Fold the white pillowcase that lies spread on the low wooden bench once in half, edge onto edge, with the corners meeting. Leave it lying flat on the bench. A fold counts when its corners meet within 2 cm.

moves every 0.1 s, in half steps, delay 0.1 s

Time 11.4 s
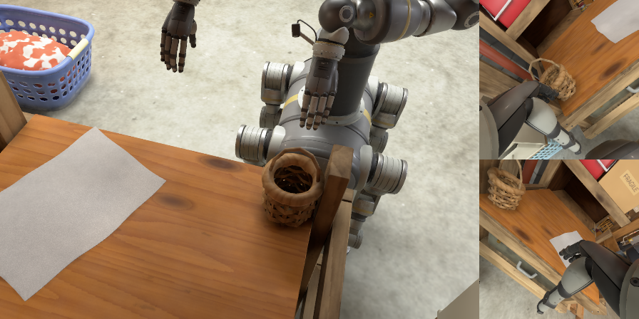C550 R473644449500600500473500404081t513490603i518589604m503590605r489590602l476588586e495572543 L542652415500600500527500596081t513510603i518411604m503411605r489410602l476412586e626613458

hold
R495500491t500503501i500497501m500496500r500496500l500497501
R489502477500502500500t500507501i500493501m500493500r500493500l500495503
R477506454501504498500t500510501i500490501m500490500r500490500l500493504
R465510429503506499500t500511500i500490500m500489500r500490500l500494503
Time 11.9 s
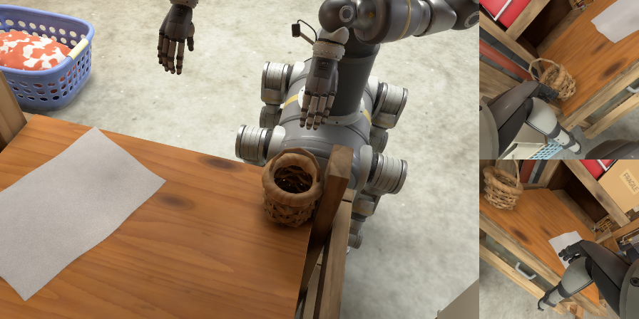C550 R471644446500600500472500404077t513495605i518583606m503584605r490584602l476584588e494574541 L542652415500600500527500596081t513510603i518411604m503411605r489410602l476412586e626613458

R456510409503508499500t500511500i500490500m500489500r500489500l501494503
R451508402503508499500t500511500i500490500m500489500r500489500l501493502
R451508400503508499500t500503500i500499500m500499500r500494500l500493502
R451510400502510501500t500508500i500497500m500498500r500495500l500492501
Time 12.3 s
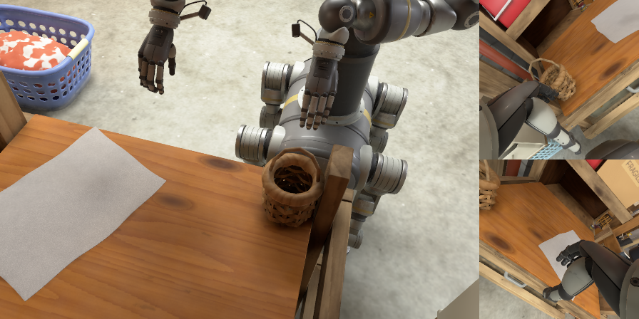C550 R461646427501600502467502406051t513508605i518571606m503571605r490571602l477574592e485586526 L542652415500600500527500596081t513510603i518411604m503411605r489410602l476412586e626613458

R451510400502510501500t500502500m500498500r500499500l499500499
R451510400503508499500t500503500i500496500m500495500r500498500l499501499
R451510400501508498500i500499500m500499500l499502498
R451512400500508500500t500506500i500497500m500499500l499501498
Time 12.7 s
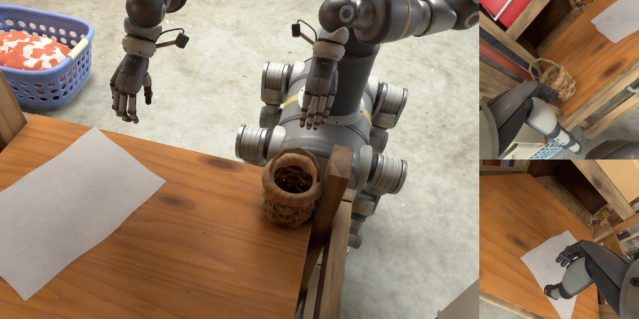C550 R450649405502600504460505408045t513511605i518569606m503569605r490568602l477568593e478595504 L542652415500600500527500596081t513510603i518411604m503411605r489410602l476412586e626613458

R451514400502508501500t500501500i500498500m500498500l500505498
R451516400503510499500t500503500l500502499
R452520403503510499500t500498500l500499500
R454524404500508500500t500498500
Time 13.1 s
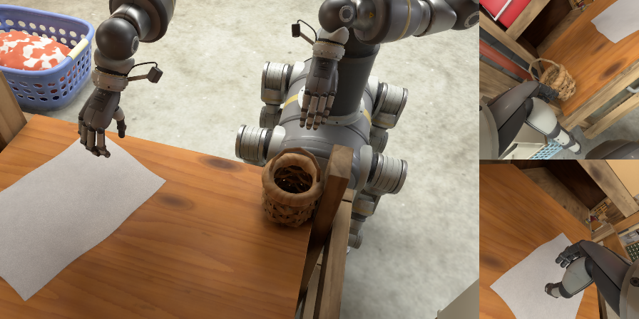C550 R440652384503600506454507411041t513514605i518567606m503567605r490568602l477571592e474599479 L542652415500600500527500596081t513510603i518411604m503411605r489410602l476412586e626613458

R456528414500506500500
R462532430
R474532452500502500500
R483526475
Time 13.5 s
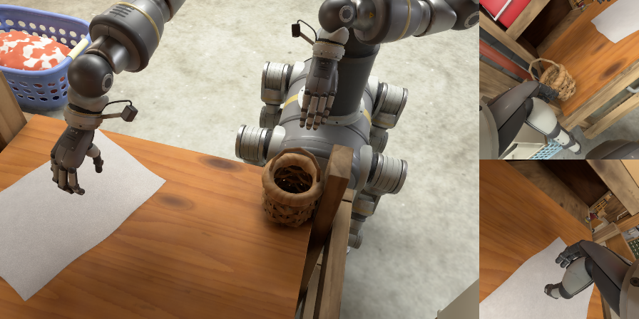C550 R431659367504600506451507413042t513512605i518567606m503567605r490568602l477569592e474596455 L542652415500600500527500596081t513510603i518411604m503411605r489410602l476412586e626613458

R492516490
hold
hold
R499502502
R501510503e504510502 L500506500
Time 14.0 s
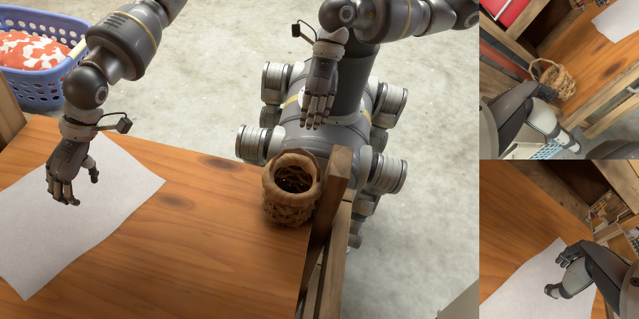C550 R429661365504600506451507413042t513512605i518567606m503567605r490568602l477569592e475593448 L542652415500600500527500596081t513510603i518411604m503411605r489410602l476412586e626613458

R501526503502500501500e504528502 L501520503503500499500e500516500
R502544505e500548504 L501538503e500532500
R500554504503502499500e496558505 L499548502e501538498
R499554502e496558505 L499550502500500500500e507542475
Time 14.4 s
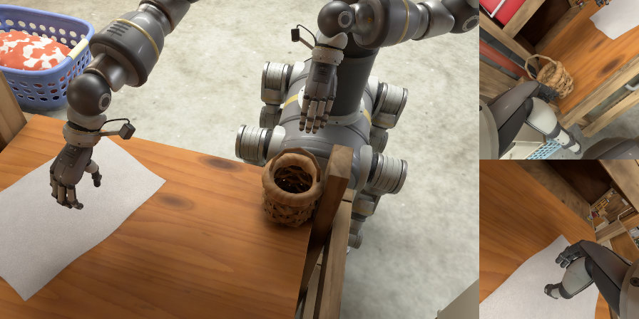C550 R430667365504600507451508413042t513512605i518567606m503567605r490568602l477569592e475599448 L542657416500600501527498596081t513510603i518411604m503411605r489410602l476412586e626617458

R498546499500500500500e494556504 L500548500e509542467
R499538497e491554509 L502542496e506540478
R498520495497500501500e489554515 L499528497497500501500e502538490
R498502495e491536514 L498510495e500526496
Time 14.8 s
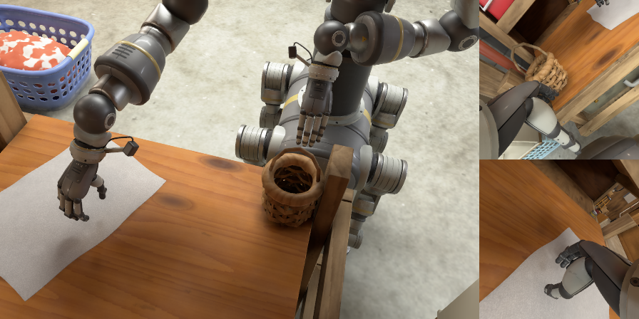C550 R430678366504600508450509414042t513512605i518567606m503567605r490568602l477569592e474611449 L542668416500600502527498596081t513510603i518411604m503411605r489410602l476412586e627625453

R500494496497500501500e495512506 L500498496e501508498
R499492497e500496500
hold
L499504502500500500500
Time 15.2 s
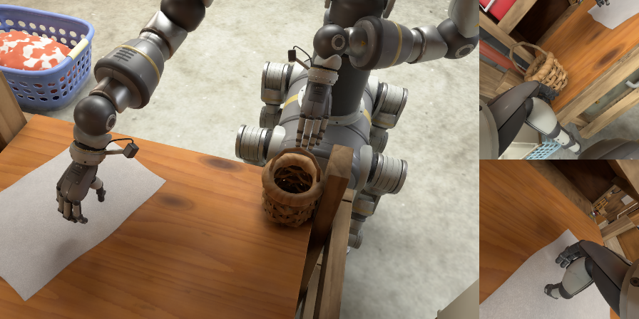C550 R429677365503600506450507413042t513512605i518567606m503567605r490568602l477569592e473616451 L542668415500600500527500596081t513510603i518411604m503411605r489410602l476412586e627629452

hold
R500506500
R502514496
R501524494
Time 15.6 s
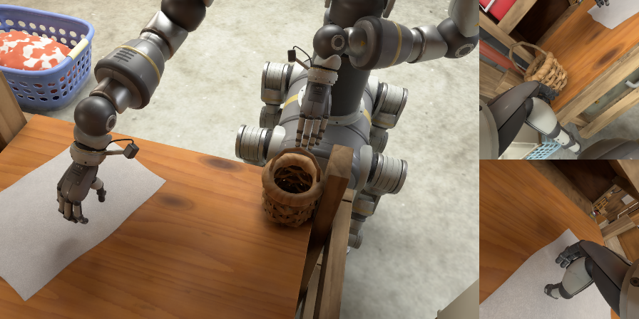C550 R429678365503600506450507414042t513512605i518567606m503567605r490568602l477569592e473616451 L542668415500600500527500596081t513510603i518411604m503411605r489410602l476412586e627629453

R501524494
R500518496
hold
hold
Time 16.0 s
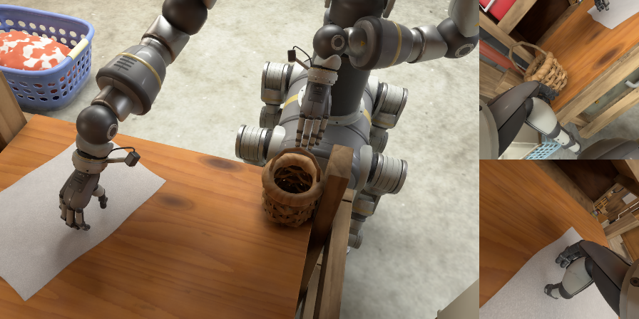C550 R429682363503600506450507414042t513512605i518567606m503567605r490568602l477569592e474616448 L542669415500600500527500596081t513510603i518411604m503411605r489410602l476412586e627629453

R500504500
R500506500
R502506501
hold
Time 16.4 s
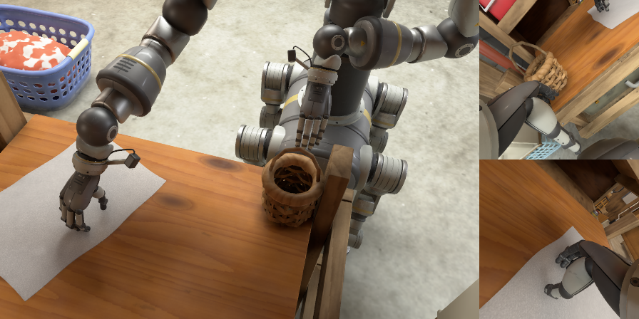C550 R429683363503600506450507414042t513512605i518567606m503567605r490568602l477569592e474616447 L542669415500600500527500596081t513510603i518411604m503411605r489410602l476412586e627629453

R500502500
hold
hold
hold
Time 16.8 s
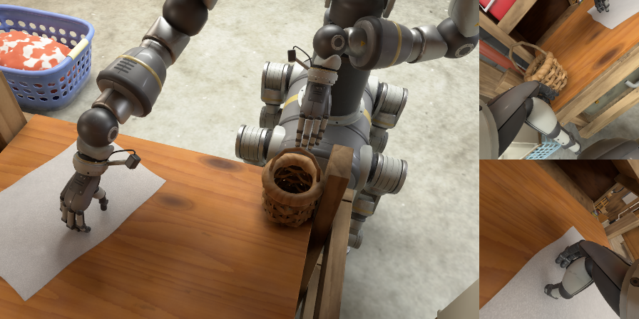C550 R429684363503600506450507413042t513512605i518566606m503566605r490568602l477569592e474616447 L542669415500600500527500596081t513510603i518411604m503411605r489410602l476412586e627629453

R500502500
R500504500
hold
R501506503503500499500m500501500
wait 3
R502508501i500501500m500501500
hold
hold
R512508503501494498500
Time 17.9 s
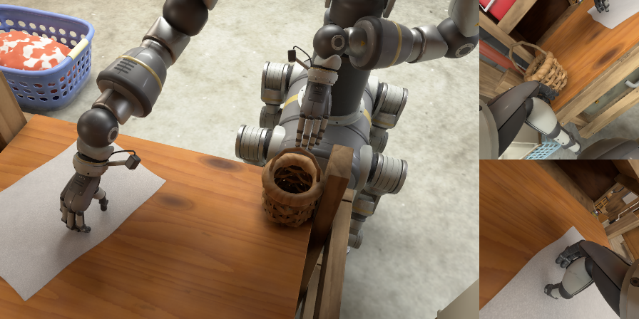C550 R430684363503600506450507414042t513512605i517566605m503566605r490568602l477569592e474616447 L542669415500600500527500596081t513510603i518411604m503411605r489410602l476412586e627629453

R528508502501490498500
R553508500503484499500i501501500
R575508495503478499500
R588508495503474499500
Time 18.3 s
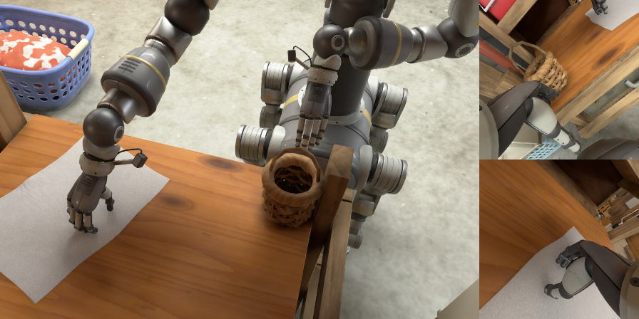C550 R435684363503600506456507410043t513512605i517568605m503567605r490568602l477569592e475617449 L542669415500600500527500596081t513510603i518411604m503411605r489410602l476412586e627629453

R594508493503474499500i501500500
R598508493501476498500
R598508493501476498500i501499500
R597508494503478499500m500501501
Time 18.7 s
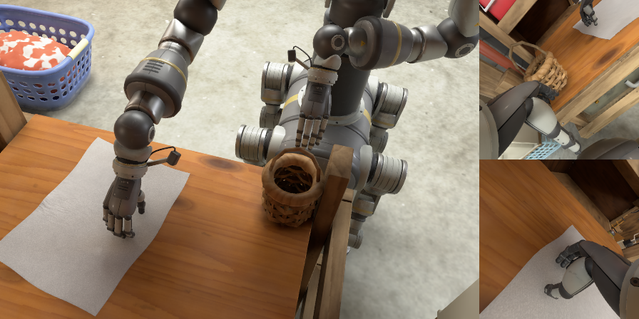C550 R454684361502600506473506404043t513512605i518567605m503567605r490568602l477569592e480620453 L542669415500600500527500596081t513510603i518411604m503411605r489410602l476412586e627629453

R596506494503480499500
R587506494503484499500m500501501
R571506493503488499500
R551506495501490498500i500501501
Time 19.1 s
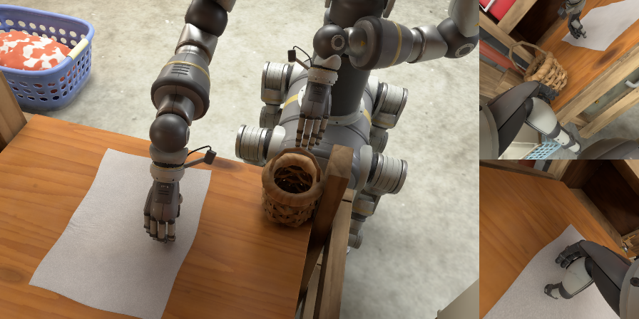C550 R473684359500600507487507401042t513512605i518566605m503566605r490568602l477569592e485623455 L542669415500600500527500596081t513510603i518411604m503411605r489410602l476412586e627629453

R531506499
R517506501
Rm500501501
R504508502
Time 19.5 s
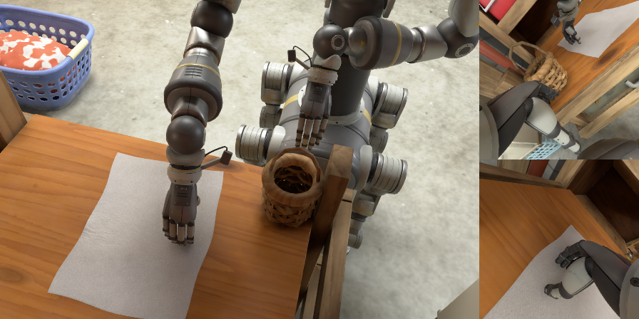C550 R480684358500600506491506401042t513512605i518567606m503567605r490568602l477569592e488624455 L542669415500600500527500596081t513510603i518411604m503411605r489410602l476412586e627629453

hold
R501506503 Lt500499501i500502501m500502500r500502500l500501501
R500496504 L496500500t500495501i500505501m500505500r500505500l500504502e498502490
R497480507503500499500i500501500 L488500501500502500500t500492501i500508501m500508500r500508500l500506503e493504481
R482458520503504499500 L478498499500504500500t500490501i500509500m500510500r500510500l500507504e485508471
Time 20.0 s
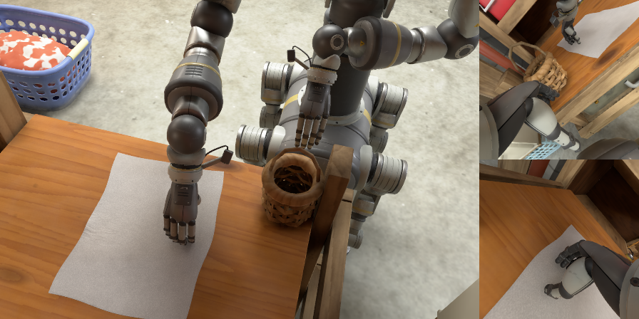C550 R480683358501600507491507401043t513512605i518567606m503568606r490568602l477569592e488624455 L541669416500600500527500596080t513507604i518415605m503414605r490414602l477415587e627629452

R468444536503506499500m500499499 L467498500503506499500t500490500i500510500m500511500r500511500e472508476
R453450553500506500500 L453498496503506499500t500489500i500510500m500511500r500511500l500506503e457506482
R444460564500506500500i500499500 L443498494503508499500t500489500i500510500m500511500r500511500l500507502e448506485
R439474571502506501500 L433498487503510499500t500496500i500503500m500501500r500506500l500508501e439506480
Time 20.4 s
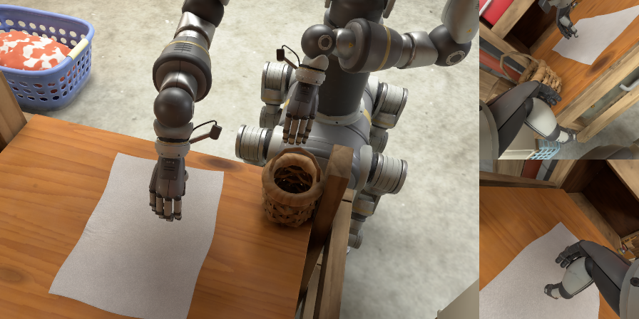C550 R472672367501600507487507401043t513512605i518567606m503567605r490568602l477569592e482622463 L533668415500600501531499595054t513494605i518428605m503427605r490427602l477423591e621630447

R439482571502506501500 L425498481503512499500m500501500r500501500l500502500e432502475
R438488573500506500500 L423498475503514499500t500498500i500502500m500503500r500501500l500502500e432500462
R437494574501506498500 L422500473503514499500t500497500m500502500l500503500e435496437
R437502574501506498500 L423504466503512499500t500492500i500505500m500502500r500502500l500503500e437492418
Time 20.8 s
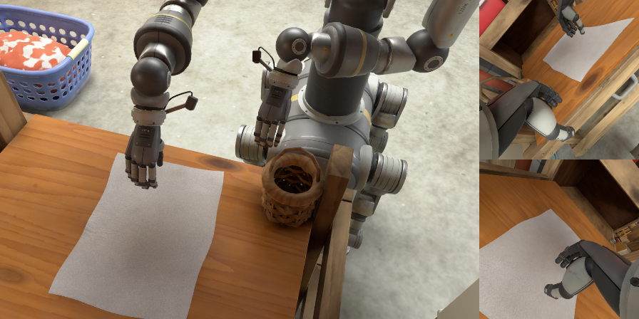C550 R459669383501600508482508402042t513512605i518566606m503567605r490568602l477569592e475617478 L517668411502600503540497591046t513490605i518431605m503431605r490431602l477428592e607631441

R436504572500506500500 L425506461503512499500t500499500i500501500m500501500e437484411
R440510572502506501500 L431508459503512499500t500497500i500502500m500502500e441476413
R443514566502506501500 L434510456504512500500t500502500i500499500m500501500e443470418
R452518557500506500500 L443516461504512500500e450470433
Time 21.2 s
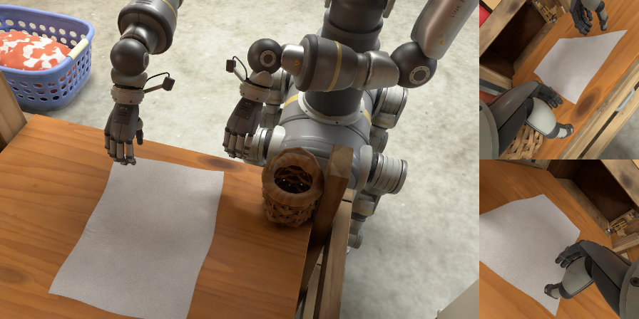C550 R446670399502600508478508403042t513512605i518566606m503567605r490568602l477569592e471610490 L501669403503600504548495587040t513486605i518434605m503433605r490433602l477431592e593628423

R461518546500504500500 L455518464503510499500i500499500e461472447
R475512530 L471514473502506501500e473478463
R485508517502502501500 L483508483e487486476
R494504508 L494506493500502500500
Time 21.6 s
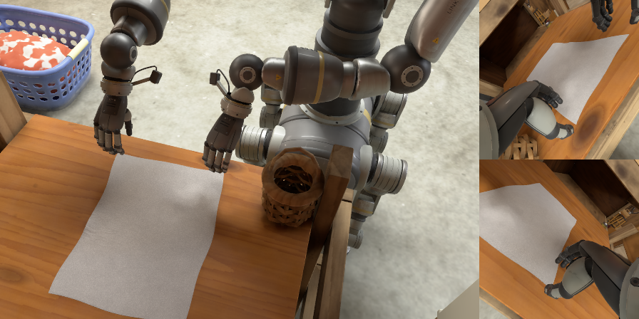C550 R439673407502600508476508403042t513512605i518566606m503567605r490568602l477569592e469606496 L493673396504600506553493584042t513488605i518433605m504433605r490433602l477431592e584622412

hold
hold
R500500500
R500502500 L500502500
R500514500498500499500 L500512500
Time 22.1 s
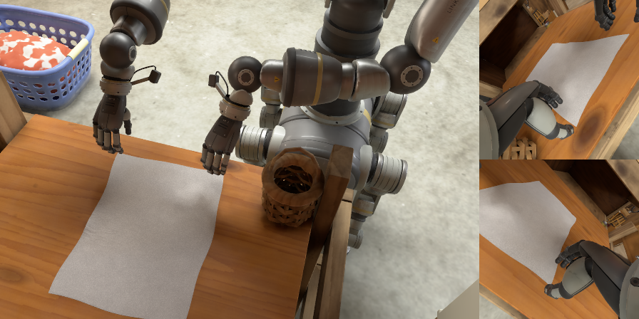C550 R438673408502600509475509404042t513512605i518566606m503567605r490568602l477569592e469606497 L492673396504600506554493584042t513488605i518433605m504433605r490433602l477431592e583621410

R500526500 L499524502
R500538500497500501500 L497532503
R497540501 L497528503499500502500
R500524500497500501500 L497512501
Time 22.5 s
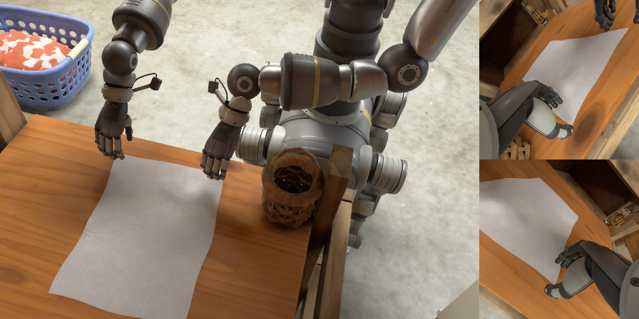C550 R438679408502600507475507404042t513512605i518566606m503567605r490568602l477569592e470607495 L492678396504600506554493584042t513488605i518433605m503433605r490433602l477431592e582621411

R501502498 L498502499
L499500497
R500502500 L500502500
R499506502 L500504500
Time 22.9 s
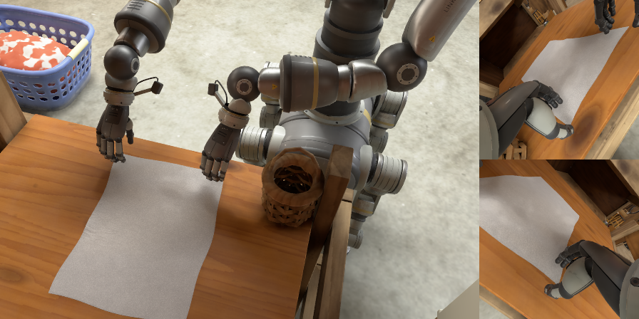C550 R438681408502600506475506403042t513512605i518566606m503567605r490568602l477569592e471608495 L492679396503600506554493584042t513488605i518433605m503433605r490433602l477431592e582621412

R500506500 L500504500
hold
hold
hold
R499502502 L500504500
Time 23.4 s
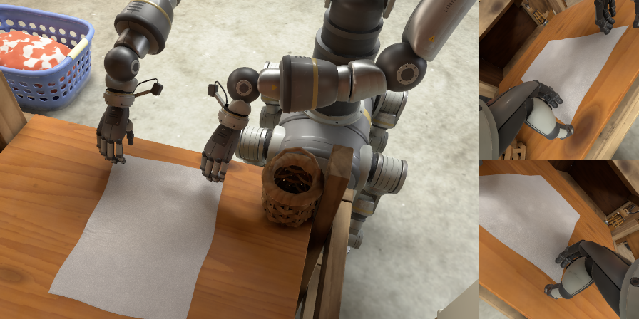C550 R438682408502600506475506403042t513512605i518566606m503567605r490568602l477569592e471609495 L492680396503600506554493584042t513488605i518433605m503433605r490433602l477431592e582621412

R499506502502502501500 L502512501
R499508502 L502512501501500498500
R500508500 L500508500
R500508500
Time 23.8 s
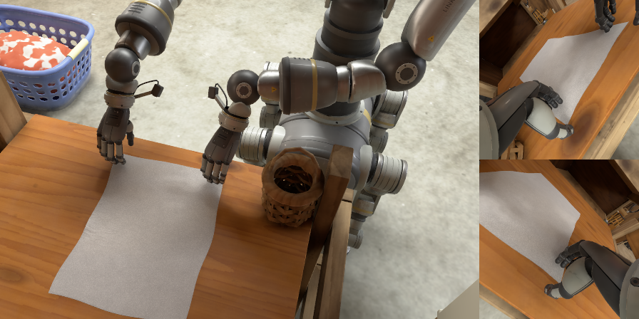C550 R438683408501600507474507404042t513512605i518566606m503567605r490568602l477569592e472609494 L492682396504600506554493584042t513488605i518433605m504433605r490433602l477431592e582621413

L500502500
R500504500 L500502500
L499504502
R501504503i500501500
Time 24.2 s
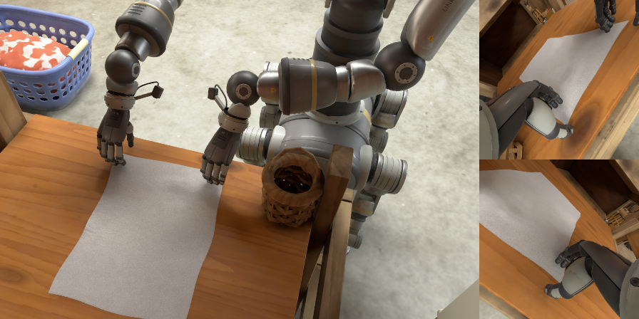C550 R438684408501600507474507404042t513512605i518566606m503567605r490568602l477569592e472609494 L492682396504600506554493584042t513488605i518433605m503433605r490433602l477431592e581621413

hold
Ri500501499
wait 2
Ri500501500 L501506498
R503504503501498498500i500500501 L503512499e500496491
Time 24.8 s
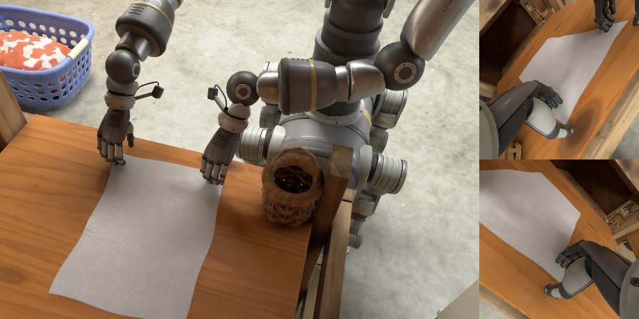C550 R438684408501600506474507404042t513512605i518567605m503567605r490568602l477569592e472609494 L492682396504600506554493584042t513488605i518433605m504433605r490433602l477431592e581621413

R508506510501500498500 L506508505499498502500e506498487
R517506521501504498500 L512504512e513502491
R531506538500506500500 L523504526497498501500e523508493
R538506551497508501500i500498500 L532504535497496501500e528508491
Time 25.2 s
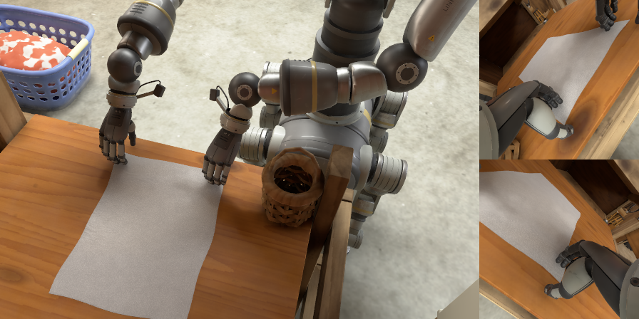C550 R439684410502600506473506404043t513512605i518568605m503567605r490568602l477569592e473609496 L493684397503600505553494584042t513488605i518433605m504433605r490433602l477431592e582621411

R535506547497508501500 L530504531497496501500m500501500e526508497
R524506533500506500500i500497500 L520504523497496501500i500501500e519508502
R511506518 L510502511500498500500e509506504
hold
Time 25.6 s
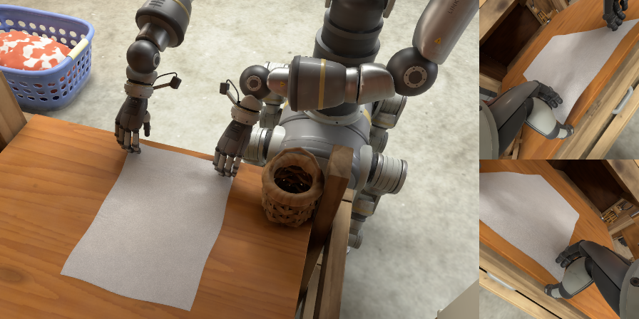C550 R446684418501600503468504405043t513512605i518568605m503567605r490568602l477569592e481609505 L498684403501600503551497586042t513488605i518433605m504432605r490433602l477431592e587622410

Rm501499501
Lm500502500
R503506503498500499500 L501504503497500501500
R507510514488500503500 L505508513489500506500
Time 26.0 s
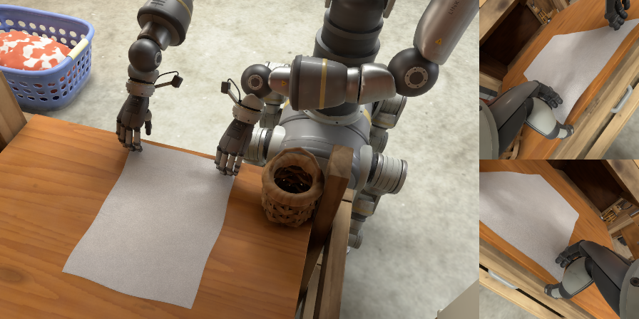C550 R446684419501600503468503405042t513512605i518566606m504567605r490568602l477569592e481609506 L499684403501600503551497586042t513488605i518434605m504433605r490433602l477431592e588623411

R510514527477500507500 L509512524480500510500
R511516534472500509500 L512514532475500515500
R509516533469500510500t500502500i500498500m500497500r500498500l500498500 L512514532473500516500t500498500i500502500m500502500r500502500l500502500
R505516527472500509500t500504499m499497499r500495500l500495500 L507514523473500516500t500497500m500501500r500504500l500505500e515516544
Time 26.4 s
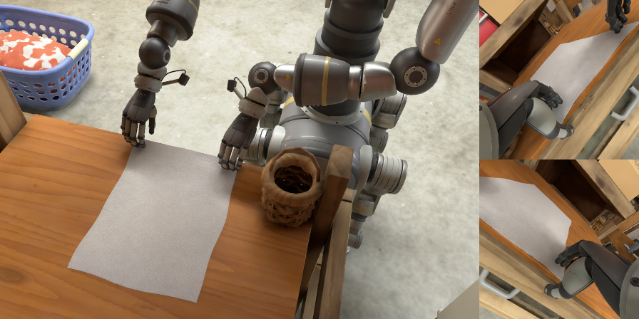C550 R448685423495599485469484406043t513512605i518566606m504569606r490568602l477569592e484607511 L500685408492599487550515585042t513488605i517433605m504433605r490433602l477431592e590625414

R503514517474502508500t500508499i500495499m499496499r500493500l500494500 L502512514475500515500t500493499i500504500m500502500r500505500l500506500e512514545
R499510506482502505500t500502500i500496500m499500500r500498500l500499500 L500508504485500508500t500498500i500503500m500503500r500502500l500502500e506508529
R498506499492500503500i500498500m500499500r500497500l500498500 L498504499494502504500t500497500i500505500m500505500r500503500l500503500
R497504497t500504500i500496500m500498500l500498500 L497502497t500497500i500505500r500503500l500503500
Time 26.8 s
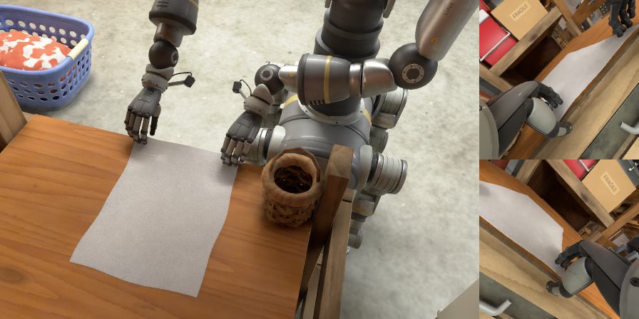C550 R448687425489594468469467411036t513517604i518564605m503567605r490562602l477564592e479601514 L501686409484595473548532582036t513483604i517435605m503433605r490437602l477436592e593627422

R497504497500500500500t500502500i500498500m500497500r500496500l500497500 L496502494500500500500t500496500i500505500m500505500r500505500l500504500
R498502495t500504500i500495500m500494500r500496500l500495500 L496502494t500496500i500506500m500505500r500504500l500504500
R498502495t500503500i500495500m500494500r500495500l500495500 L496502494t500496500i500506500m500506500r500505500l500504500
R498502495t500503500i500495500m500492500r500496500l500495500 L496502494t500496500i500506500r500504500l500504500
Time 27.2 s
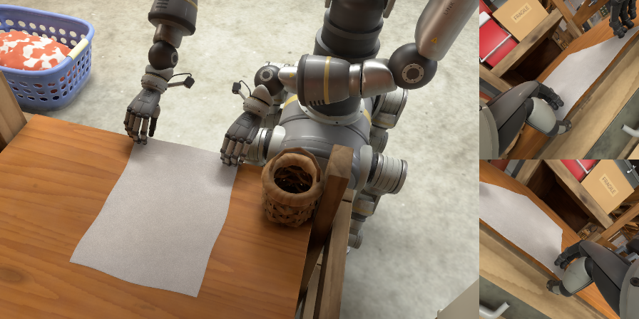C550 R448686424489594467470466411029t513520604i518560605m503563605r490558602l476560592e478601513 L500686408483594472548533581027t513479604i517440606m503438605r490442602l477441592e593627422

R498502495503500499500t500503500i500495500r500495500l500495500 L496502494t500496500i500506500m500505500r500505500l500505500
R497502492513500495500t500503500i500495500m500495500r500496500 L496500494510500493500t500496500i500506500m500505500r500504500l500504500
R496500489526500492500t500504500i500495500m500493500r500495500l501495500 L495498491519500487500t499496500i500507499m500505500r500504500l500505500
R498500490534500489500i500496500r500496500 L494500489527500484500t499496500i500507499m500505500r500504500l500504500
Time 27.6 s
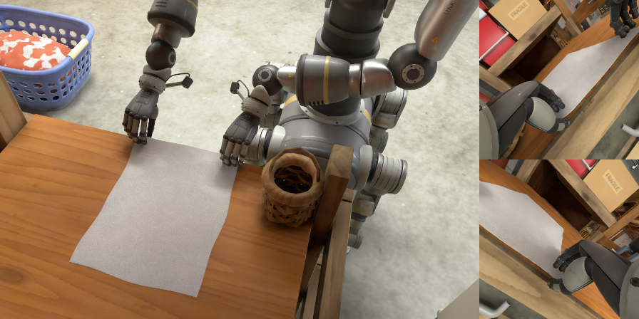C550 R447685422491596473469471409020t513523604i518554605m503557605r490552602l476554592e480602513 L499685407486596476549528582017t513475604i517446606m503444605r490448602l477446592e592627421

R497500492536500488500t500504500i500496500m500495500r500495500l500495500 L494500489533500482500t500496500i500507499m500505500r500505500l500505500
R497502492537500486500t500504500i500496500m500495500r500494500l500495500 L495500491533500480500t500496500m500505500r500505500l500505500e481490478
R495504491535500487500t500504500i500496500m500495500r500494500l500495500 L495502491531500481500t500495500i500506500m500505500r500505500l500505500e478486472
R497504497521500492500t500504500i500496500m500495500r500494500l500494500 L496504494518500489500t500495500i500505500m500505500r500505500l500505500e483490479
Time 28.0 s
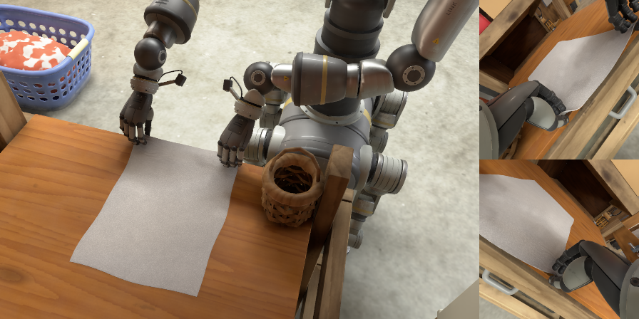C550 R447684421499600497468497405010t513528604i518549605m503551605r490546603l477548592e486609509 L498684406498600497551503586006t513470605i517452605m503450605r490453602l477452592e590625418

Rt500504500i500496500m500495500r500494500l500494500 L500504500507500494500t500495500i500505500m500505500r500506500l500505500
Rt500504500i500496500m500496500r500495499l500494500 Lt500494500i501505499m500505500r500506500l500505500
Rt500505500i500496500m500495500 Lt500493499i500506498m500505500l500504500
Rt500505500i500496500m500495500 Lt500493499i500502499m500505500l500503500
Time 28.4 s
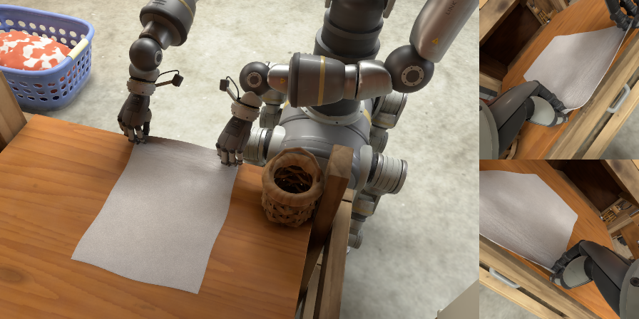C550 R447684420501600503468503405001t513531605i518544605m503545605r489539602l476541592e484610506 L498684406502600503551497586000t512468606i518455606m503456605r489459603l477458592e588624415

Rt500506500i500495499m500495500 L500506500t500496499m500505500
Rt500508499i500499500m500495500 Lt501490497i500504499m500501499
Rt500507498i500497499m500499500 Lt501485495i499507498m501502498
Rt500512496i499493498m501497499 Lt502481494i499509497m501503498
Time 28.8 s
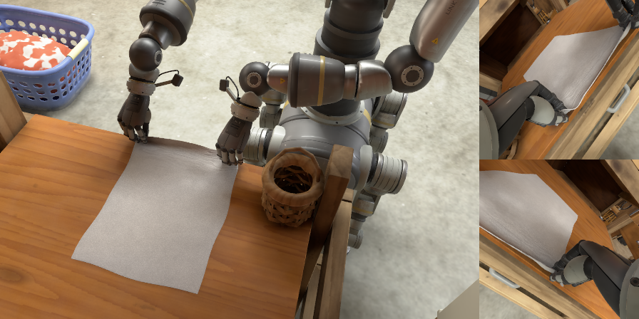C550 R447684420501600503468503405000t513533606i518544606m503541606r489538602l476540592e484610506 L498684406502600503551497586000t512468606i518455606m503458606r490461603l477460592e587624415

R501508503t501516494i499490496m501496498
Rt501517494
hold
hold
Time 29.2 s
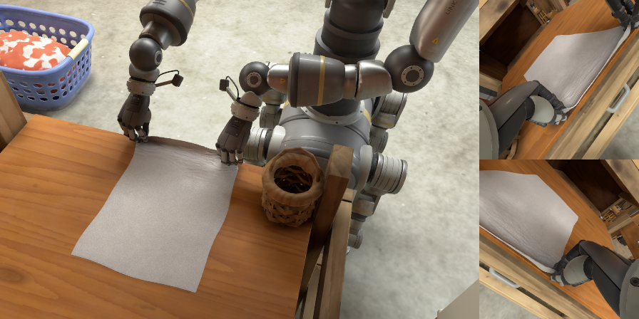C550 R447684420501600503468503405000t513533606i518541605m504541605r489538602l476540592e484610506 L498684406502600503551497586000t512465606i518455606m504457606r490461603l477460592e587624415

R501494503503500499500t501518494 L501492498e500494487
R502476501505502498500 L501476498503500499500e499490473
R499446497507502499500 L499446497503498497500e500490471
R497422497510502498500i498492497m500495498 L499424497505496498500e497490472
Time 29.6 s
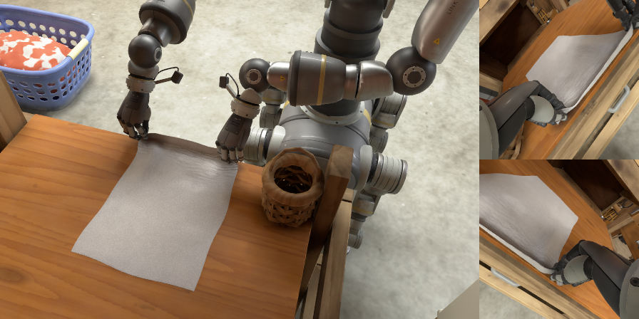C550 R447681420502600505467506406000t513534606i518541605m504541606r490538602l476540592e484610507 L498680405502600504551496586000t512465605i518455606m504457606r490461603l477460592e588623412

R498410495511502496500 L497410497505496498500e493480459
R499408493512502497500 L498406495506496496500e485474456
R499406493512502497500 L498406495506496496500e479468451
R498406495511504496500 L497406497506496496500e477468454
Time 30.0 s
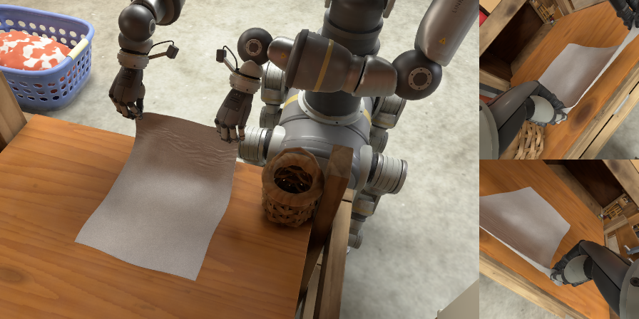C550 R447661419504599513466514407000t512534606i517542606m503541606r490538602l476540592e479605509 L498661405504600508548491587000t512465605i518455606m504457606r490461603l477460592e586619404

R498406495506502496500 L497406497e474460451
R498408495 L498408495e473454448
R500414496 L500414496e472446445
R499424497 L499424497e473444448
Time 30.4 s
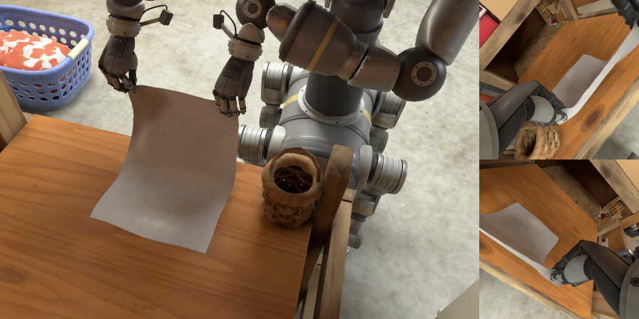C550 R446641419506598517465518408000t512534606i517542606m503541606r490538602l476540592e471599508 L498641404505599510546489588000t512465605i518455606m504457606r490461603l477460592e581611393

R499444497 L498444499e479456464
R499466497 L500464500e488472479
R500484500 L500484500
hold
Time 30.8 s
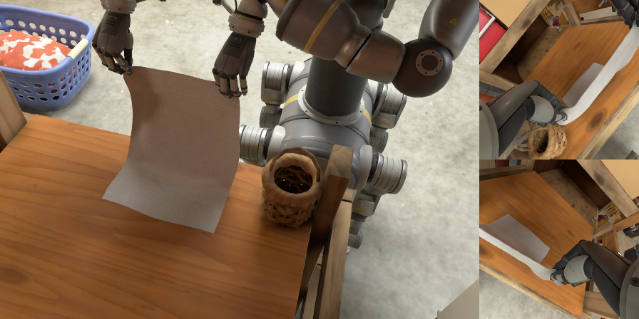C550 R446630418506598517465518408000t512534606i517542606m503541606r490538602l476540592e468596508 L498630404505599510547489588000t512465605i518455606m504457606r490461603l477460592e576602385

hold
hold
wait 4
R497510488 L497510488e503490488
R492524474 L493524472e507490485
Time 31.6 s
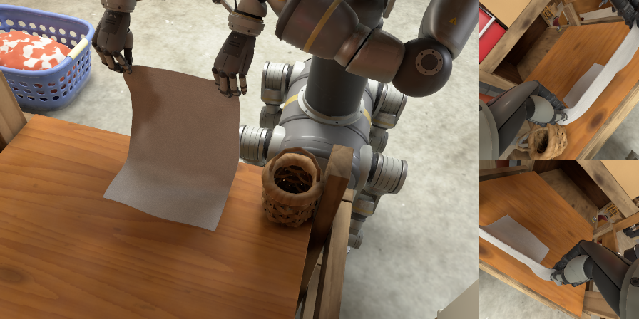C550 R446630418506598517465518408000t512534606i517542606m503541606r490538602l476540592e467596508 L497630404505599510547489588000t512465605i518455606m504457606r490461603l477460592e576601385

R487546457 L489544453497498501500e511498490
R485562442497500501500e490526451 L486562440495496502500e513504495
R486570436497500503500 L483570433495494502500e509506500
R486572436497500503500 L483572433495492502500e505508504
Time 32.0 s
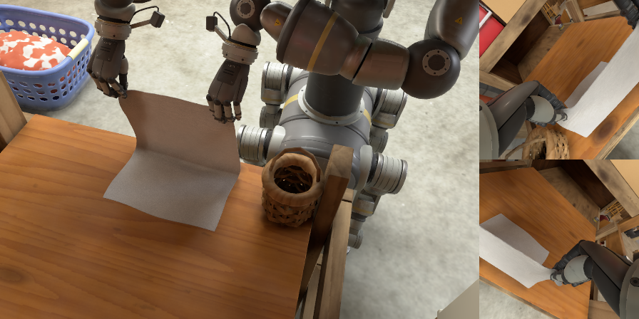C550 R443641408506599516465517408000t512534606i517542606m503541606r490538602l476540592e465599500 L494640393504600507545491589000t512465605i518455606m504457606r490461603l477460592e578600383

R486576440495502502500 L486576436494492504500e500510509
R487578443495502502500 L486578440494492504500e496510514
R489582447495500502500 L487582443492492503500e489512519
R490584451495500502500 L485584447492492503500e482512525
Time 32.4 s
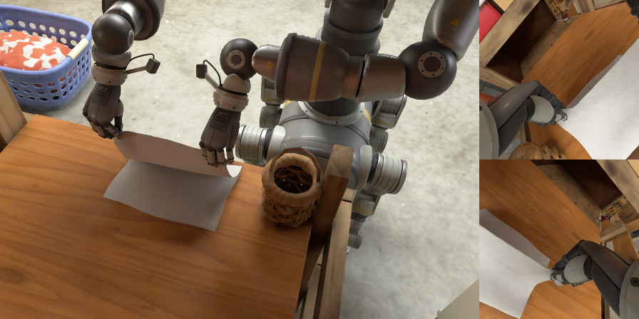C550 R440657395505599513464514408000t512534606i517542606m503541606r490538602l476540592e465606488 L491657379502600504539496592000t512464605i518455606m504457606r490461603l477460592e578602385

R491584458495500502500 L488584455494494504500e478512529
R491580463495500502500 L490580460494494504500e472508536
R493572472 L494572471494494504500e469506539
R496560480497500501500 L494560480495494502500e468504536
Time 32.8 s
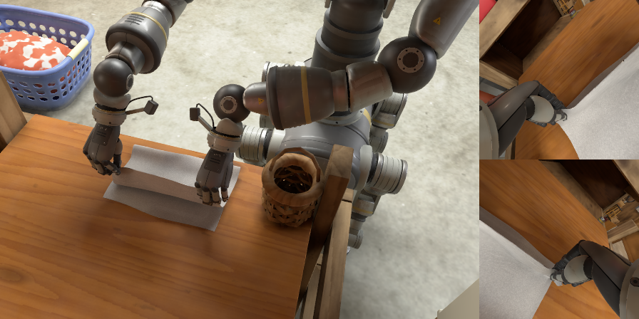C550 R438675386504599510464511407000t512534606i517542605m503541606r490538602l476540592e469613477 L488675369500600499535501594000t512464605i518455606m504457606r490461603l477460592e573604391

R499540488 L497542488497496503500e474502528
R498524495 L499524493e485502517
R499510497499502502500 L502510496e494500508
Le497502503
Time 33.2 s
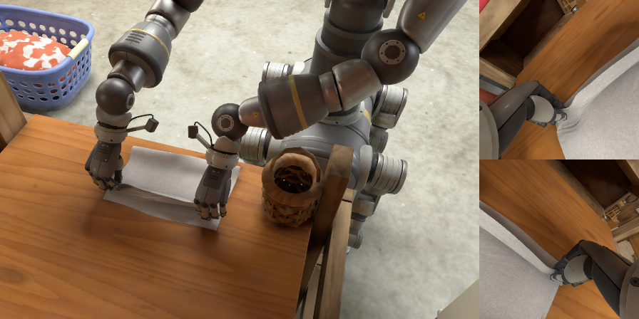C550 R438683383503600509464510407000t512534606i517542605m503541606r490538602l476540592e472616471 L487682367498600497533503594000t512464605i518455606m504458606r490461603l477460592e568605397

hold
hold
L501502498m500504498
Rt501514496i500493498m501497498r500501500l500501500 L501504498t502489496i499508497m500503498r500499500l500499500
Rt501505498i500499499m500502499r500505501l500505500 L500504500t501498498i500502498m500498499r500494500l499495500
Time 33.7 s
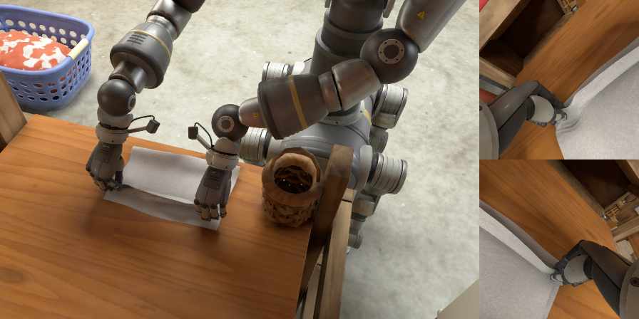C550 R438683383503600509463509407000t512534606i517542605m503541606r490538602l476540592e472616471 L487683366498600497533503594000t512464605i518455606m503458606r490461603l477460592e567605398

R497502501t500496499i500506500m500508499r500510501l500510500 Lt501507499i500495499m500493499r500489500l499487501
Rt500492498i500513500m500512499r500513501l499515501 Lt501512499i500491499m500489500r500487500l500487500
Rt501489498i500514498m500513500r500509500l500509500 Lt500514499i499490499m500488500r500492499l500491500
Rt501492499i500514498m500507500r500507500l500505499 Lt500509500i500494500m500493500r500493500l501495499
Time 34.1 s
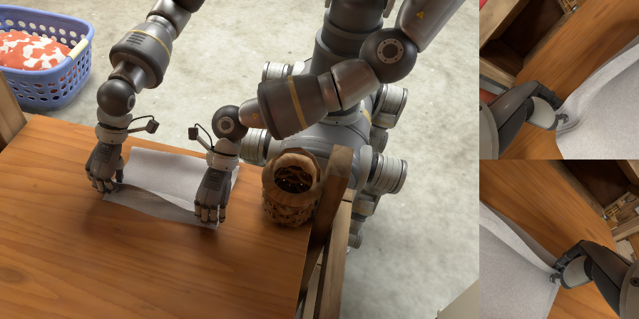C550 R437683384503600509463509407008t512529604i517549605m503550605r489550603l476552593e472616471 L488683366499600497532503595010t513471604i518449605m503449605r490450602l477448592e567605398

Rt500496500i500510498l501503499 Lt500503500i500498500m500498500r500496500l500496500
Rt500500501i500502501 Lm500501500
Ri500497502 L500500500t500496500r500502500l500501500
Ri500495502m500500501 Lt500492498i500503499m500501499r500504500l500504500
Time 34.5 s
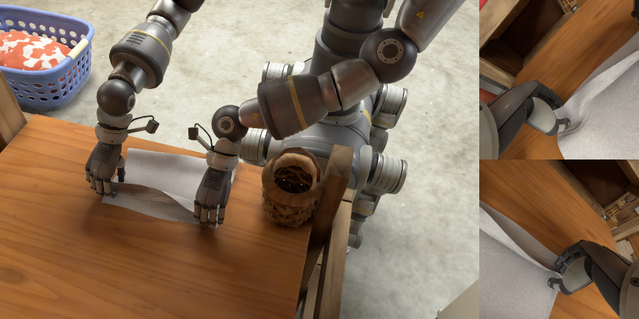C550 R437683384503600509463509407021t513524604i517559604m503554605r489554603l477556592e472616471 L487683367499600497533503594019t513476604i518445605m503445605r489445602l477444592e567605398

Ri500495501 Lt501488497i500505499m500502499
Ri500496500
Rt500499500i500498500m500502500r500502500l500502500
R501500498t500497500i500501500m500504500r500503500l500503500 Lt500501500i500499500r500499500l500499500
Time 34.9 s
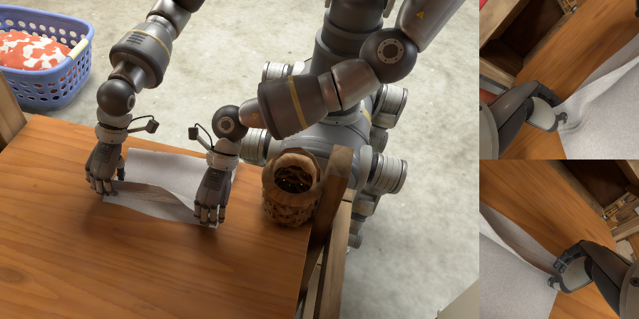C550 R437683383503600509463509407018t513524605i517555606m503554606r489554603l477556592e472616471 L488683367499600497533503594004t514465601i518449604m503447604r490449602l477447592e567605398

R501498498t500499500i501499500m500502500r500501500l500501500 L499498497t499508503i500496501m500498501r500496500l500496500
R501494498t500497500i501503499m500503500r500503500l500503500 L497492497t499516503i500491501m500494501r500491500l500492500
R499486497t500500499i500501499m500499500r500500499l500501500 L497484497t499510502i500496501m500497501r500496500l500496500
R500462496t500496500i500505500m500503500r500504500l500504500 L499462497t500509501i500495501m500495501r500495500l500495500
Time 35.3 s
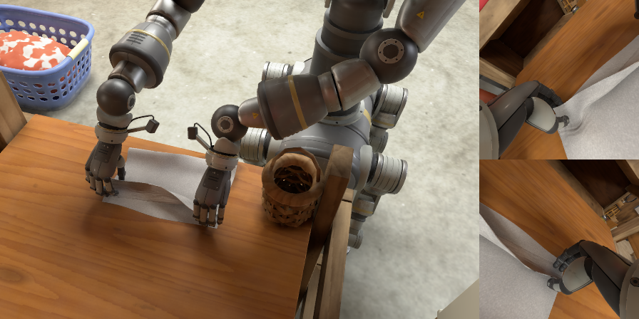C550 R438682383503600509463509407023t513522605i518556605m503558605r489557603l477559592e472616471 L487682366499600497533503594019t513475604i518444605m503443605r489443602l477442592e567605398

R501438498t500494500i500507500m500506500r500506500l500506500 L501440498t500508500i500494500m500494500r500494500l500493500
R506412505t500492500i500509500m500508500r500508500l500508500 L502414505t500509500i500492500m500492500r500492500l500491500
R512396512 L504398515e529482452
R518398519 L505396522e523478455
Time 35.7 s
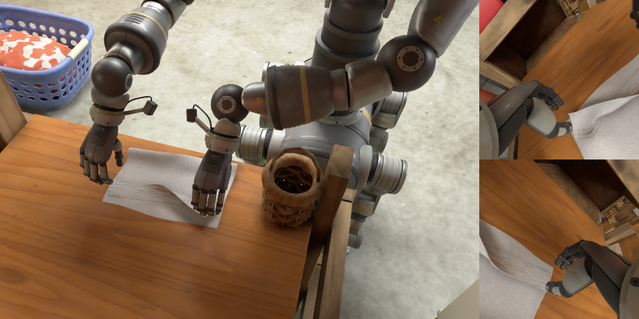C550 R438667384503600509463509407036t513515605i518564605m503564605r489564602l477566592e469613475 L487667367498600497532504595035t513484604i518436605m503436605r489436602l477434592e572603391

R521412525 L507412528e516484470
R519438522 L508438526e508490484
R513464515 L504462520e504494491
R506484507 L502484510
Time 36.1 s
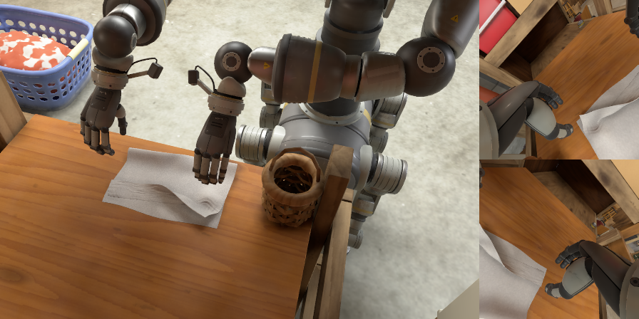C550 R442650388503600509463509407040t513514604i518566605m503565606r489566602l477568592e466609482 L489650372498600497533504594039t513487604i518435605m503435605r489434602l477432592e576600384

hold
hold
hold
R505510509498498499500t500498500i500501500m500501500r500502500l500501500 L501510512t500502500i500498500m500499500r500498500l500499500
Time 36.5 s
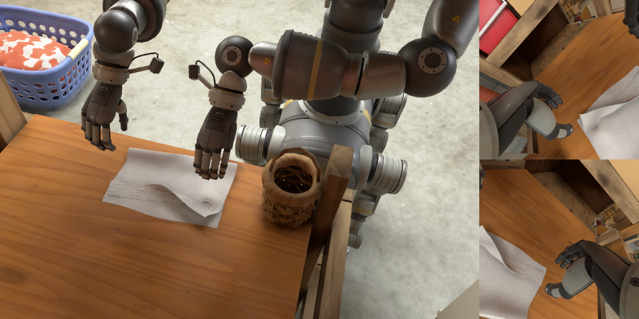C550 R443649389503600509463509407040t513514604i518566605m503565606r489566602l477568592e465608483 L489649373499600497533503594039t513487604i518435605m503435605r489434602l477432592e576600383

R509522518498496499500 L508520526501504498500
R517542534500492500500m500501500r500501500 L515538549503508497500i500499500m500499500
R521558545499490502500 L519554564506508496500
R525570551497490501500 L519566573508510497500e518546542
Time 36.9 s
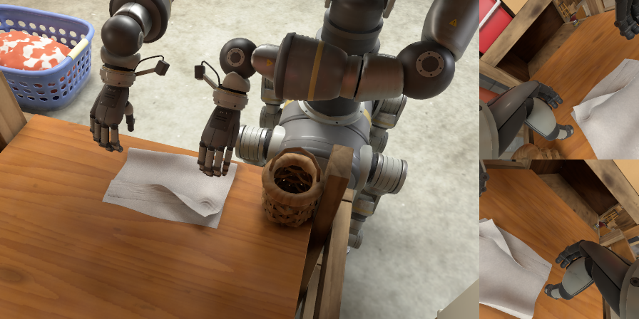C550 R446656394503600509467509406042t512512604i518567605m503566606r489567602l477569592e467608488 L491655380500600499536501593042t513488604i518433605m503434605r489433602l477431592e578602385

R523574550498490499500 L519572573508512497500e522556557
R521578545498490499500 L518578566508512497500e521554560
R515576538497490501500 L516580556505510498500
R510562527498492499500 L511566538505508498500e508528539
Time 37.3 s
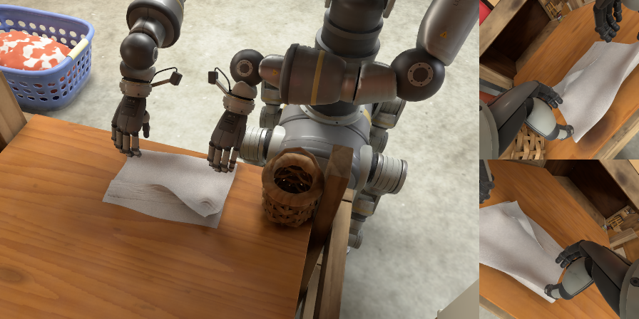C550 R450672404502600507475507404042t512512604i518567605m503566606r489567602l477569592e473609496 L495671395502600504544495590042t513488604i518433605m503434605r489433602l477431592e582613396

R506544516500494500500 L506546520e506522534
R503530512 L503532512e503514526
R502522514 L503524512500502500500
R506514520 L504512515
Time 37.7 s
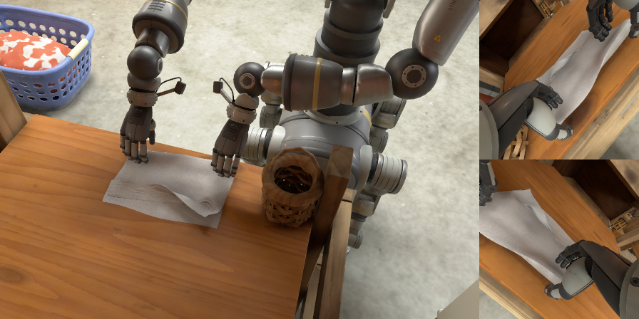C550 R451681408501600507478507403042t512512604i518567605m503566606r489567602l477569592e475610498 L497681400503600506546493589042t513488604i518433605m503434605r489433602l477431592e583618403

R510506527 L506506520
R509502533 L506502525
R508500535 L508502526
R508502530 L507502523
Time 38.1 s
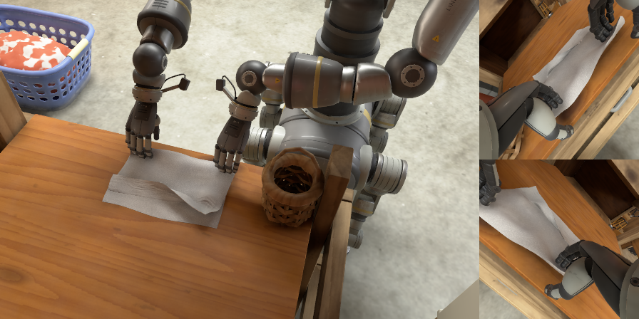C550 R453682414501600507478507403042t512512604i518567605m503567606r489567602l477569592e477608502 L498682405503600506547493588042t513488604i518433605m503433605r489433602l477431592e584619406

R508504526 L506504520e507510519
R506508516 L502508514e505510522
R501508507 L501508507e504508520
R501506503
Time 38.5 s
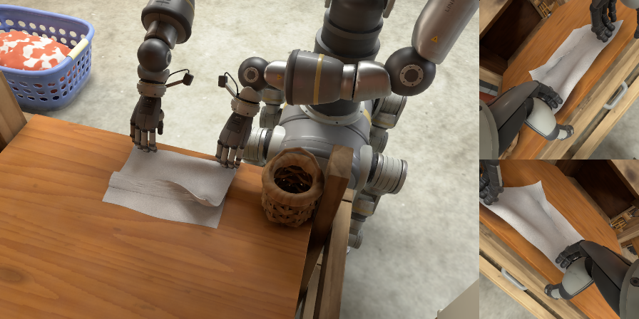C550 R455683418501600506478507403042t512512604i518567605m503567606r489567602l477569592e478606507 L499683408503600506547493588042t513488604i518433605m503433605r489433602l477431592e585621409

L502502501
hold
R499502502
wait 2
R499490497500498500500
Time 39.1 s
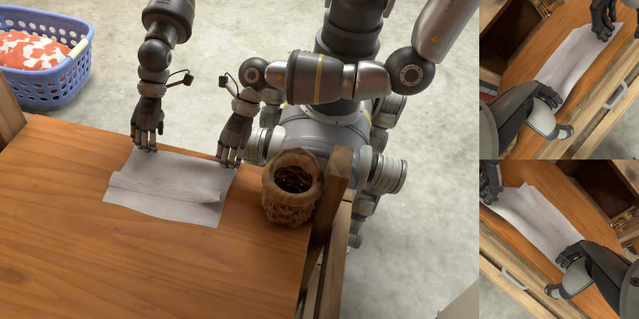C550 R455684419501600506478506403043t512512604i518567605m503567605r489567602l477569592e479606507 L499684409503600506547493588042t513488604i518433605m503433605r489433602l477431592e586622410

R501476489498496499500m501500500
R504462467496496500500
R508458444493494501500
R510470425493494501500
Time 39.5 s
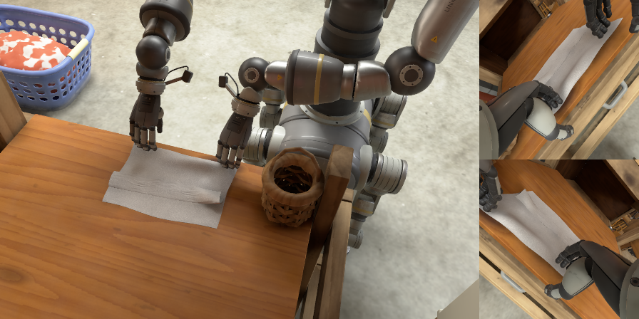C550 R455679416501600505480505402043t512512604i518567605m504567605r489567602l477569592e477606506 L499684409503600506547493588042t513488604i518433605m503433605r489433602l477431592e586622410

R511488415493492501500m499500500e496534441
R511506415493492501500
R509518418493492501500
R507528433493494501500
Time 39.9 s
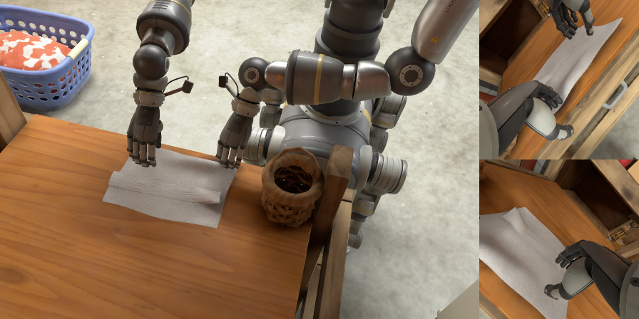C550 R457676398500600500486500401043t512512604i518567605m503567605r489567602l477569592e476612495 L499684409503600506547493588042t513488604i518433605m503433605r489433602l477431592e586622410

R504534449493496501500
R503530470496496500500
R501522487
R499510497
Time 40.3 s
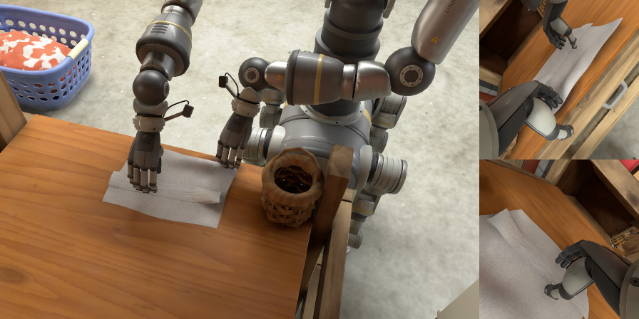C550 R458682387500600495490495401043t512512604i518567605m503567605r489567602l477569592e476616484 L499684408503600506547493588042t513488604i518433605m503433605r489433602l477431592e586622410

R500504500
hold
hold
R500500496497500501500
R497500492495500502500
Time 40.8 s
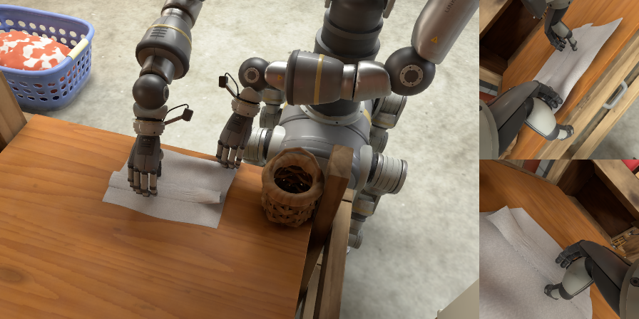C550 R458684386500600495490495401043t513512604i518567605m503567605r489567602l477569592e476616483 L499684408503600506547493588042t513488604i518433605m503433605r489433602l477431592e586622410

R498498490491500500500
R498496490487500500500t500501500
R498494495477500502500
R498490499470500504500
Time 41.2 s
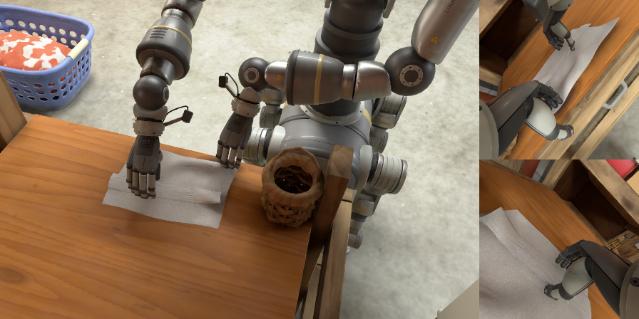C550 R458683384499599487490486401043t513511604i518567605m503567605r489567602l477569592e476616483 L499684408503600506547493588042t513488604i518433605m503433605r489433602l477431592e586622410

R497486501468500503500
R498484499468500503500
R501484498468500503500
R498484499468500503500
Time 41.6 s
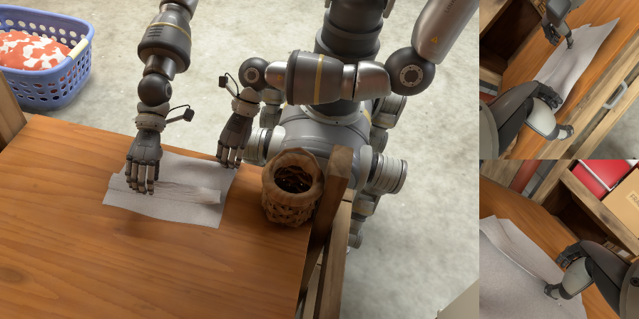C550 R457680383496593464491463407043t513512604i518567605m503567605r489567602l477569592e474613488 L499684408503600506547493588042t513488604i518433605m503433605r489433602l477431592e586622410

R497486497471500502500
R496488494477500502500
R497494497486500502500
hold
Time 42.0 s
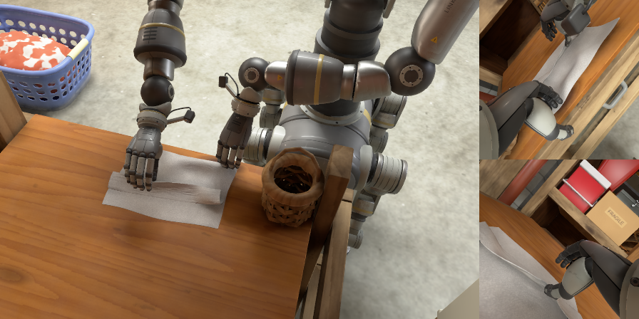C550 R457677382494584446492446416043t513512604i518567605m503567605r489567602l477569592e465607488 L499684409503600506547493588042t513488604i518433605m503433605r489433602l477431592e586622410

hold
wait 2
R502504501503500499500t500502500i500498500m500498500r500498500l500498500
R503508503507500499500t500505500r500494500l500495500
R503514503514500498500t500501500i500499500r500499500l500498500 Lm499499500
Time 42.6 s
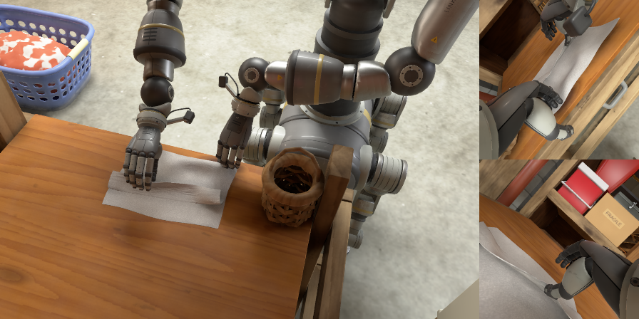C550 R456677382494584446492446416042t513512604i518566605m503566605r489567602l477568592e465607487 L499684409503600506547493588042t513488604i518433605m503433605r489433602l477431592e586622410

R502516501519502498500t500503500i500497500m500496500r500497500l500497500
R499512497523502498500t500504500i500496500m500495500r500496500l500496500
R499510497528502497500i500496500m500495500r500495500l500495500
R498508499528502497500t500504500i500496500m500495500r500495500l500495500e573552494
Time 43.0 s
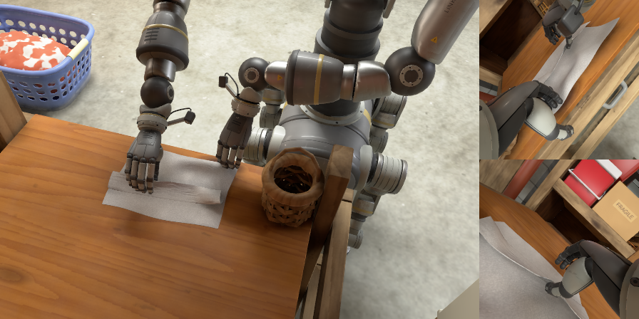C550 R457680382496590458490457410034t513516604i518563605m503562605r489562602l477564592e470611488 L499684409503600506547493588043t513488604i518433605m503433605r489433602l477431592e586622410

R499508502528504497500t500504500i500496500m500495500r500495500l500495500e561542487
R497504501528504497500t500504500i500496500m500495500r500495500e535526481 Lm501500500
R498504499525504498500t500504500i500496500m500495500r500495500l500496500 Lm501500501
R500504500519502498500t500504500i500496500m500495500r500496500l501496500
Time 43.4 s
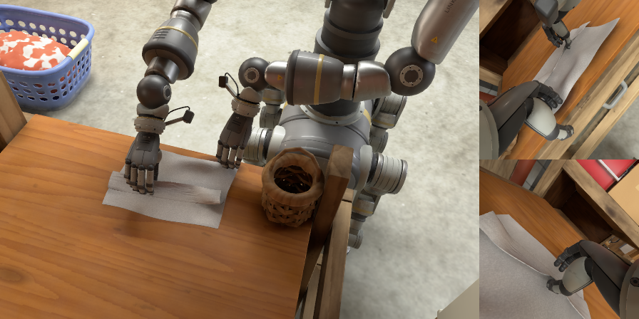C550 R456682383497597477487477404024t513521604i518558605m503556605r489556602l476557592e482619486 L499684409503600506547493588043t513488604i518433605m503433605r489433602l477431592e586622410

R501502503514502498500t500504500i500496500m500495500r500495500l501495500
R498500504510502498500t500504500i500496500m500496500r500496500l500495500
R500500504507502499500t500505500i500496500m500495500r500495500l500495500
R500500504504500500500t499505500i500496500m500494500r500495500l500495500
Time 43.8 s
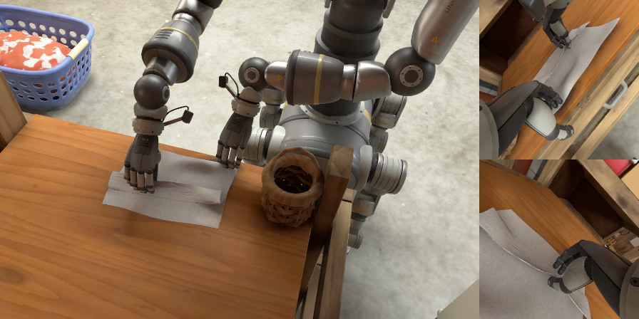C550 R457682384498599489485488402014t513525605i518553605m503550605r489550602l477552592e483621483 L499683408503600506547493588042t513488604i518433605m503433606r489433602l477431592e586622410

R502502505504500500500t499505500i500496500m500494500r500495500l500495500
Rt500505500i500496500m500494500r500494500l500495500
R499500502t500505500i500495500m500494500r500494500l500495500
Rt500505500i500495500m500495500r500494500l500495500
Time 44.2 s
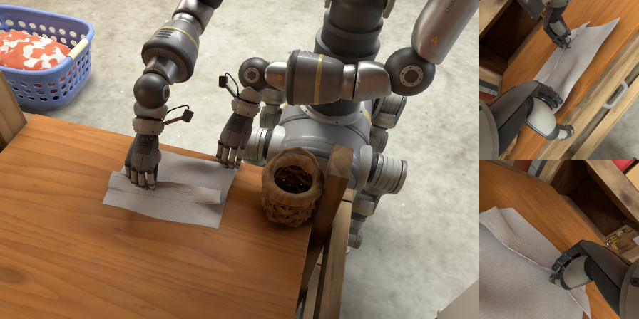C550 R457682385498600492485491402003t512531605i518548605m503543606r489544602l477546592e483621483 L499684408503600506547493588042t513488604i518433605m504433606r489433602l477431592e586622410

Rt500506500i500495500l500496500
Rt500508499i500494499
Rt500509498i500493498
Rt501507498i499496499m501496498 Lm500499500
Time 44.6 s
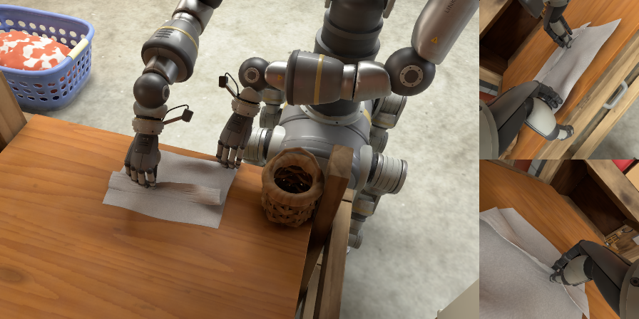C550 R457682385499600492485491402000t512532606i518545606m503541607r489538603l476541592e483621483 L499683408503600506547493588042t513488604i518433605m504433606r489433602l477431592e586622410

Rt501511496i499495498m501495497
Rt502516495i498492497m501494497
Rt502518494i499491497m501493497
hold
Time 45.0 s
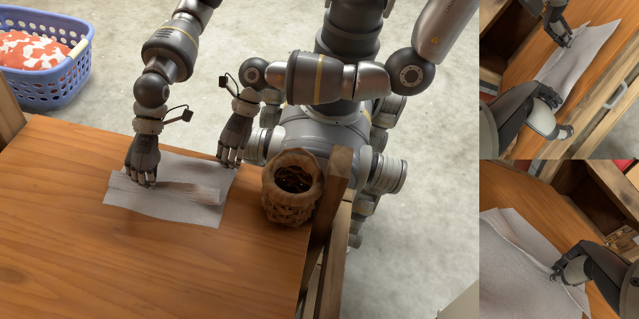C550 R457682385499600492485491402000t512533606i518544606m503541607r489538602l476540592e483621483 L499684408503600506547493588043t513488604i518433605m503433605r489433602l477431592e586622410

hold
Rt502518494
Rm500494496
hold
R500498500503500499500
R501494498505498498500 Lm499500500
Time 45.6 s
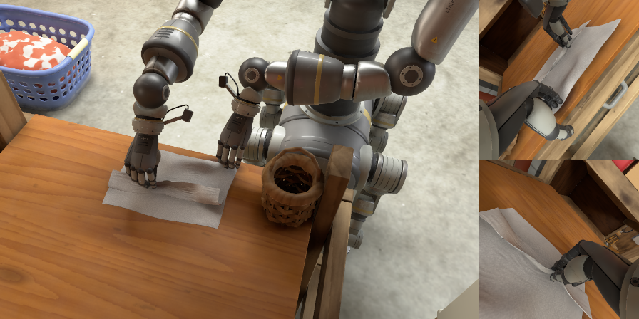C550 R457682385499600492485492402000t512533606i518544606m503541607r489538602l476540592e483621483 L499684409503600506547493588043t513488604i518433605m503433605r489433602l477431592e586622410

R499484493512500497500
R498476490521502497500
R494470484528502497500 Lm501500500
R495472478531502495500 Lm501500500
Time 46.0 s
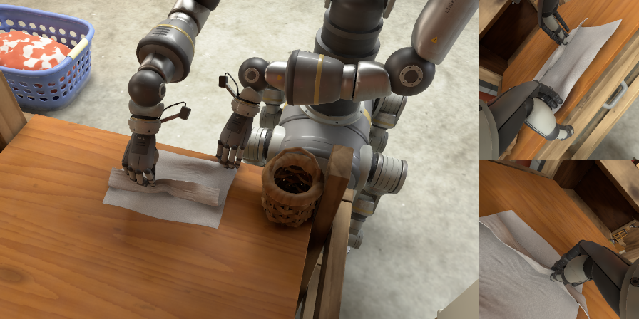C550 R456678384501600504484504401000t512534606i518544606m503541607r489538602l476540592e481620480 L499684409503600506547493588043t513488604i518433605m503433605r489433602l477431592e586622410

R493474472531502495500
R493480472533504495500
R492488474531502495500
R493494477527500495500
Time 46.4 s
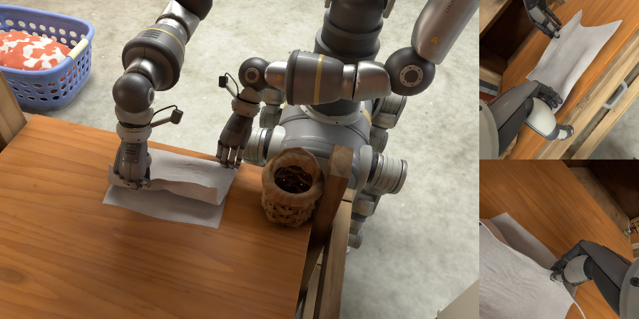C550 R455673379505596527482527405000t512534606i518545606m503541607r489538602l476540592e476619467 L499684409503600506547493588043t513488604i518433605m503433605r489433602l477431592e586622410

R496498485517500497500
hold
hold
R500500500500500500500
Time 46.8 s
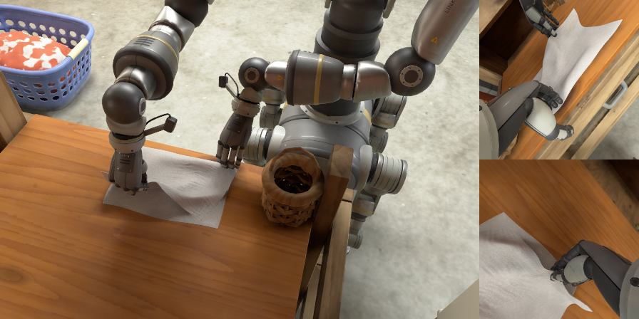C550 R454673377507593537483537409000t512534606i518545606m503541607r489538602l476540592e474617457 L499684409503600506547493588042t513488604i518433605m503433605r489433602l477431592e586622410

Lm500500501
hold
hold
hold
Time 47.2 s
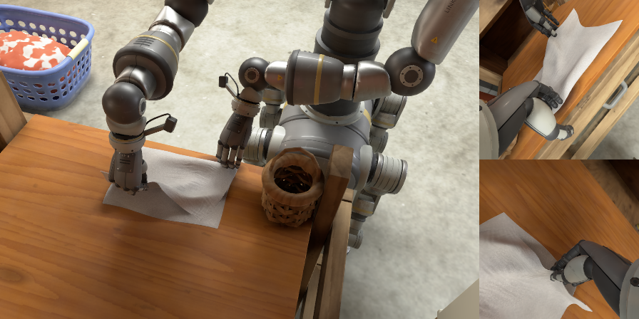C550 R454673377507593537483537409000t512534606i518545606m503541607r489538602l476540592e474617457 L499684408503600506547493588042t513488604i518433605m503433605r489433602l477431592e586622410

hold
hold
hold
R499508493510502498500
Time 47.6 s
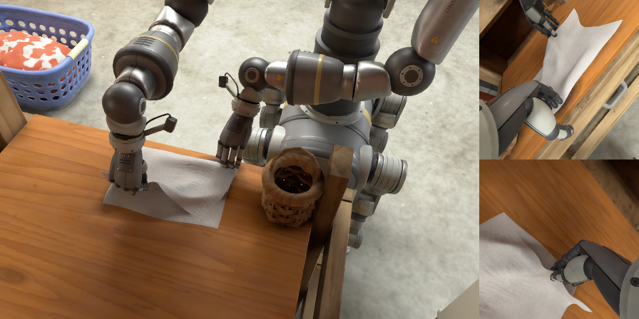C550 R454673377507593537483537409000t512534606i518545606m503541607r489538602l476540592e474617457 L499683408503600506547493588042t513488604i518433605m503433606r489433602l477431592e586622410

R496516485521506497500
R495520478526506497500
R495524478526504497500
R494528480524502496500 L500502500m500499500
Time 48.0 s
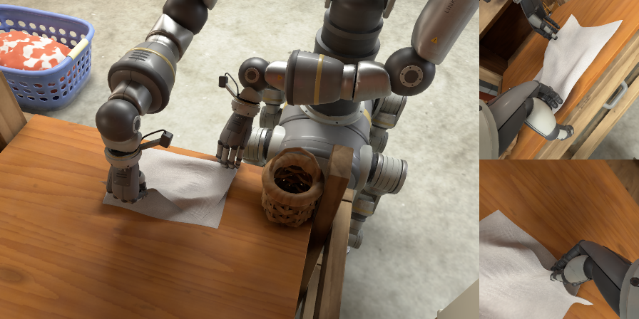C550 R454676374511586550481551416000t512534606i518545606m503541607r489538602l476540592e474616448 L499683408503600506547493588042t513488604i518433605m503433606r489433602l477431592e586622410

R496530480522500495500
R496526485517500497500
R497518492512500499500
R499510497
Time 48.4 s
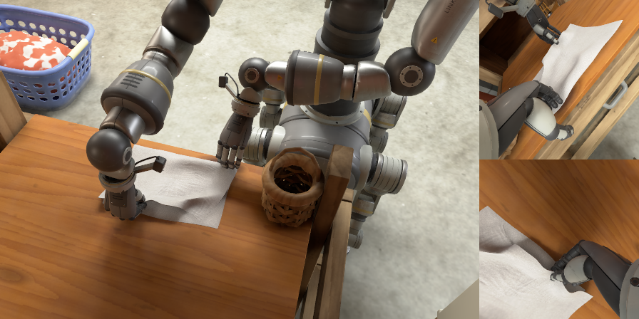C550 R453682371514577562483563425000t512534606i518545606m503541607r489538602l476540592e476612433 L499684408503600506547493588042t513488604i518433605m503433605r489433602l477431592e586622410

hold
R500502500500500500500
hold
hold
R501494503t502517494
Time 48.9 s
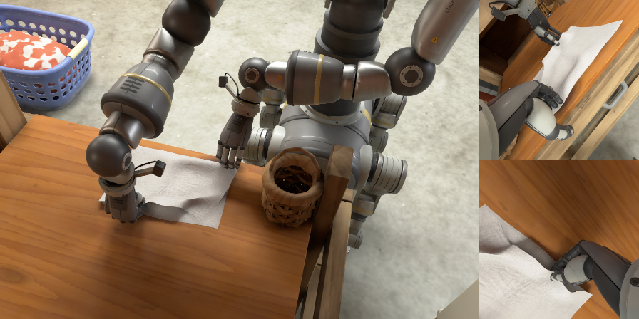C550 R453683371514576563483564426000t512534606i518545606m503541607r489538602l476540592e476611430 L499684408503600506547493588042t513488604i518433605m503433605r489433602l477431592e586622410

R502490505t502514495i499492497m501495497r500501500
R499492502498500499500t501505498i499497499m501500498r500505500l500504500
R499496497496500500500t501504499r500504500l500503500
R498496495493500501500t501500499i499503500m500503499r500506500l501505500
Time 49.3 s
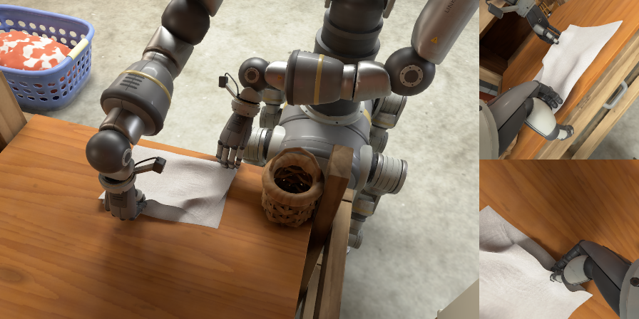C550 R453681371514577562483564425000t512533606i518544606m503543606r489541602l476542592e476611432 L499684408503600506547493588042t513488604i518433605m503433605r489433602l477431592e586622410

R497496492491500500500t501504498i500499499m500500498r500501500l500502500
R496492489488500503500t501501498i500505500m500503499r500504500l500504500
R497490492483500503500t501505498i500501498m500500499r500501500l500501500
R501480494480500504500t502502498i500507498m500504500r500504500l500504500
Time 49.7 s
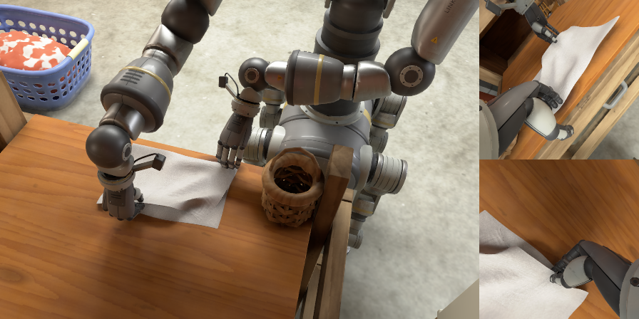C550 R452680369513582556482557420001t512531605i517544606m503545605r489545602l477546592e476612434 L499684408503600506547493588042t513488604i518433605m503433605r489433602l477431592e586622410

R503470495478500505500t501497498i500512497m500506500r500506500l500506500
R508462497480500504500t501491499i500517498m500510500r500508500l500509500
R513460501483500503500t500488500i500512500m500510500r500510500l500507500
R513468501486500502500t500487501i500507501m500510500r500511500l500511500
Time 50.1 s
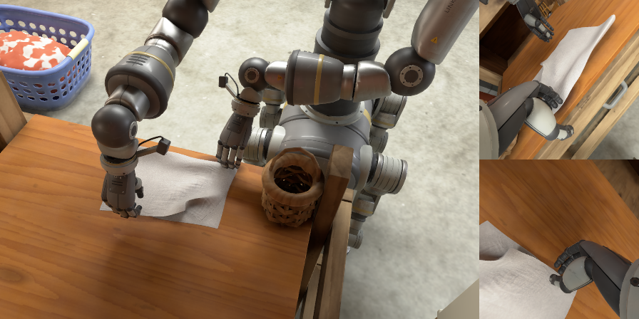C550 R453673368510590543480544412016t513528603i518558603m503553605r489552602l477553592e475615443 L499684408503600506547493588042t513488604i518433605m503433605r489433602l477431592e586622410

R510478502488502501500t499492501i500501502l500509500
hold
Lm499499500
hold
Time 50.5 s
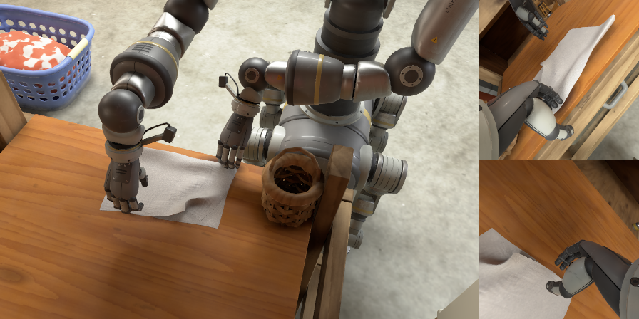C550 R455669368509593536479538410032t512517604i517561605m503561605r489561602l477563592e474617449 L499684408503600506547493588042t513488604i518433605m503433605r489433602l477431592e586622410

R500500500
R499500502t500498500i500502500m500502500r500502500l500502500
R497500516497498503500t500495500i500505500m500505500r500506500l500505500 Lm500499501
R492500536492498503500t500495500i500505500m500505500l500505500
R488504563488500503500
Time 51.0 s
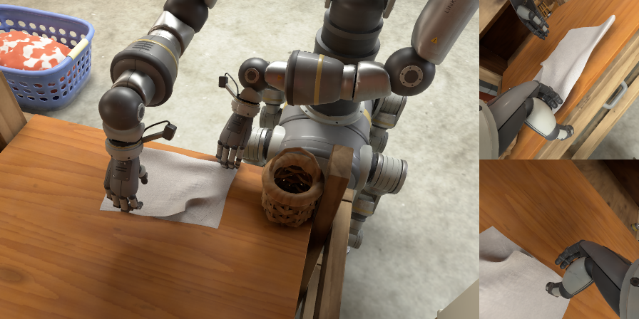C550 R454669370508593535479536409038t512515604i518564605m503564605r489565602l476567592e474617450 L499684408503600506547493588042t513488604i518433605m503433605r489433602l477431592e586622410

R485508584483500503500
R485514594480500504500e508502621 Lm501499500
R485518594478500505500e518496618
R490526592480500506500
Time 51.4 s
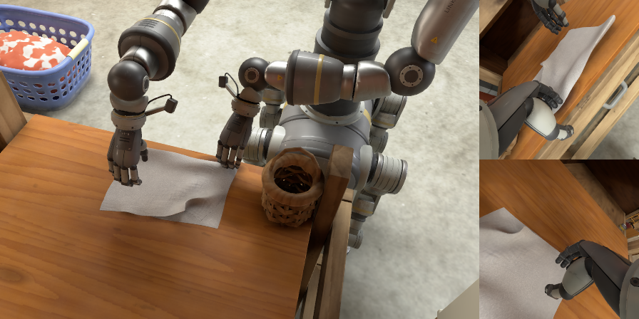C550 R451671388505597522479523405042t512512604i518566605m503567605r489567602l476569592e474618472 L499684408503600506547493588042t513488604i518433605m503433605r489433602l477431592e586622410

R494530590480500504500
R501534573483500503500 Lm500498501
R505532555488500503500
R506528534493500501500
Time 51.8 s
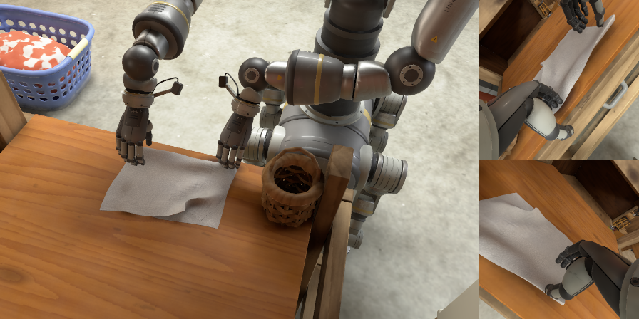C550 R451678405502600508478509403042t512512604i518566605m503567605r489567602l476569592e480615493 L499684408503600506547493588043t513488604i518433605m504433605r489433602l477431592e586622410

R503524521
R506516520
R509506528
R509502533
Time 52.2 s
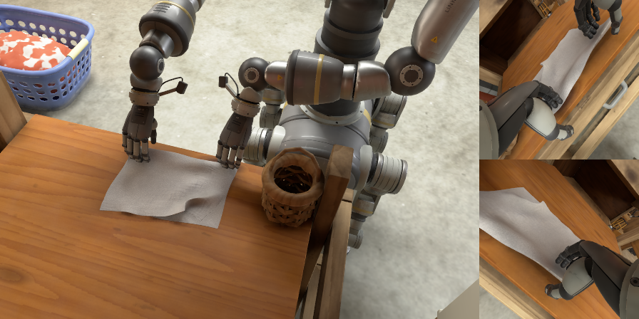C550 R452682410501600506478507403042t512512604i518566605m503567605r489567602l476569592e483614499 L499684408503600506547493588043t513488604i518433605m503433605r489433602l477431592e586622410

R509502533
R508504530 Lm500499500
R506504525
R503506517
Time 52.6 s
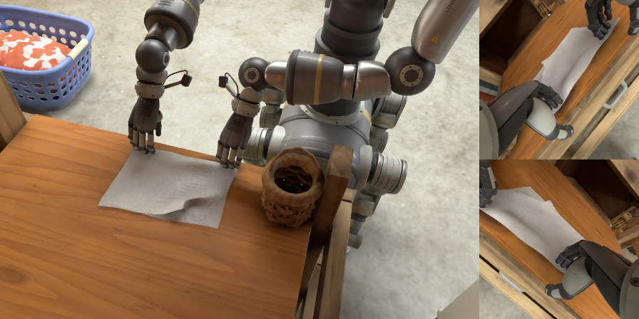C550 R454683417501600506478507403042t512512604i518566605m503567605r489567602l476569592e485612505 L499684408503600506547493588043t513488604i518433605m503433605r489433602l477431592e586622410

R501508507
R501506503
hold
hold
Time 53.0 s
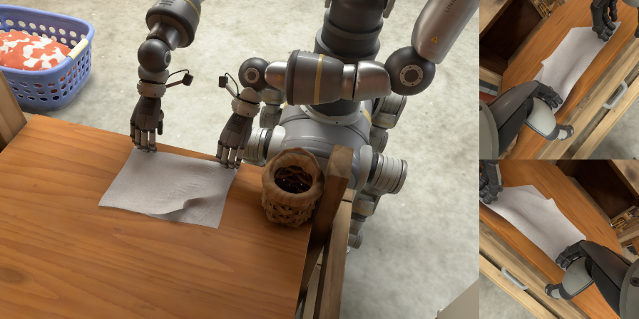C550 R454684419501600506478507403042t512512604i518566605m503567605r489567602l476569592e485611506 L499684408503600506547493588043t513488604i518433605m503433605r489433602l477431592e586622410

R502484496500498500500t500497500i500503500m500503500r500503500l500503500
R503470493500496500500t500494500i500506500m500506500r500506500l501506500
R508462484500484500500
R514464475498470499500e459478494
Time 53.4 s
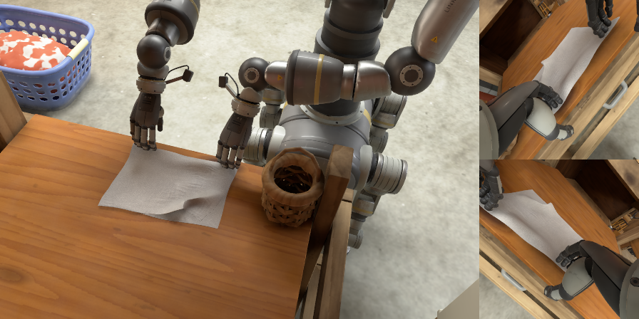C550 R455679418501600506481507402050t512509604i518570605m503571605r489571602l477574592e484610507 L499684408503600506547493588043t513488604i518433605m503433605r489433602l477431592e586622410

R517468468496464498500
R519476463498464499500
R521480459498464499500
R522486457499464497500
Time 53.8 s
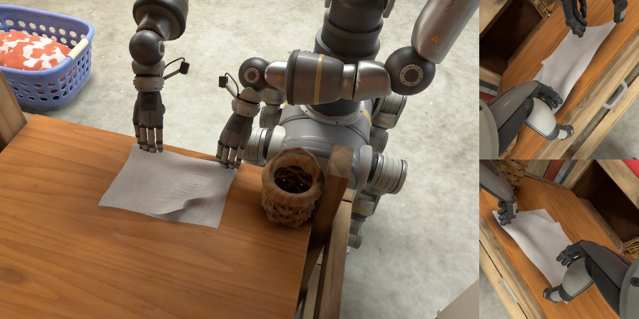C550 R459673410500600505507505400053t512507604i518572605m503572605r489573602l477575592e475605504 L499684408503600506547493588043t513488604i518433605m503433605r489433602l477431592e586622410

R522490457497464497500
R522492457496464498500
R524492458496464498500
R525494456498464499500
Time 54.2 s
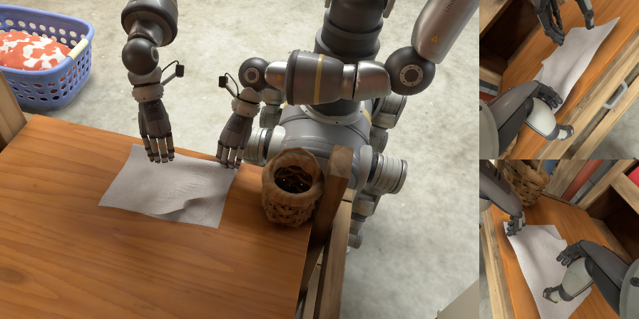C550 R464671401500600503534503406053t512507604i518572605m503572605r489573602l477575592e466603495 L499684408503600506547493588043t513488604i518433605m503433605r489433602l477431592e586622410

R523496455498464499500 Lm499499501
R523498455496464498500
R523502455496464498500
R525504456499464497500
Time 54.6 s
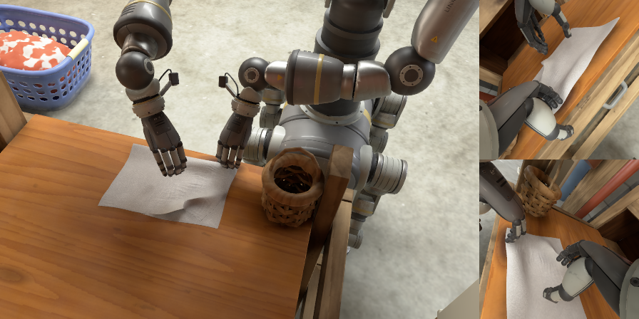C550 R469670391500600501558501418053t512507604i518572605m503572605r489573602l477575592e462605484 L499684409503600506547493588042t513488604i518433605m503433605r489433602l477431592e586622410

R525506456499464497500
R524508458498464499500 Lm500499500
R522512457496464498500
R522518457496466498500 Lm501499500
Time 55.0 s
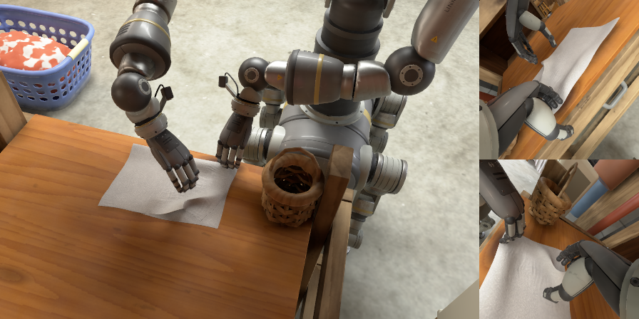C550 R474672382501600500578499437053t512507604i518572605m503572605r489573602l477575592e462608470 L499683409503600506547493588043t513488604i518433605m503433605r489433602l477431592e586622410

R521532459498474499500
R517542464500484500500
R511542476500492500500
R504534491
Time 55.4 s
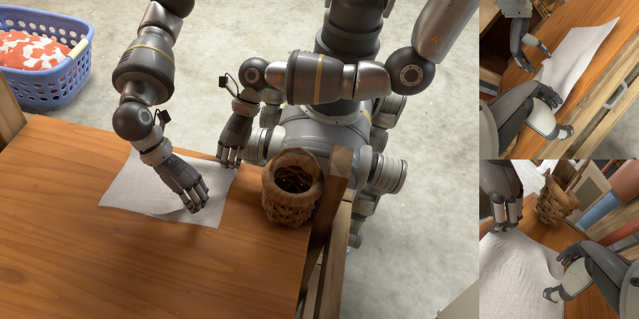C550 R478679374502600499587498451053t512507604i518572605m503572605r489573602l477575592e467612456 L499684408503600506547493588042t513488604i518433605m504433605r489433602l477431592e586622410

R501524498 Lm500499501
R499516497
R498512499
R499508502
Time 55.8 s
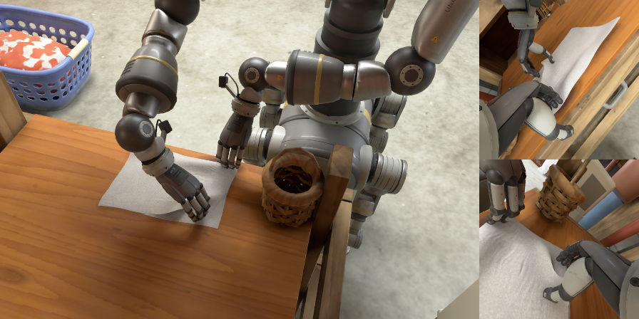C550 R478684373502600499588498452053t512507604i518572605m503572605r489573602l477575592e470614453 L499684408503600506547493588042t513488604i518433605m504433605r489433602l477431592e586622410

hold
Rt501499500
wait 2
R502504501t501496501i500503500m500503501r500502500l500502499
R503504499t501497501i500501500m500502501r500501500l500501500
R505504498t501494501i500504500m500506501r500504500l499504499
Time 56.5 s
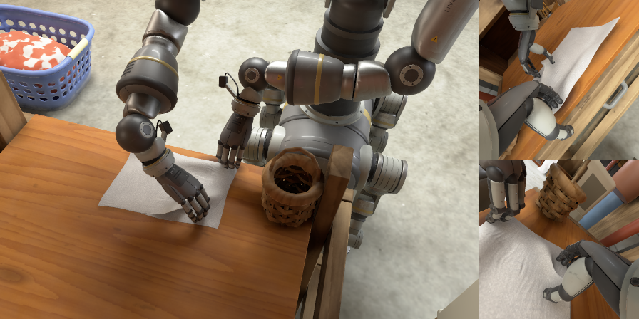C550 R478684373502600499588498452054t512506604i518573605m503573605r489574602l477575592e470614453 L499683408503600506547493588042t513488604i518433605m503433606r489433602l477431592e586622410

Ri500502500m500504500r500502500l499503499 Lm500499500
R504506500t501492499i500505500m501508500r500505500l499505498
R504506500t501492499m501507500
R504506500t501489498i500506500m500509499r500506500l500506497
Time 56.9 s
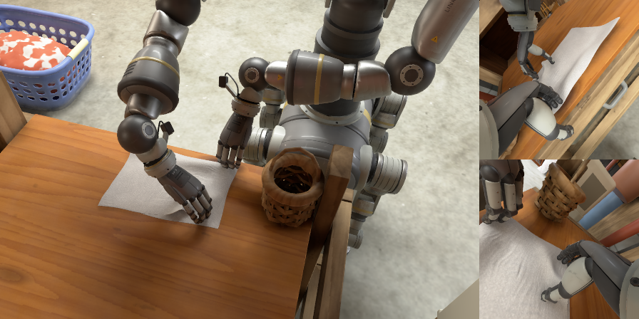C550 R479684372502600499588498452063t513502605i518577605m503577606r489577602l477577591e470614452 L499684408503600506547493588043t513488604i518433605m503433605r489433602l477431592e586622410

R504506500i500503500m500507499r500503500l500504498
R504504500t500490498i500505500m500509499r500505500l500506497
R504504500i500502500m500506500r500502500l499505498
R504504500t500492497i500506499r500505500l499506497
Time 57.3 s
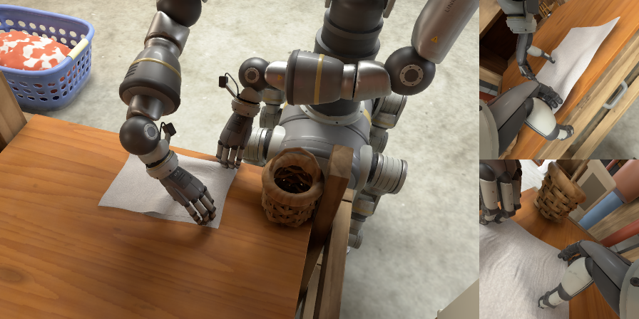C550 R480684372502600499588498452079t513493604i518582606m504587605r489583603l477580590e471614452 L499684408503600506547493588043t513488604i518433605m503433605r489433602l477431592e586622410

R505504498t500496498m500498500r500503500
R505504498t500495498i500507498m500500501r501505500l500505497
R505502498t500500501i500505498
Rt500503501i500502499
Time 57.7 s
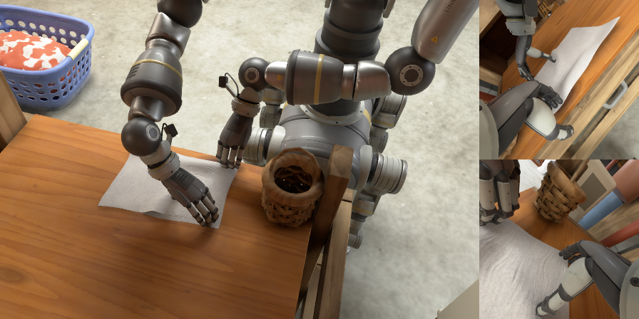C550 R481684371502600499588497452081t513486601i518589604m504588605r489588603l477584588e471614452 L499684408503600506547493588043t513488604i518433605m503433605r489433602l477431592e586622410

Rt500504502i500499500m499502500
hold
hold
R502502501t500502501 L500500500
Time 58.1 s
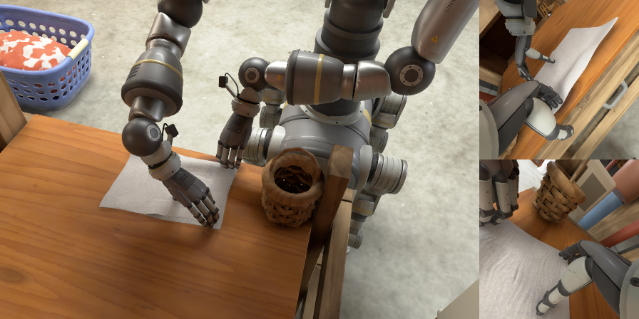C550 R481684371502600499588497452081t513488603i517586605m503590605r490590603l477586587e471615451 L499684408503600506547493588043t513488604i518433605m503433605r489433602l477431592e586622410

R500492500 L500496500
R499480502 L500490500t500502500i500498500m500497500r500498500l500498500
R494456504500502500500 L500478500i500497500r500497500l500497500
R490436508500506500500m500499500 L500468500497500501500i500498500m500499500r500499500l500498500
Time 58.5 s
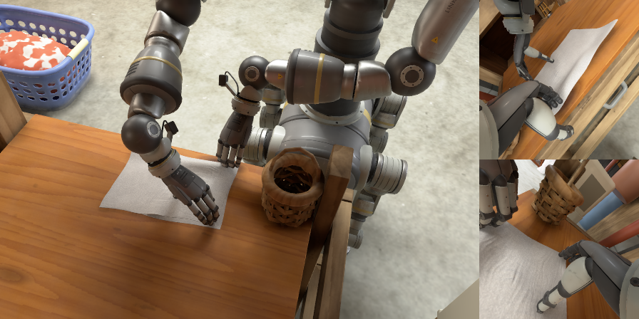C550 R481681371502600499588498452081t513490603i517586605m503591605r490590603l477587586e470614452 L500682409504600506547493588045t512489604i518432605m503431605r489432602l477430592e586622410

R478422514500516500500t500499500 L502460501t500504500i500496500m500497500r500496500l500496500
R467418524502526501500 L503456503499500502500t500502500i500499500m500499500r500499500l500499500
R454424534502530501500 L506454507499500502500t500504500i500496500m500496500r500496500l500497499
R444434540500532500500 L507456508497500501500t500501500i500499500m500499500r500499500l500500499e506498487
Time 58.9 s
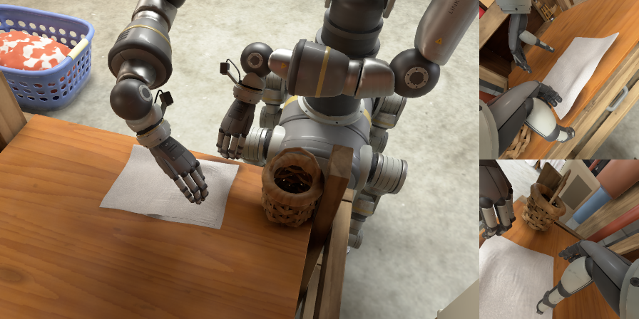C550 R476664375501600499580499440081t513489603i517586605m503590605r490590603l477587586e463609462 L500673409502600505547495588050t512492604i518429605m503429605r489429602l477427592e588622409

R439444547500532500500 L511458510497500501500t500504500i500496500m500496500r500496500l500496499e506498487
R434452553502532501500 L513458510497500501500t500501500i500499500m500499500r500499500l500499500
R431462558502532501500 L516458514t500504500i500496500m500496500r500496500l500499500
R430468560502532501500 L517460515497500501500t500501500i500499500m500499500r500499500
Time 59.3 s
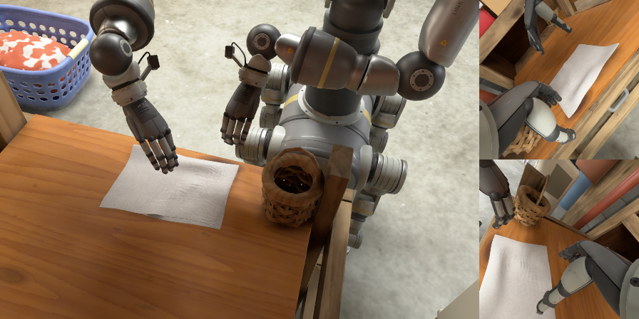C550 R462653386501600500563499422081t513489603i517586605m503590605r490590603l477587586e456600477 L503664411501600503547497588056t512495604i518426605m503426605r489426602l477424591e589622407

R429474562500530500500e490458568 L520462518t500504500i500496500m500496500r500496500l500496499
R430478560500530500500e501466564 L522464519497500501500t500501500i500499500m500499500r500499500l500498499
R436484556502528501500 L520470518t500504500i500496500m500496500r500496500l500496498
R446488550501524503500 L518476517t500502500i500499500m500499500r500499500l500499500
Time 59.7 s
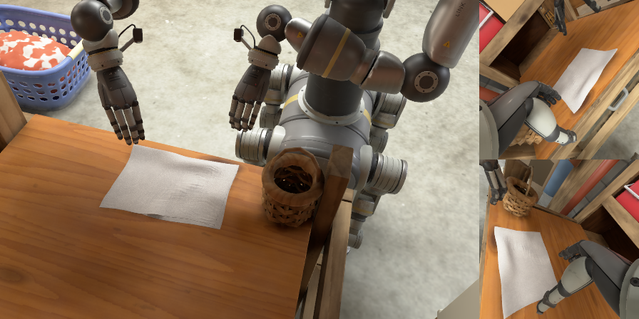C550 R447647399500600500544499410081t513489603i517586605m503590605r490590603l477587586e453591492 L507655415500600501547499588062t512498604i518423605m503423605r489423602l477422590e592622406

R461494537502518501500 L516486514500500500500t500505500i500496500m500496500r500496500l500498499
R476496522502510501500 L509492509t500507500i500494500m500494500r500494500l500496498
R489500510 L503496503t500509499i500491499m500491500r500492500l499493496
R498502504500502500500 Lt500508499i500492499m500492500r500493500l499494497
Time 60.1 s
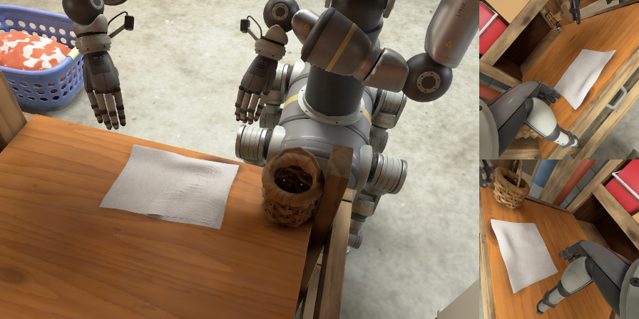C550 R440646406499600500533501406081t513489603i517586605m503590605r490590603l477587586e455587499 L510652417500600501547499588075t512505604i518417606m503417606r489417602l477418589e593623407

Lr500494500l500497499
hold
R500500500 Ll500499500
Ll500499499
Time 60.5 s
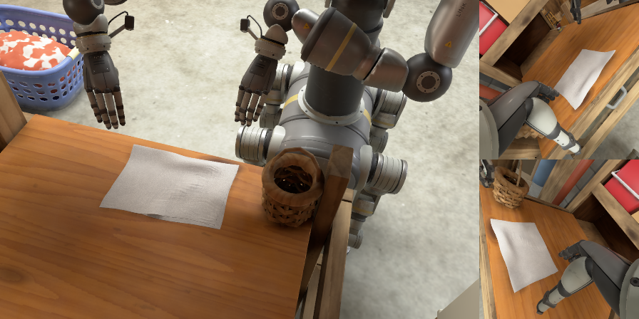C550 R440646406500600500533500405081t513489603i517586605m503590605r490590603l477587586e455588499 L510652417500600501547499588081t512511603i518412605m503411606r489410602l477413586e593623407

hold
hold
hold
hold
hold
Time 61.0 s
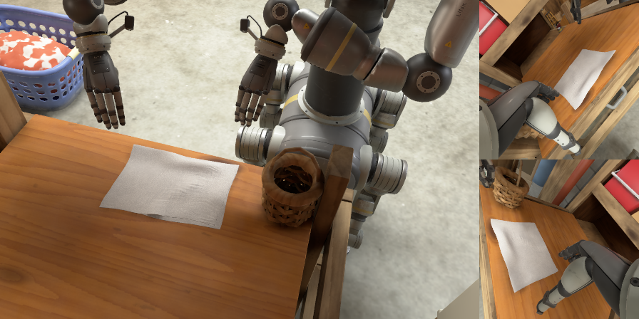C550 R440646406500600500533500405081t513489603i517586605m503590605r490590603l477587586e455588499 L510652417500600501547499588081t512511603i518412605m503411606r489410602l477415587e593623407

hold
hold
hold
hold
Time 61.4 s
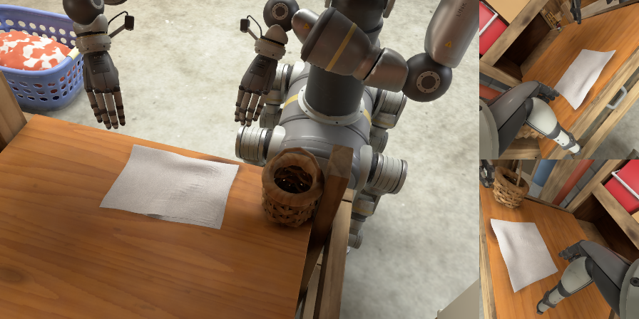C550 R440646406500600500533500405081t513489603i517586605m503590605r490590603l477587586e455588499 L510652417500600501547499588081t512511603i518412605m503411606r489410602l477415587e593623407

done
